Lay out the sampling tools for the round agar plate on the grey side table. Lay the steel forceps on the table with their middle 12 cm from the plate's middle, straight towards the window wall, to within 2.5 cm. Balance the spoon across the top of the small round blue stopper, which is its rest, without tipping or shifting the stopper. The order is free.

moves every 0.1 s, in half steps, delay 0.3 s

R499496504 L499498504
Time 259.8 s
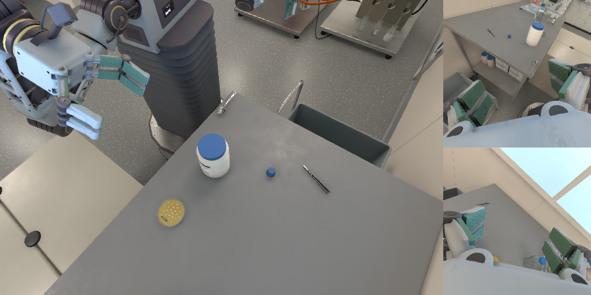C562 R459573307579546460470472409112e370635350 L543624446481556419409458492112e526668552

hold
Re516508496
Re527514493
Re527514493
Re524514494 L499498502
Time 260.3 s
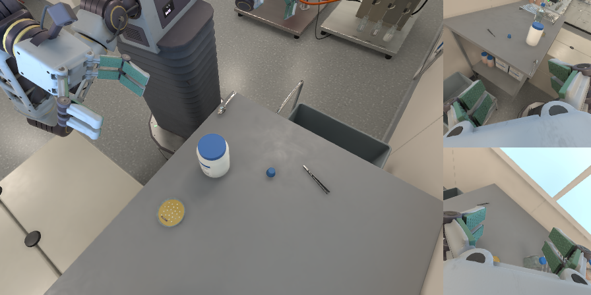C562 R459573307579546460470472409112e371635350 L543624446481556419409458492112e526668552

R497496503e529512494
Re531512494
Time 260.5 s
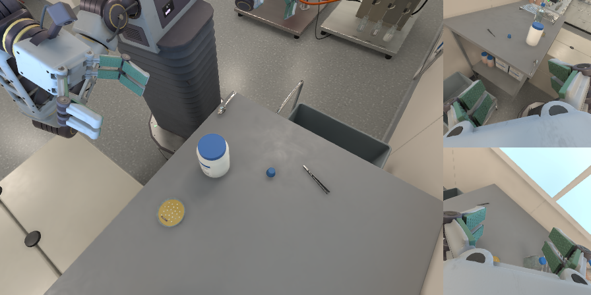C562 R459573307579546460470472409112e374637349 L543624446481556419409458492112e526668552

Re531512494
Re531512494
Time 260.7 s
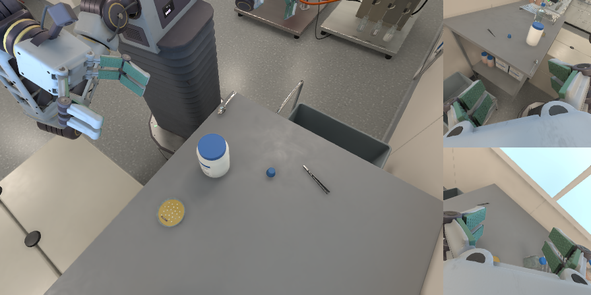C562 R459573307579546460470472409112e377638349 L543624446481556419409458492112e526668552

Re533512495
Re535510495
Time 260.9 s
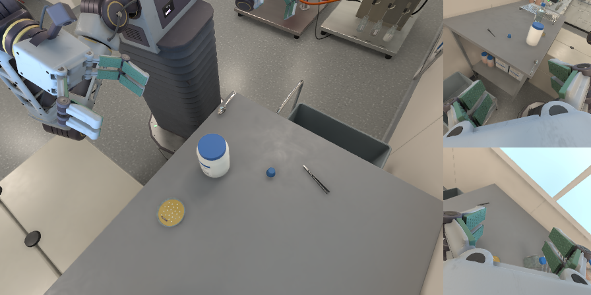C562 R459573307579546460470472409112e380640348 L543624446481556419409458492112e526668552

hold
Re513504499
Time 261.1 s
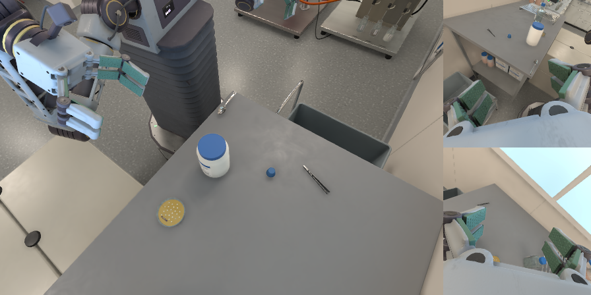C562 R459573307579546460470472409112e384641348 L543624446481556419409458492112e526668552

hold
hold
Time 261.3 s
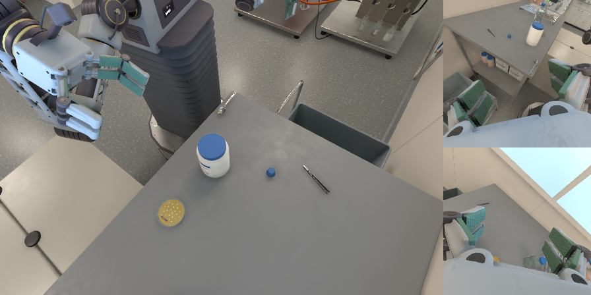C562 R459573307579546460470472409112e386642347 L543624446481556419409458492112e526668552

hold
R512504510502502501500
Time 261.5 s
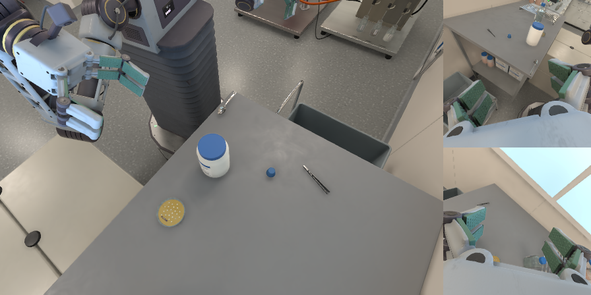C562 R459573307579546460470472409112e387642347 L543624446481556419409458492112e526668552

R528514518508506502500
R553532532516512502500
R574546546524518505490
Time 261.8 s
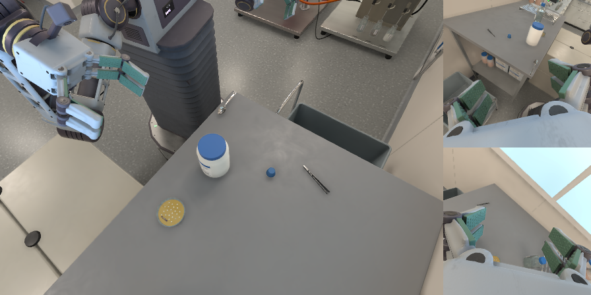C562 R459573307579546460470472409112e387642347 L543624446481556419409458492112e526668552

R590560557532524505500
R591562561534528505482
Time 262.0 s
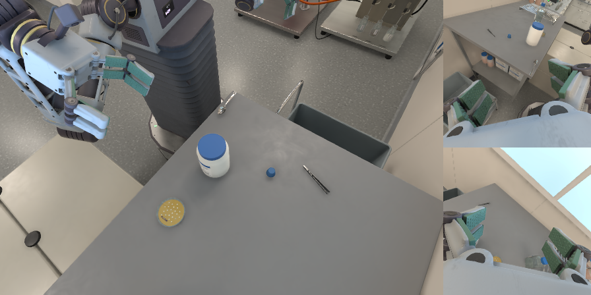C562 R463576309577549459468475409112e387642347 L543624446481556419409458492112e526668552

R579558558532528505500e505462483
R564550551527526506500e507460481
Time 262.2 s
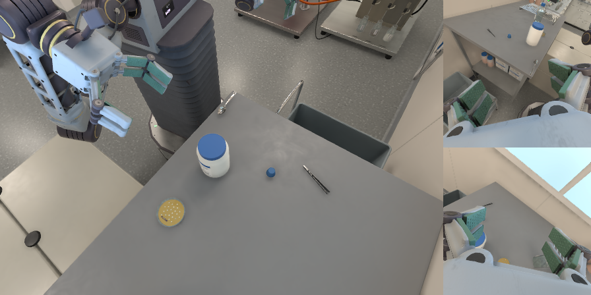C562 R472582314573554459461483409104e386640347 L543624446481556419409458492112e526668552

R557546547526526505489e512454480
R550542543524526505500
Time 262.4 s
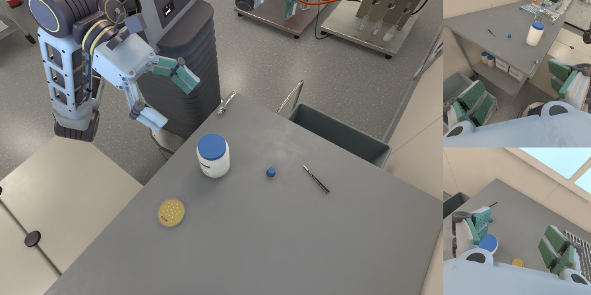C562 R481588320568561458452493412091e386636345 L543624446481556419409458492112e526668552

R542540541522526504500
R542540543522526502500
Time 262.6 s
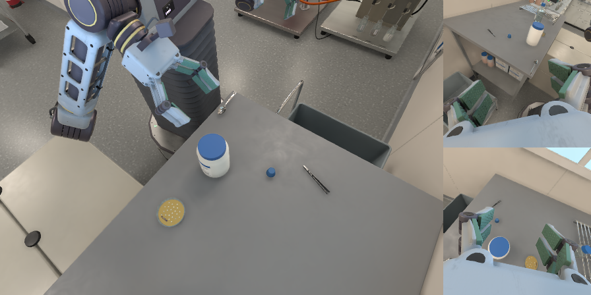C562 R488594324562566458444500417090e387631343 L543624446481556419409458492112e526668552

R543542545524526503490
R550554558527534506500e598528499
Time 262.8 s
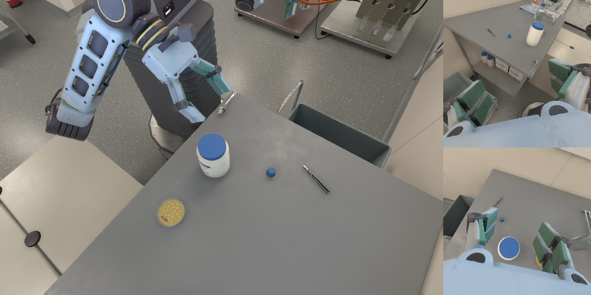C562 R493599328557571458436506423081e390627341 L543624446481556419409458492112e526668552

R552564567529542508488
R548566572524542509500e598522507
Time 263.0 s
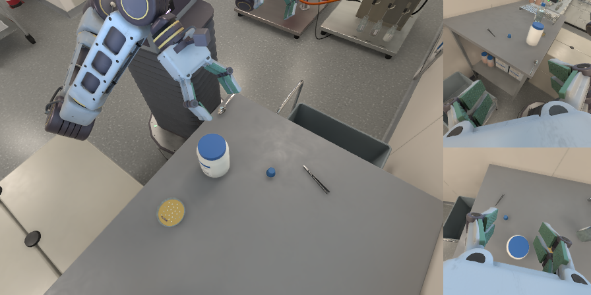C562 R498603333552575459429511431079e396627340 L543624446481556419409458492112e526668552

R535562568521540508500e560490500
R525558565519540507490e536464491
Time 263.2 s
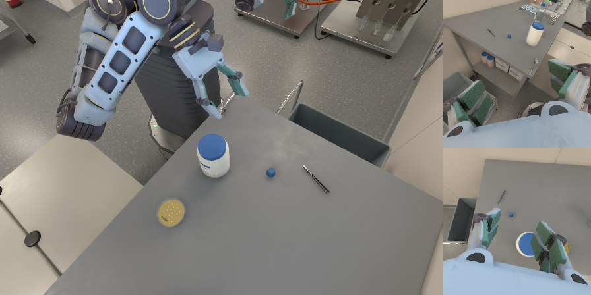C562 R503610338545580460420516442069e407631341 L543624446481556419409459492112e526668552

R514558566519540505500e526456491
R508564569519542507500e527460493
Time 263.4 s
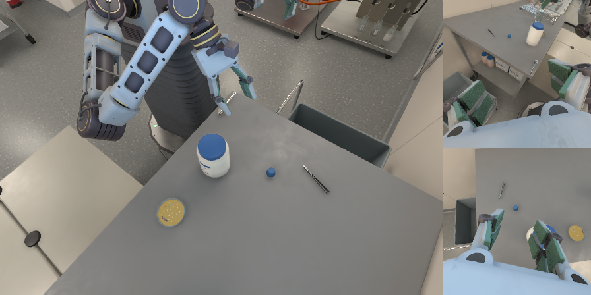C562 R508617345536585461412517456061e414630341 L543624446481556419409458492112e526668552

R500568575518544509490e530464496
R489572582516546509500e530464498
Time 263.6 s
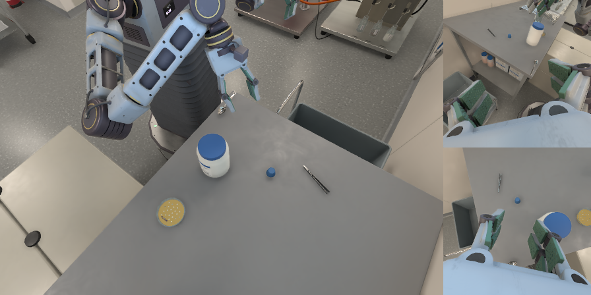C562 R511623352528588462406517471051e417626340 L543624446481556419409458492112e526668552

R476578591516548511497e529474500
R469580593514550510500e536488506
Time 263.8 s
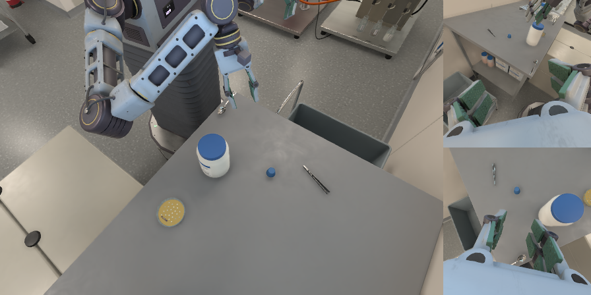C562 R511630359520591464402516486049e420622339 L543624446481556419409458492112e526668552

R466586597511550512500e543498510
R467590595509546513500e547490511
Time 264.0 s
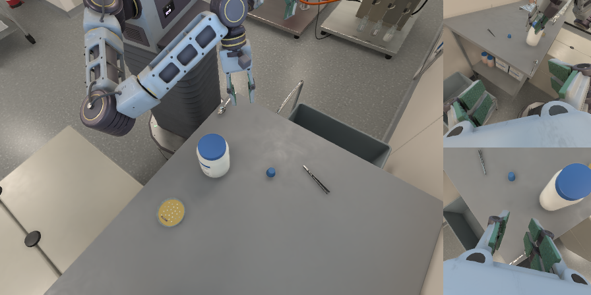C562 R510638367511593466401513504040e423618339 L543624446481556419409458492112e526668552

R469588587505540512500e543480508
R475576568504532507500e535476508
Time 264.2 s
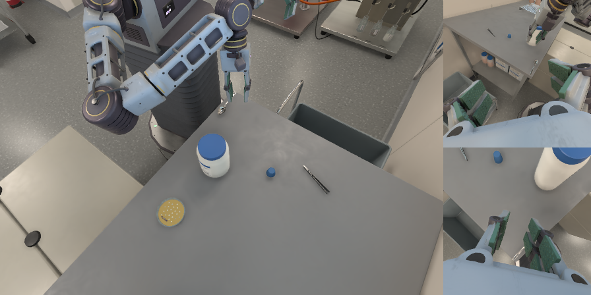C562 R507647377501595469403508522040e427618340 L543624446481556419409458492112e526668552

R483560547503522505500e526478505
R491538524e512488501 L498496501
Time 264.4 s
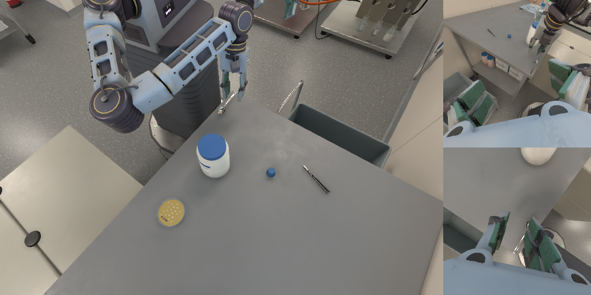C562 R504657386492596472407503537040e432616341 L543624446481556419409458492112e526668552

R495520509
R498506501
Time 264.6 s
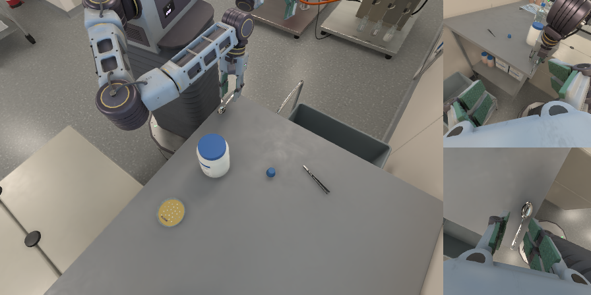C562 R502665393487595473412501547040e434614342 L543624446481556419409458492112e526668552

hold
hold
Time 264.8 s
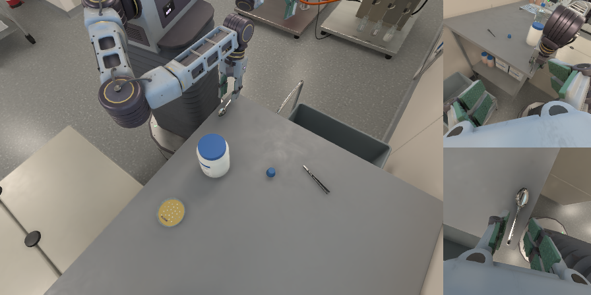C562 R501669395485595474413500549040e435613342 L543624446481556419409458492112e526668552

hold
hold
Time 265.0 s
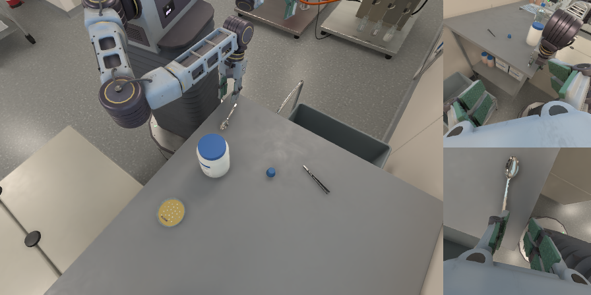C562 R501669395485595474413500549040e435614342 L543624446481556419409458492112e526668552

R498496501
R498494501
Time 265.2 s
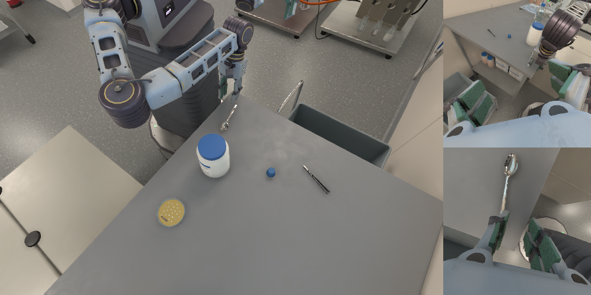C562 R501669395485596474413500549040e435614342 L543624446481556419409458492112e526668552

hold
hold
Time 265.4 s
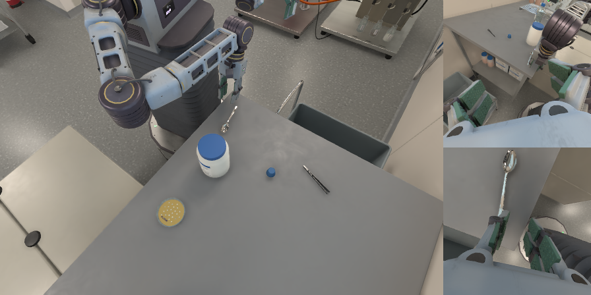C562 R501669395485596474413500549040e435614342 L543624446481556419409458492112e526668552

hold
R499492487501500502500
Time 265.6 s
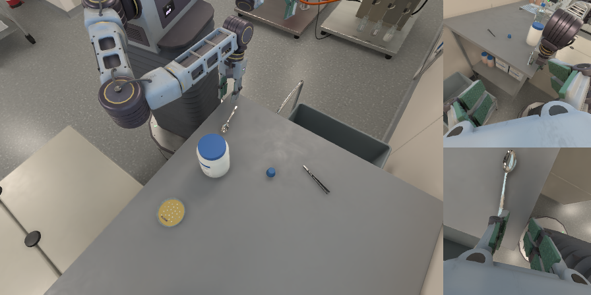C562 R501669395485596474413500549040e435614342 L543624446481556419409458492112e526668552

R501486467503498505500
R504478435507494510500
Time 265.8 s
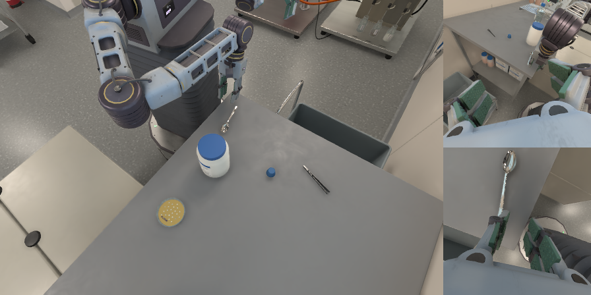C562 R501669395485596474413500549040e435614342 L543624446481556419409458492112e526668552

R504476414511492513500e466476488
R505488416511494513500e474470490
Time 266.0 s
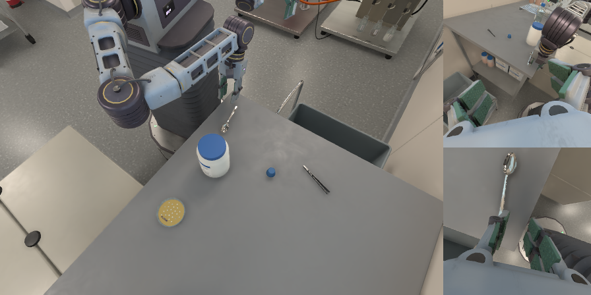C562 R501668392484596475413498549040e433613341 L543624446481556419409458492112e526668552

R504504433507494510500e481480493
R502514463 Le501500498
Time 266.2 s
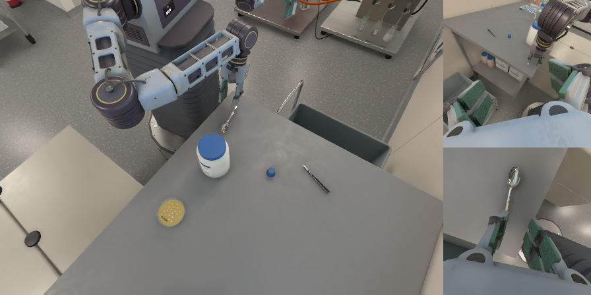C562 R502666383480596478411492546040e429611340 L543624446481556419409458492112e526668552

R499514487
hold
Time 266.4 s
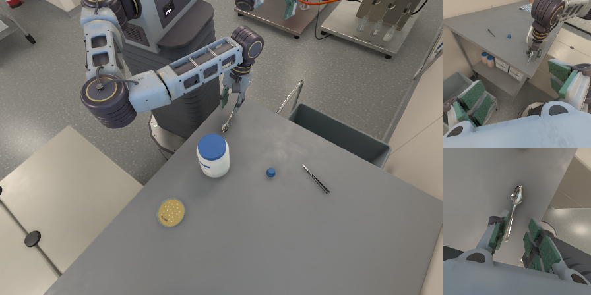C562 R503666375476595481411486544040e427608339 L543624446481556419409459492112e526668552

hold
hold
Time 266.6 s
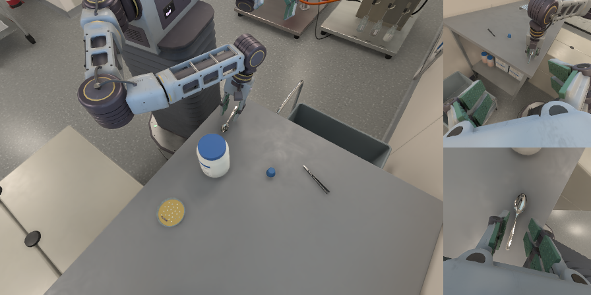C562 R503667373476595482411486543040e427607339 L543623446481556419409458492112e526668552

R498498501
hold
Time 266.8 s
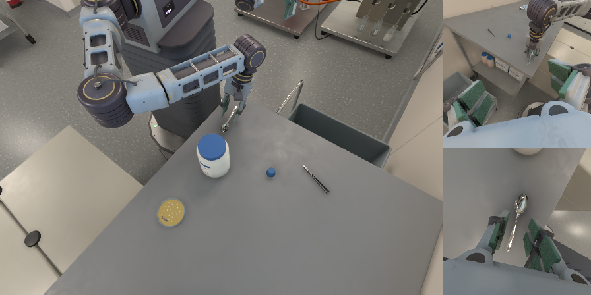C562 R503668373476595481411486543040e427608339 L543624446481556419409458492112e525668552

hold
R499498502500500500494
hold
R499502504500500500492
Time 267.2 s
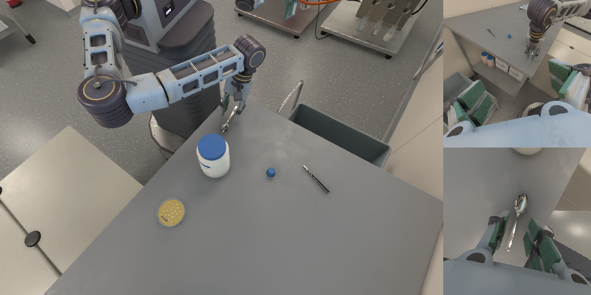C562 R503668373476595481411486543040e426608339 L543624446481556419409458492112e526668552

R498504506
R498508506500502500494
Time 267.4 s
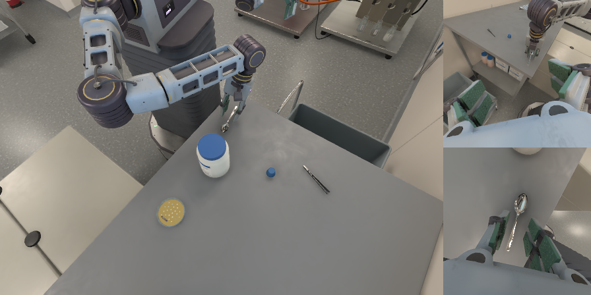C562 R503668373476595481411486543034e427608339 L543624446481556419409458492112e526668552

R499508504
R497508503
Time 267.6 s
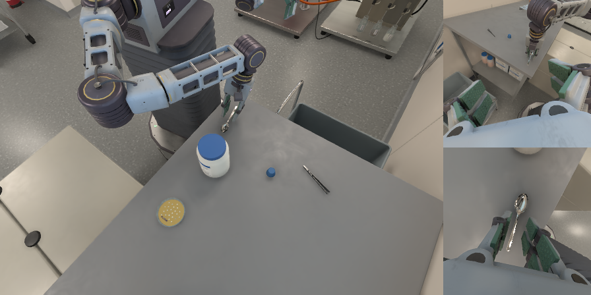C562 R503669374476595481411486543028e427608339 L543624446481556419409458492112e526668552

R497508503
R498508501
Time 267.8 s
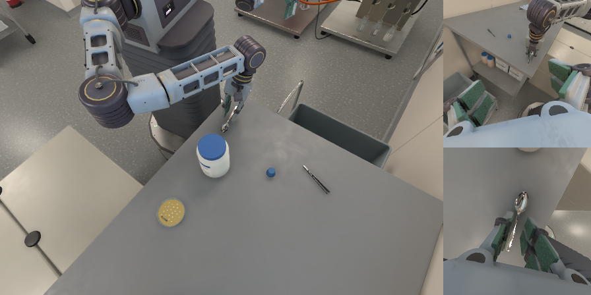C562 R503670374476595481411486544021e427609339 L543624446481556419409458492112e526668552

R499510502
R499510502
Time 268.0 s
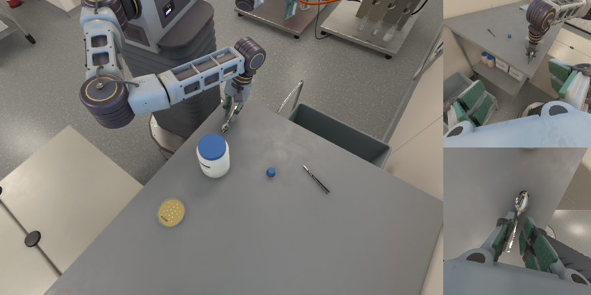C562 R503671374476595482411486544021e427609339 L543624446481556419409458492112e526668552

R498498501
R498496501
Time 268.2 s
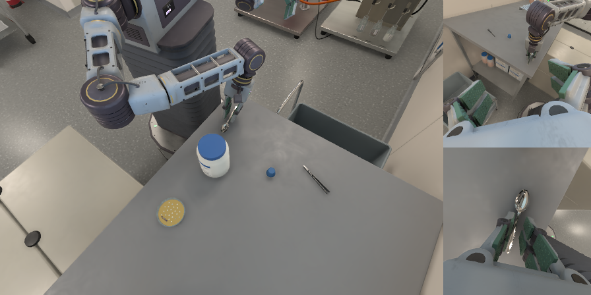C562 R503672374476595481411486544021e427609339 L543624446481556419409458492112e526668552

hold
hold
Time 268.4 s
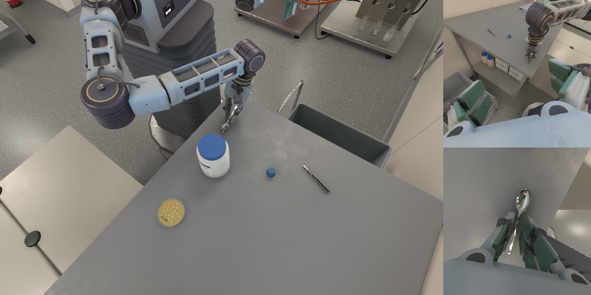C562 R503673374476595481411486544021e427610339 L543624446481556419409458492112e526668552

hold
hold
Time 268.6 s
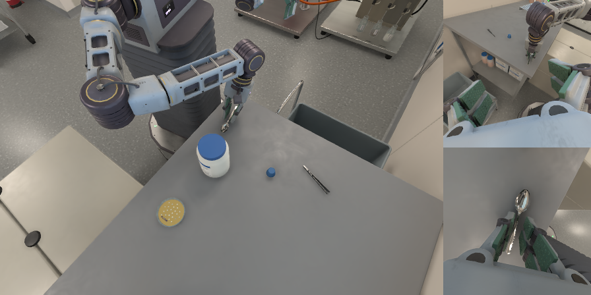C562 R503672374476595481411486544021e427610339 L543624446481556419409458492112e526668552

R498498501
R499500502500500500486
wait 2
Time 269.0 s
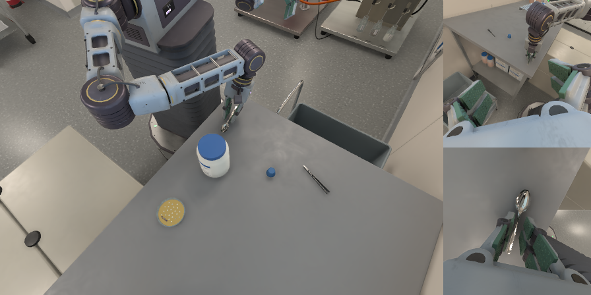C562 R503672374476595481411486544021e427610339 L543624446481556419409458492112e526668552

hold
R498496501
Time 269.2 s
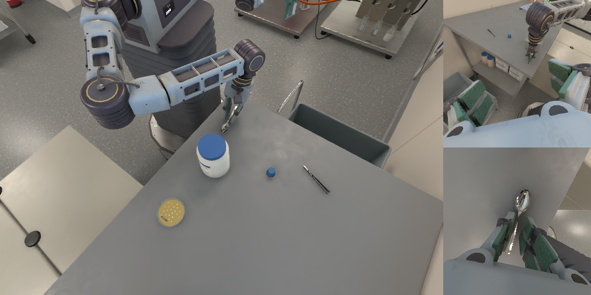C562 R503673374476595482411486544011e427610339 L543624446481556419409458492112e526668552

R498490501
R498482501
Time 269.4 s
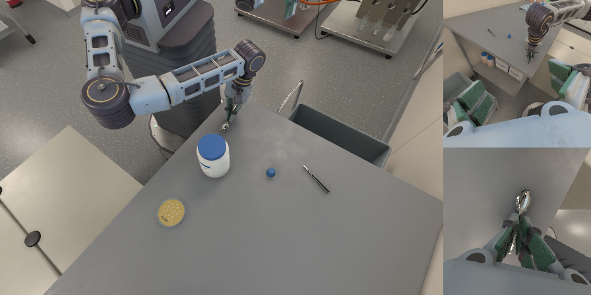C562 R503673374476595482411486544007e427610339 L543624446481556419409458492112e526668552

R499474502
R499468502
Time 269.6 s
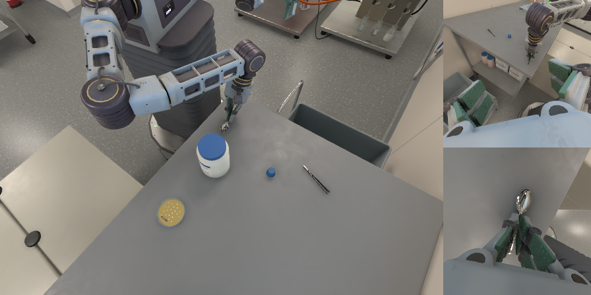C562 R503672374476595482411486544007e427610339 L543624446481556419409458492112e526668552

R499468502
R498472501
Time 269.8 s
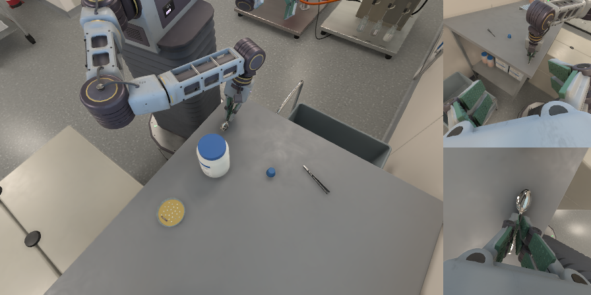C562 R503670374476595482411486544007e427609339 L543624446481556419409458492112e526668552

R498484501
hold
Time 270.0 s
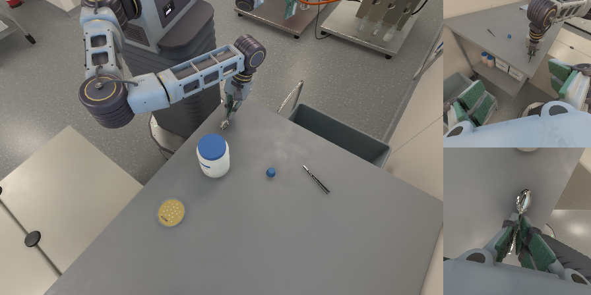C562 R503667374476595482411486544007e427608339 L543624446481556419409458492112e526668552

hold
R508496488499494498500
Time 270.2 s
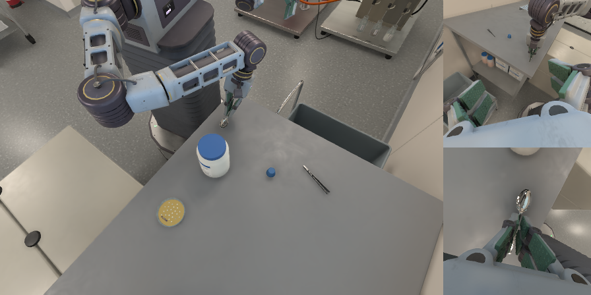C562 R503665374476595482411486544007e427607339 L543624446481556419409458492112e526668552

R517496469499486496500
R531494440499472489500
R542492418499456483500
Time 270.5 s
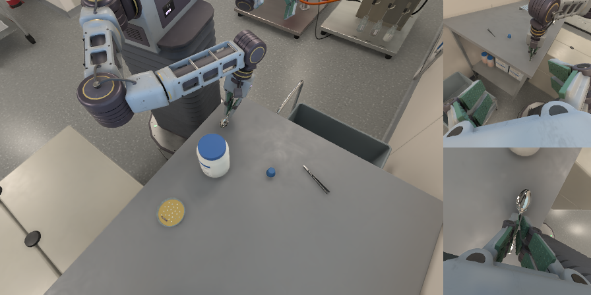C562 R503665374476595481411486543007e427607339 L543624446481556419409458492112e526668552

R548490405497444481500
R549490406493438479500
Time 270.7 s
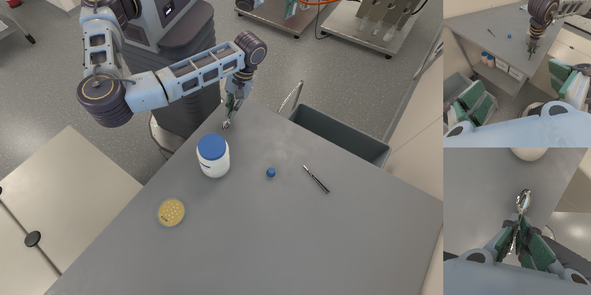C562 R505665370479596480408488538007e425607339 L543624446481556419409458492112e526668552

R549492406490436478500
R549492406485436479500e458494494
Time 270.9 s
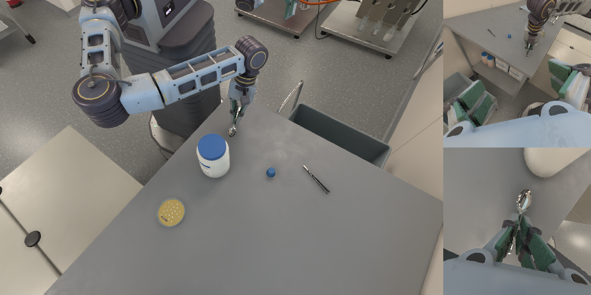C562 R510665361489597477402494521007e421606338 L543624446481556419409458492112e526668552

R550494404481438480500e466494497
R551496406480444482500
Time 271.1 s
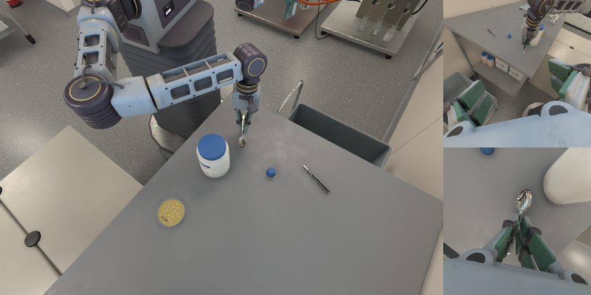C562 R515664351501596473400501499007e417606337 L543624446481556419409458492112e526668552

R541502420483458487500
R532506438488472490500
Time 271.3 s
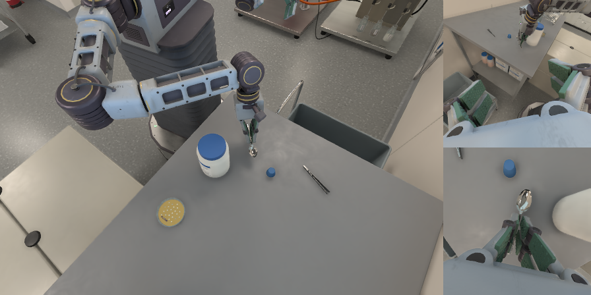C562 R520664341514594470403507477007e413605337 L543624446481556419409458492112e525668552

R522510460493484494500
R512510479
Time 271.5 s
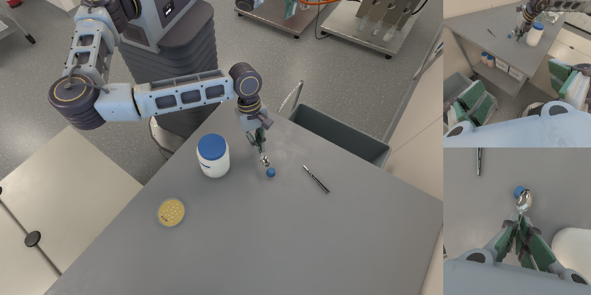C562 R526664331525591467409510459007e411606337 L543624446481556419409458492112e526668552

R505508491
R501504498
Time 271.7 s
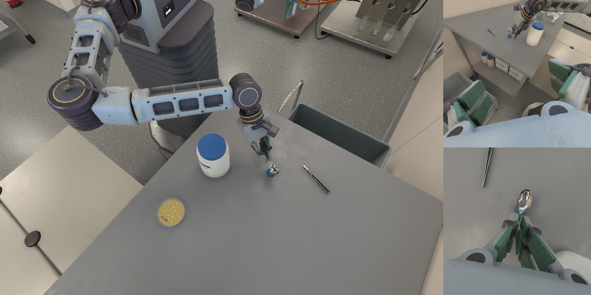C562 R529665325530589466413510451007e411607337 L543624446481556419409458492112e526668552

R499500502
hold
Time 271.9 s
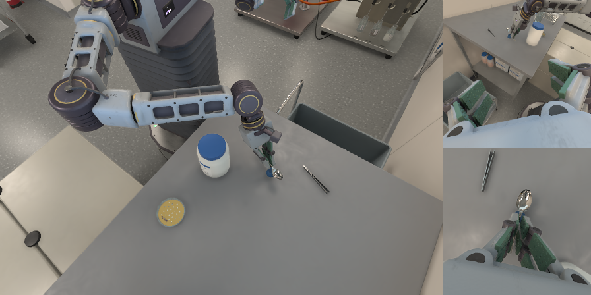C562 R530666323531589467414511450007e412607337 L543624446481556419409458492112e526668552

hold
hold
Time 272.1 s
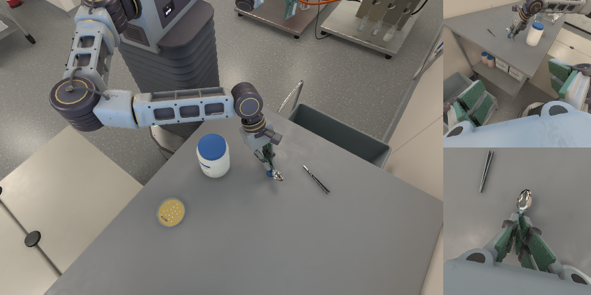C562 R530667323531589466414511450007e412607337 L543624446481556419409458492112e526668552

hold
R499496504
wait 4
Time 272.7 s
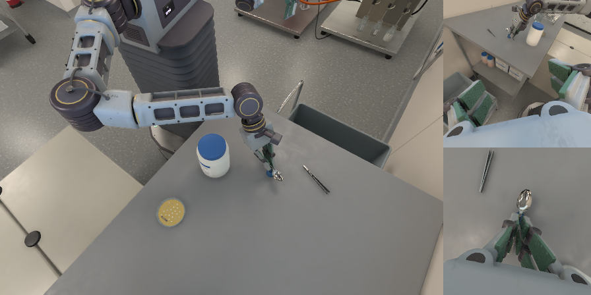C562 R530667323531589466414511450007e412607337 L543624446481556419409458492112e526668552

R499500502
R499502502
R499504504
R499502504
R499502502
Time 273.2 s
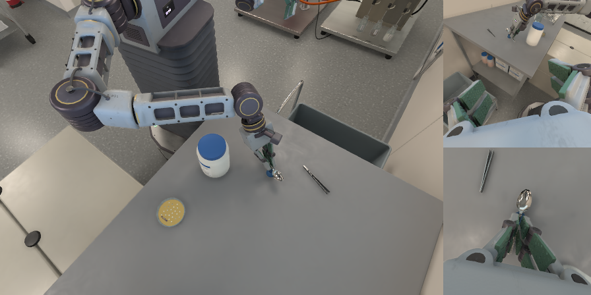C562 R530667323531589466414511450007e412608337 L543624446481556419409458492112e526668552

R498502501
hold
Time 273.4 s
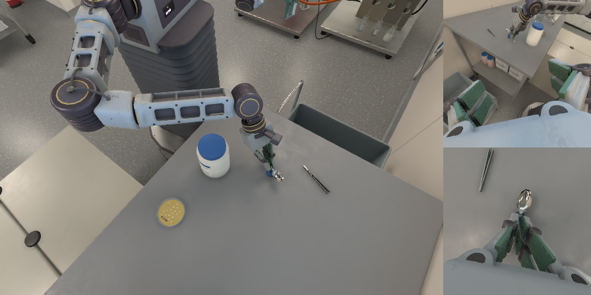C562 R530668324531589466414511450007e412608337 L543624446481556419409458492112e526668552

R499498504
R499498502
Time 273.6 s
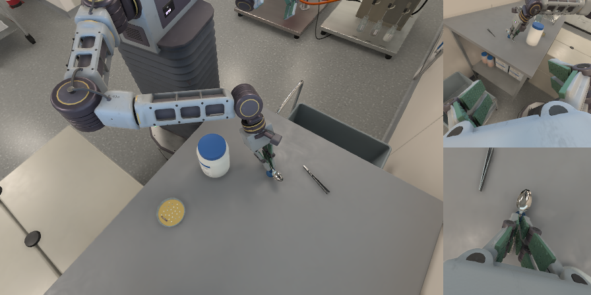C562 R530669323531589466414511450007e412608337 L543624446481556419409458492112e526668552

hold
R499496502
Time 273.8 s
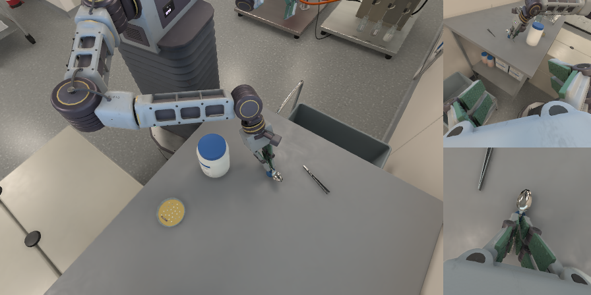C562 R530669323531589466414511450007e412608337 L543624446481556419409458492112e526668552

hold
hold
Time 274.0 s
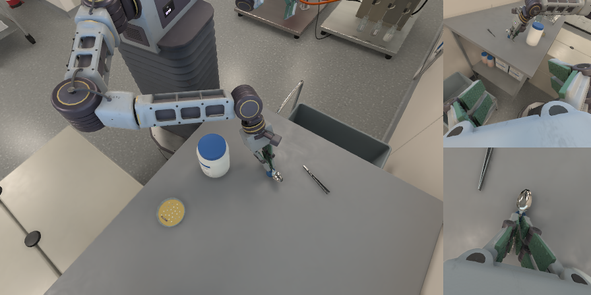C562 R530669323531589466414511450007e412608337 L543624446481556419409458492112e526668552

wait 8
R498496501500500500511
hold
hold
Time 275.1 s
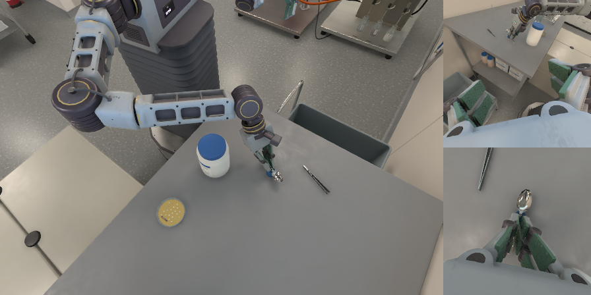C562 R530669323531589466414511450007e412608337 L543624446481556419409458492112e526668552

hold
hold
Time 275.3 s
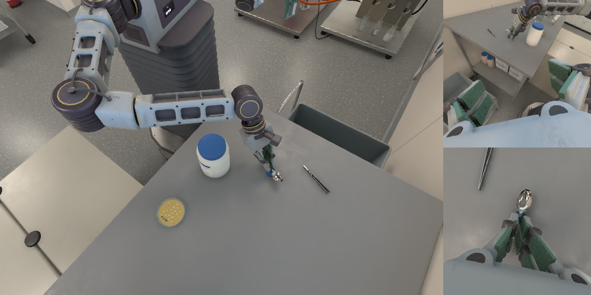C562 R530669323531589467414511450019e412608337 L543624446481556419409458492112e526668552

hold
R499492504
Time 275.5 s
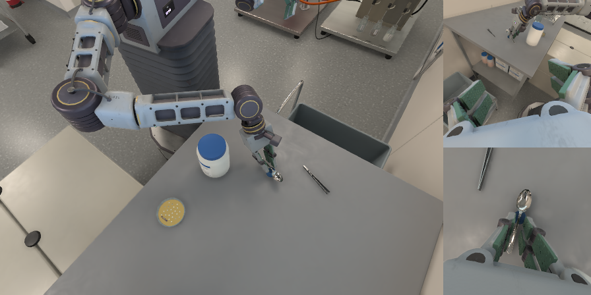C562 R530669323531589467414511450018e412608337 L543624446481556419409458492112e526668552

R499482502500500500503
R504460501
R511440497499500502508
R543438487501498504500
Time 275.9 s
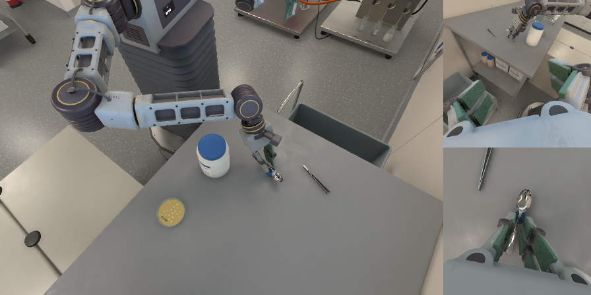C562 R530668323531589467414511450018e412608337 L543624446481556419409458492112e526668552

R573452477502496509506
R587476471501496511500
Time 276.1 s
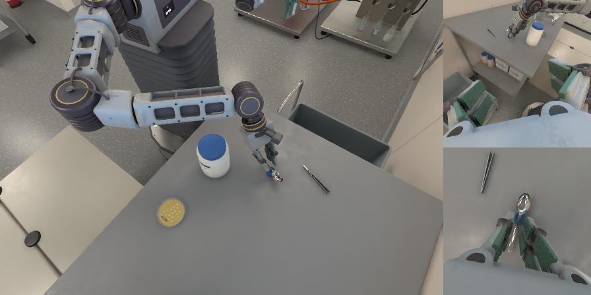C562 R531663323530589466414510450027e413606337 L543624446481556419409458492112e526668552

R587494471501496511500
R580504473502496509506
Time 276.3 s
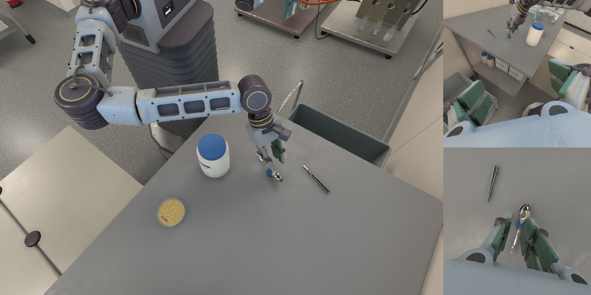C562 R538658320528590468414509449033e421605338 L543624446481556419409459492112e526668552

R569506478500496506500
R562508478500496506500
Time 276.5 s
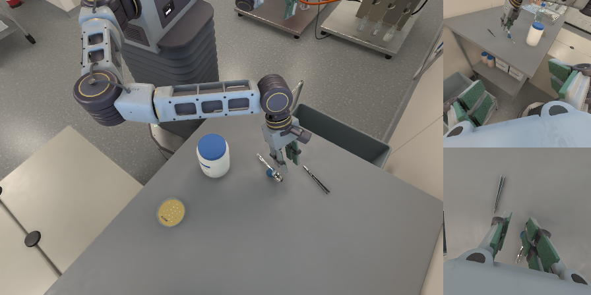C562 R547657317525592469415505448033e432605340 L543624446481556419409458492112e526668552

R558510479500496506500
R553518482
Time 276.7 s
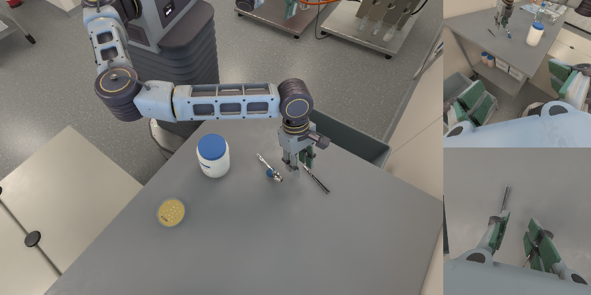C562 R555658314522593470415503447039e442605344 L543624446481556419409458492112e526668552

R548526484499498504500
R534528489
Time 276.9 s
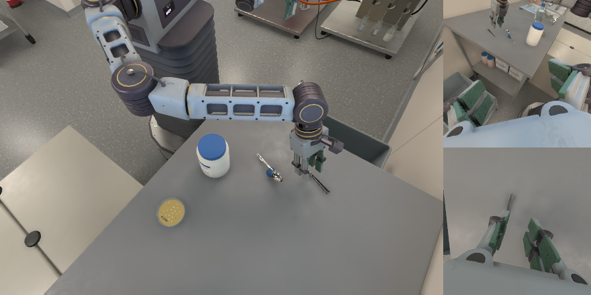C562 R562659312520594472416502445039e450606349 L543624446481556419409458492112e526668552

R518522495
R503514497
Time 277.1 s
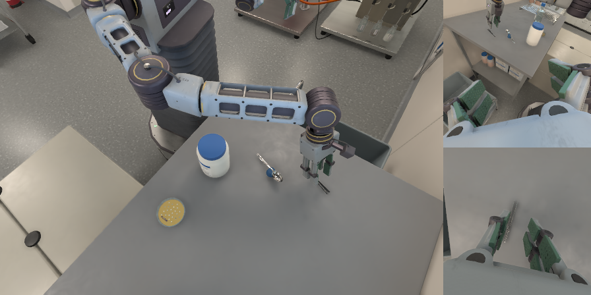C562 R567662310519594472417500445039e458607354 L543624446481556419409458492112e526668552

hold
hold
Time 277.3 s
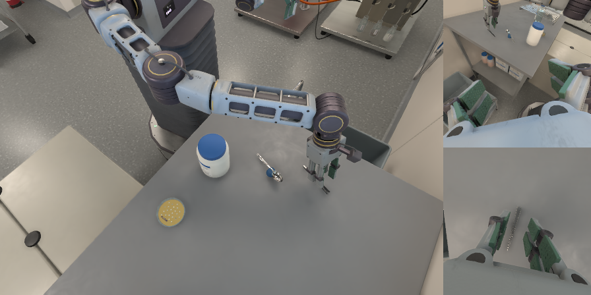C562 R570664309518594472417500445039e462608357 L543624446481556419409458492112e526668552

hold
R497498503
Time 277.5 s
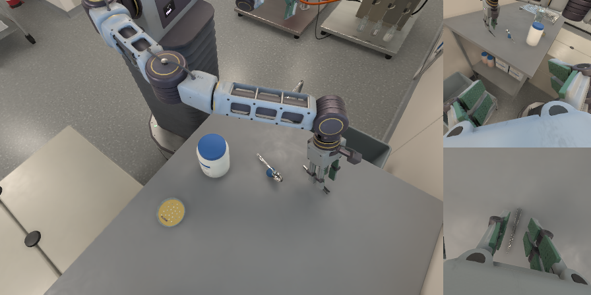C562 R570665309519594472417500445039e462609357 L543624446481556419409458492112e526668552

R497500503500500500497
hold
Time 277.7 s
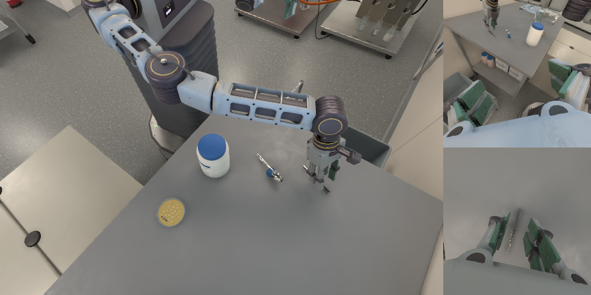C562 R570665309519594472417500445039e462609357 L543624446481556419409458492112e526668552

R498502501500500500495
R497504503
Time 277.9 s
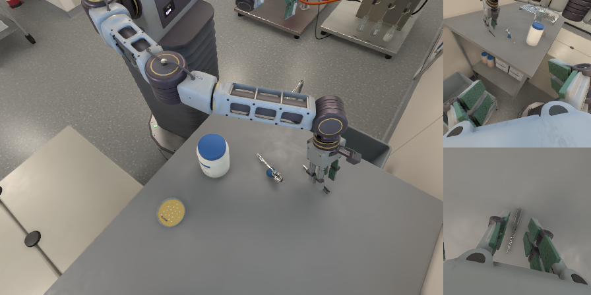C562 R570666309519594472417500445039e462609357 L543624446481556419409458492112e526668552

R497508503500500500496
R497508503
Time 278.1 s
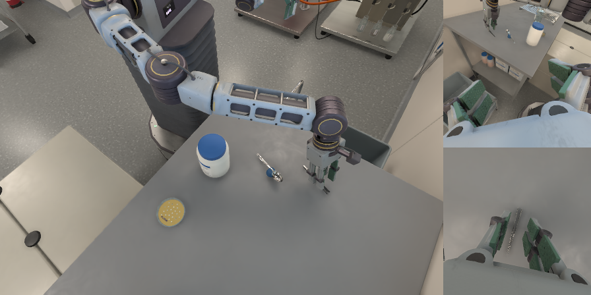C562 R570666309519594472417500445034e462609357 L543624446481556419409458492112e526668552

R498508501500498500497
R497508503
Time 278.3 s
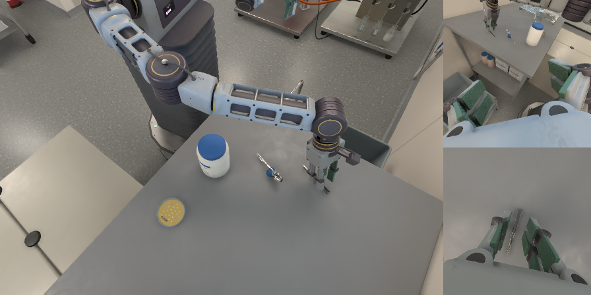C562 R570667309519594472417500445030e462609357 L543624446481556419409458492112e526668552

R497508503
R497508503
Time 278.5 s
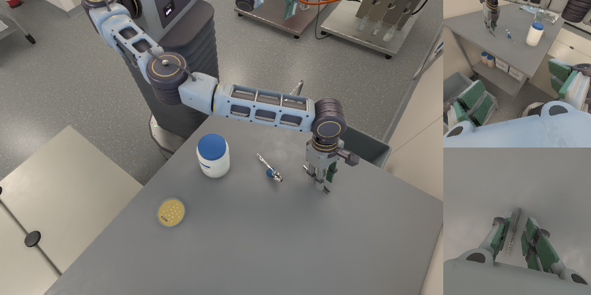C562 R570669309519594472417500444027e463610357 L543624446481556419409458492112e526668552

R498508501
R497508503
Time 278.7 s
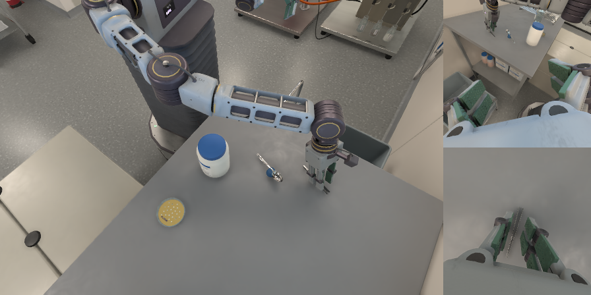C562 R570670309519594472417500444027e463611357 L543624446481556419409458492112e526668552

R497508503
R495508503
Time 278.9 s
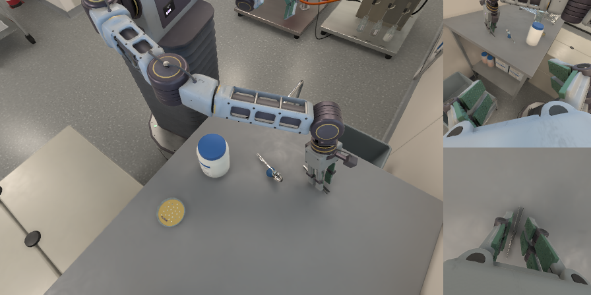C562 R570671309519594472417500444027e463611358 L543624446481556419409458492112e526668552

R497496503
hold
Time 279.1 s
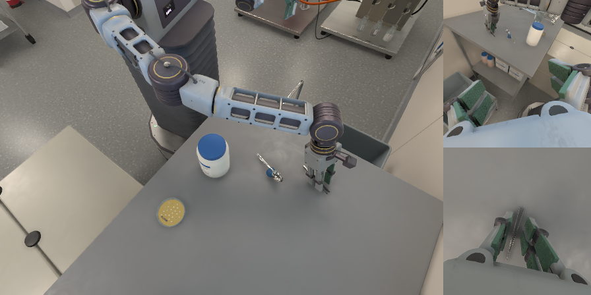C562 R570672309519594472417500444027e463611358 L543624446481556419409458492112e526668552

R498496501
hold
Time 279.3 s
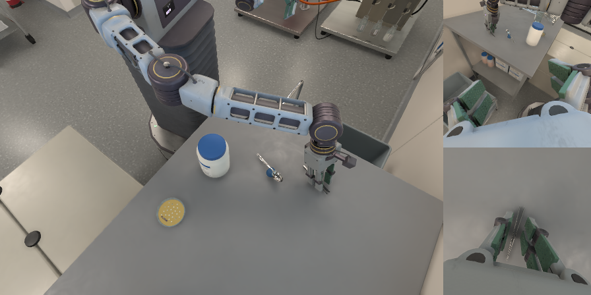C562 R570672309519594472417500444027e463611358 L543624446481556419409458492112e526668552

hold
hold
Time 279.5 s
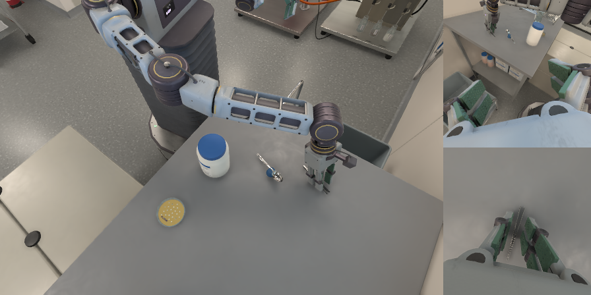C562 R570672309519594472417500444027e463611358 L543624446481556419409458492112e526668552

hold
R497498503500500500480
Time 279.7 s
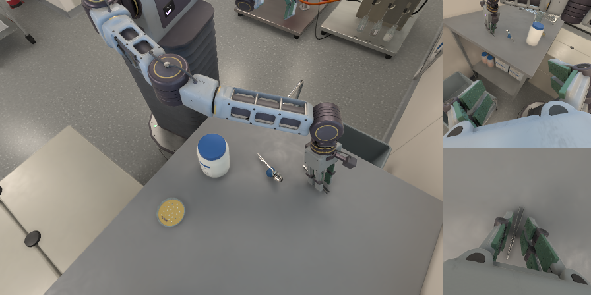C562 R570672309519594472417500444027e463611358 L543624446481556419409458492112e526668552

hold
hold
hold
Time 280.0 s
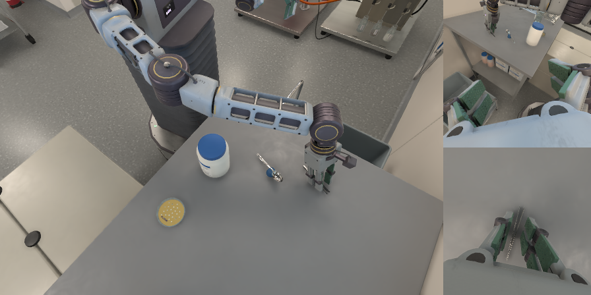C562 R570672309519594472417500444025e463611358 L543624446481556419409458492112e526668552

hold
R498488501
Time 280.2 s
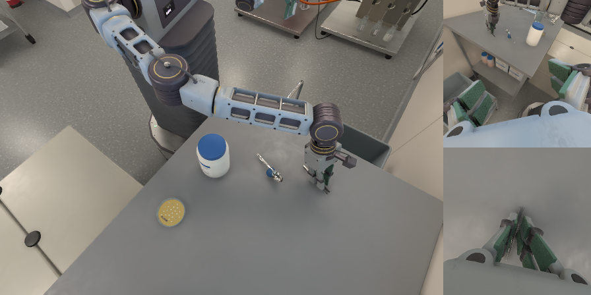C562 R570672309519594472417500444007e463611358 L543624446481556419409458492112e526668552

R498480501
R497470503
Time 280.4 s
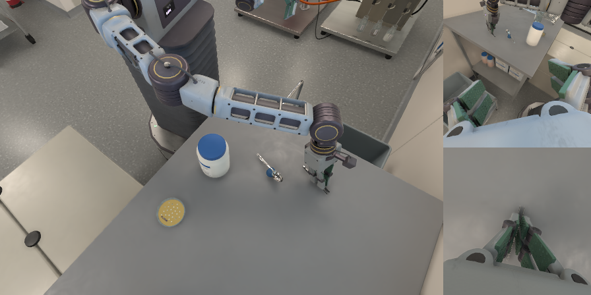C562 R570672309519594472417500444006e463611358 L543624446481556419409458492112e526668552

R497468503
R498468501
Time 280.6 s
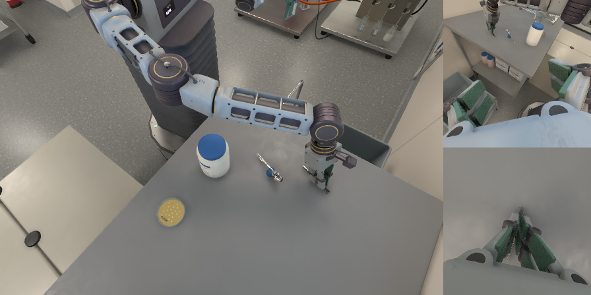C562 R570670309519594472417500444006e463611358 L543624446481556419409458492112e526668552

R498472501
hold
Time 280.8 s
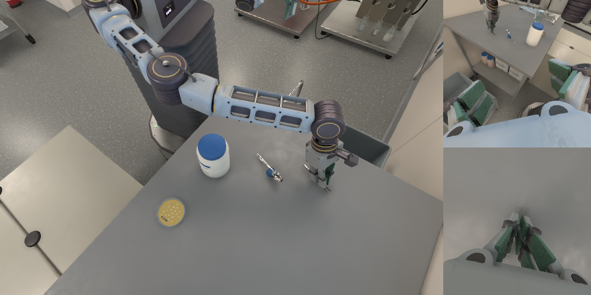C562 R570668309519594472417500444006e463610357 L543624446481556419409458492112e526668552

R497492503
hold
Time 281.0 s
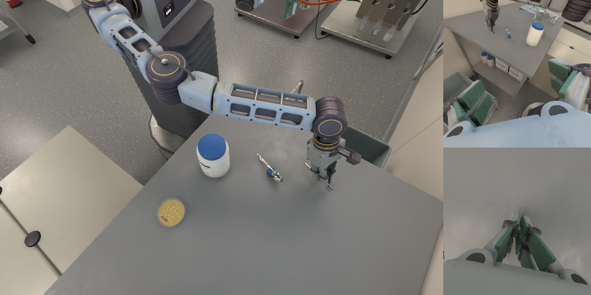C562 R570665309519594472417500444006e463608357 L543624446481556419409458492112e526668552

hold
hold
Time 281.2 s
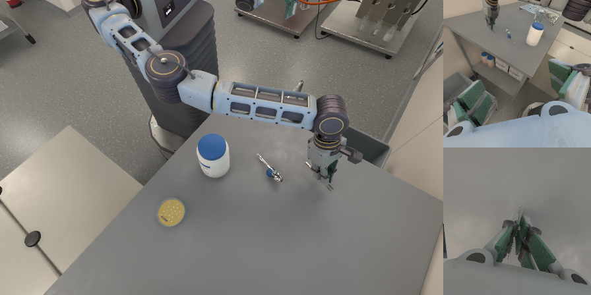C562 R570664309519594472417500444006e463608357 L543624446481556419409458492112e526668552

hold
R495496503
hold
R496496501
R496496501
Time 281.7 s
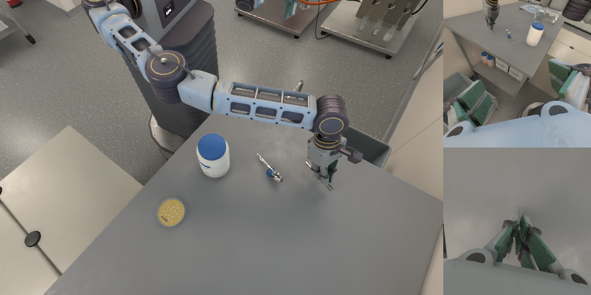C562 R570664309519594472417500444006e462608357 L543624446481556419409458492112e526668552

hold
hold
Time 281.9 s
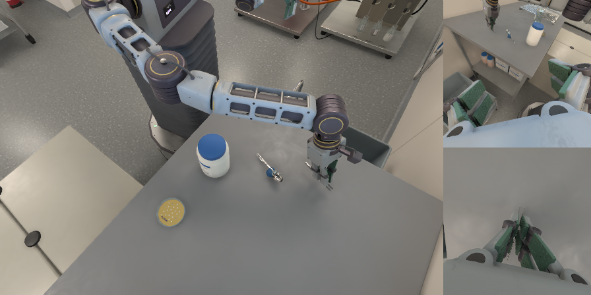C562 R570664309519594472417500444006e462608357 L543624446481556419409458492112e526668552

R486486492498502499500
R471476479
R447464460500506500500
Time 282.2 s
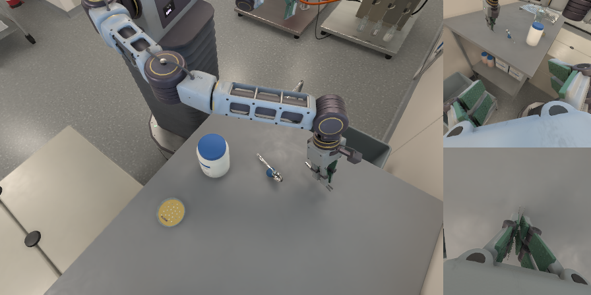C562 R570664309519594472417500444006e462608357 L543624446481556419409458492112e526668552

R428456446502508501500
R412456438502510501500
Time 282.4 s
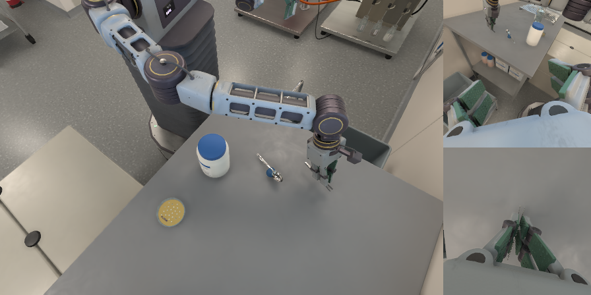C562 R568663308519594471417500445006e459607355 L543624446481556419409458492112e526668552

R405464440500510500500
R400472443500510500500
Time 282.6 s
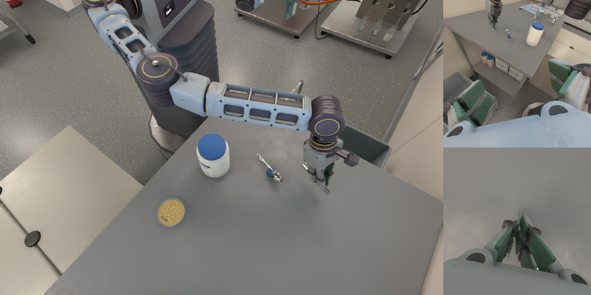C562 R562660303518594471415500447006e453606350 L543624446481556419409458492112e526668552

R397478444500512500500
R396488450502512501500
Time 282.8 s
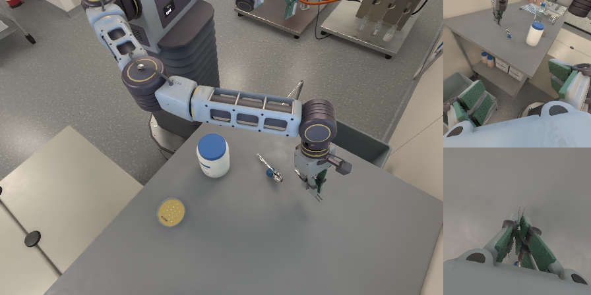C562 R553656296517594471414500449006e445605346 L543624446481556419409458492112e525668552

R391496452501512502500
R389504458499512502500
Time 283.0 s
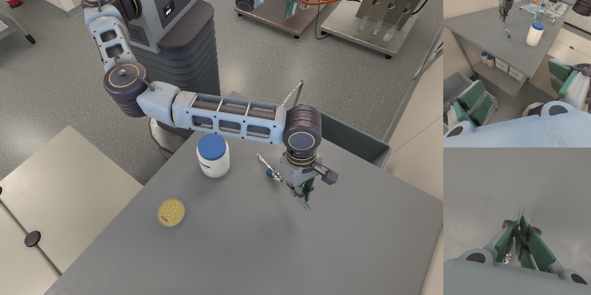C562 R543653290516594470412500453006e436604342 L543624446481556419409458492112e525668552

R389508460500512500500
R390510463500512500500
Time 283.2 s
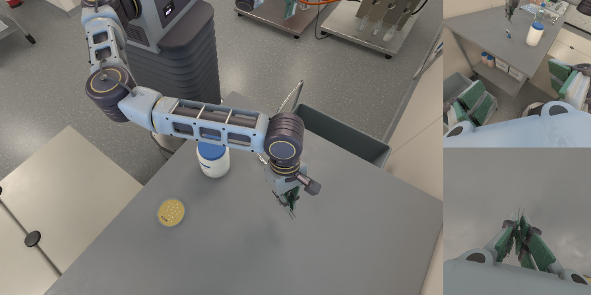C562 R532653285515594470410500457006e427604339 L543624446481556419409458492112e526668552

R392512463500512500500
R389518465499512502500
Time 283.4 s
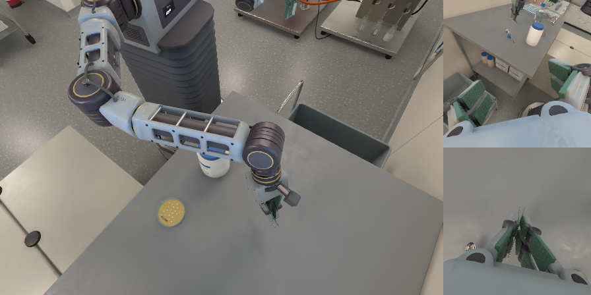C562 R520654280513594469408500461006e416605337 L543624446481556419409458492112e526668552

R389522465499512502500
R395528466500510500500
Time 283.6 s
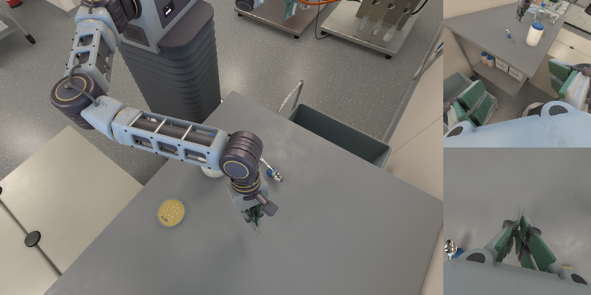C562 R509655276512594468406500465006e408605337 L543624446481556419409458492112e526668552

R405536469500508500500
R427540477
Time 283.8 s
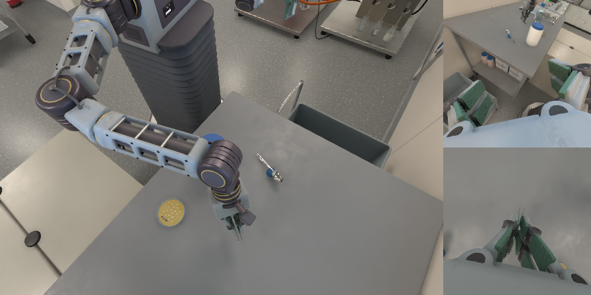C562 R498658272511594468405500469006e399606337 L543624446481556419409458492112e526668552

R450540486501504502500
R473534494
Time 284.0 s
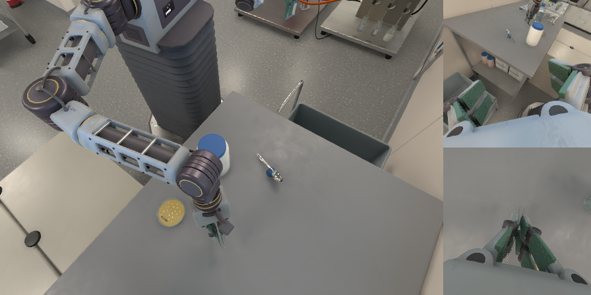C562 R487662268510594467404500472006e392606338 L543624446481556419409458492112e526668552

R484526499
R493514502
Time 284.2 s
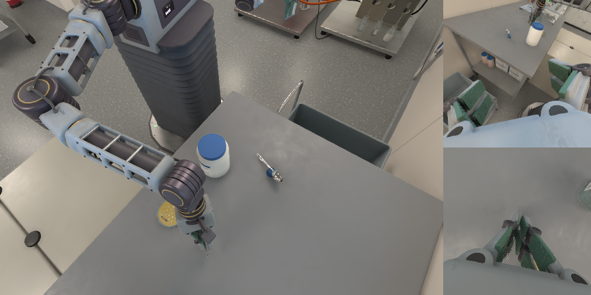C562 R480666266509594467404500473006e389607338 L543624446481556419409458492112e526668552

R497506503498500499518
R499500502
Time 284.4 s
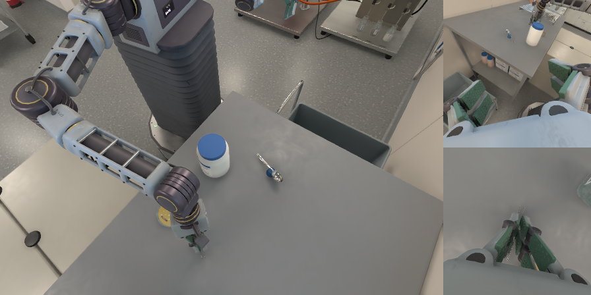C562 R478670265508594468403499474006e388607338 L543624446481556419409458492112e526668552

hold
hold
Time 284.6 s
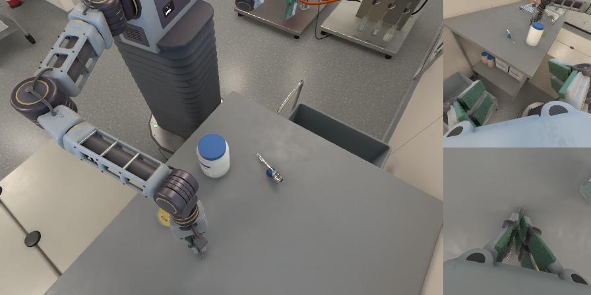C562 R477672265508594468403499474007e388608339 L543624446481556419409458492112e526668552

hold
hold
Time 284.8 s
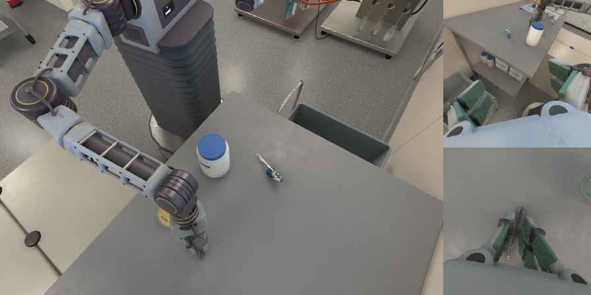C562 R477672265508594467403499474025e388608339 L543624446481556419409458492112e526668552

hold
hold
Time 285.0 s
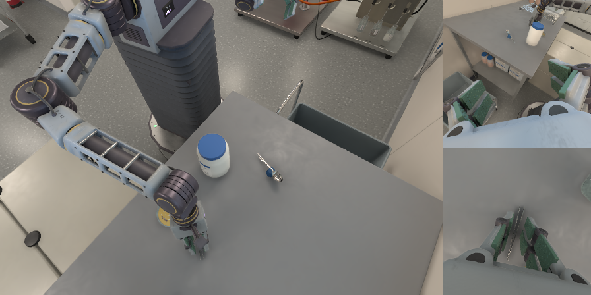C562 R477672265508594467403499474025e388608339 L543624446481556419409458492112e526668552

R501496504
R503496505
hold
R499494502
hold
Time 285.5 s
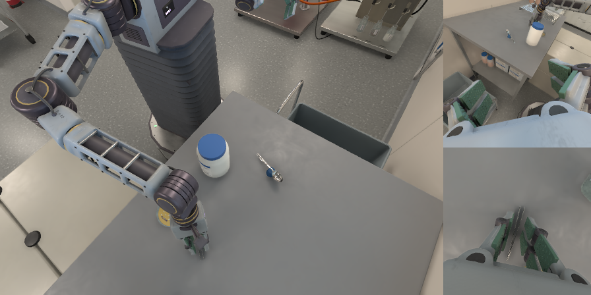C562 R478672265508594467403499474025e388608339 L543624446481556419409458492112e526668552

R499494502500500500508
R499492502
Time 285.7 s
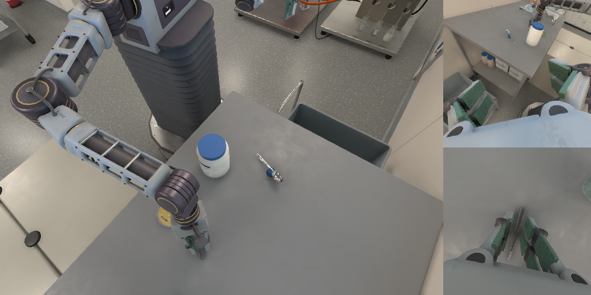C562 R478672265508594467403499474025e388608339 L543624446481556419409458492112e526668552

R499484504500500500515
R499464504
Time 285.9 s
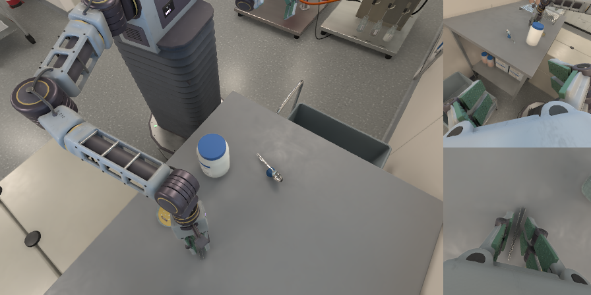C562 R478672265508594467403499474025e388608338 L543624446481556419409458492112e526668552

R498442506
R494418513
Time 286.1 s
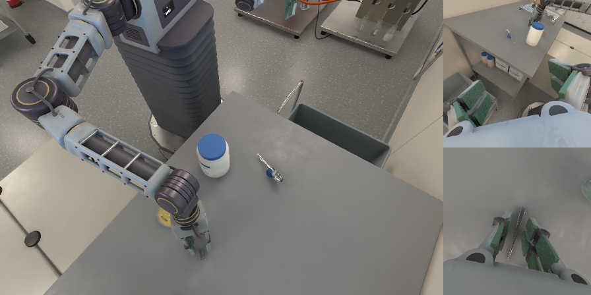C562 R478672265508594467403499474035e388608338 L543624446481556419409458492112e526668552

R492404523
R489418524
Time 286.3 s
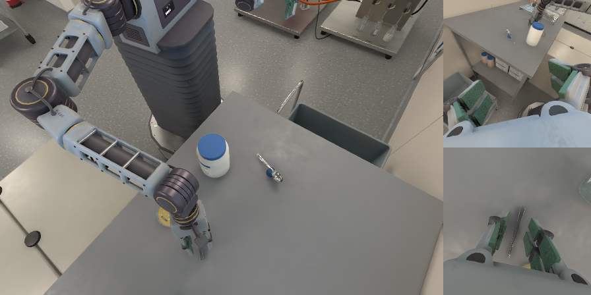C562 R478668265508594467403499474040e388607339 L543624446481556419409458492112e526668552

R492444521
R495472511
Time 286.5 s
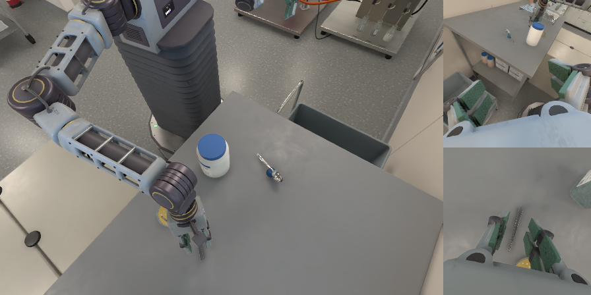C562 R477659266508594467403499474040e385605339 L543624446481556419409458492112e526668552

hold
hold
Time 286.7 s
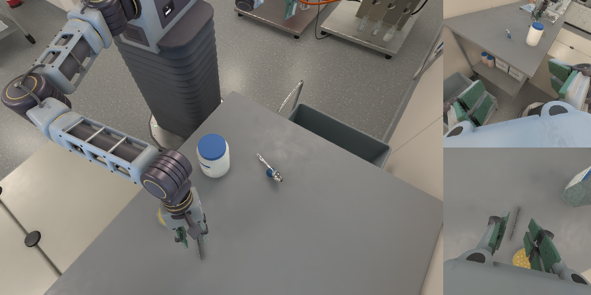C562 R476652269508594467403499474040e384604339 L543624446481556419409458492112e526668552

hold
hold
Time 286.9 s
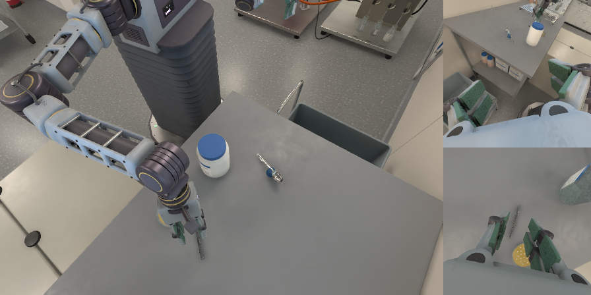C562 R476649270508594467403499474040e384604339 L543624446481556419409458492112e526668552

hold
hold
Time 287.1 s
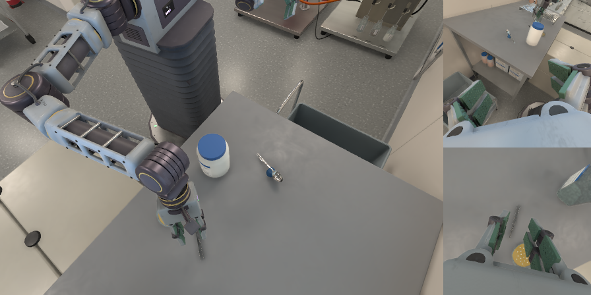C562 R476650269508594467403499474040e384604339 L543624446481556419409458492112e526668552

hold
hold
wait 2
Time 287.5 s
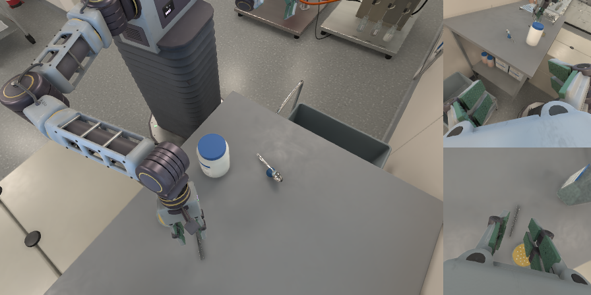C562 R476650269508594467403499474040e384604339 L543624446481556419409458492112e526668552

hold
hold
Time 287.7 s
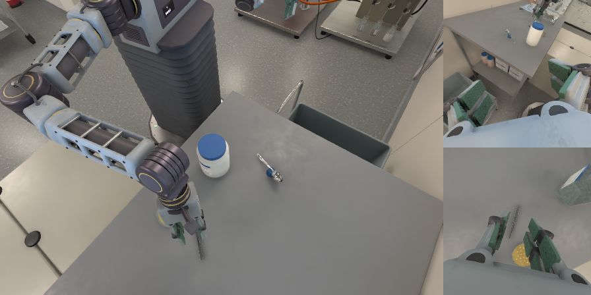C562 R476650269508594467403499474040e384604339 L543624446481556419409458492112e526668552

hold
hold
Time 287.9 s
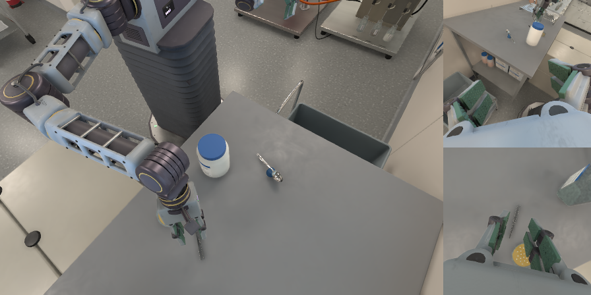C562 R476650269508594467403499474040e384604339 L543624446481556419409458492112e526668552

hold
hold
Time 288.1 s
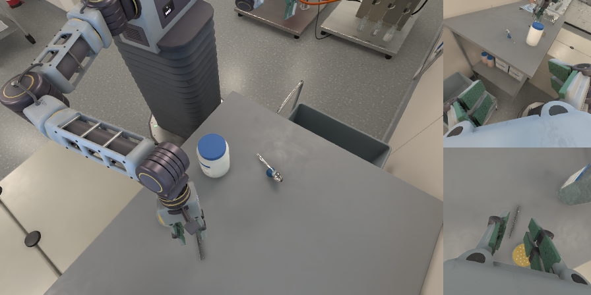C562 R476650269508594467403499474040e384604339 L543624446481556419409458492112e526668552

hold
hold
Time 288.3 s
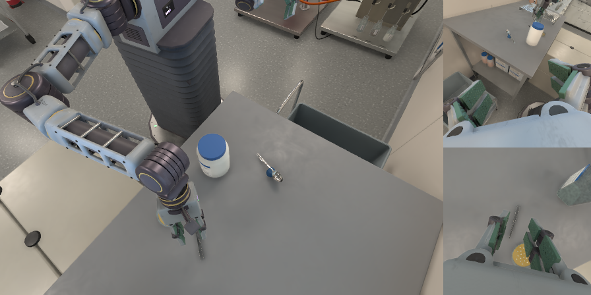C562 R476650269508594467403499474040e384604339 L543624446481556419409458492112e526668552

hold
hold
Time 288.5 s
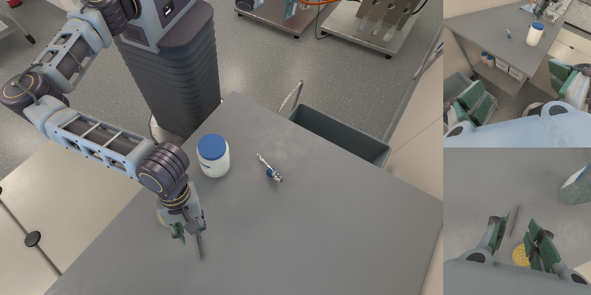C562 R476650269508594467403499474040e384604339 L543624446481556419409458492112e526668552

done
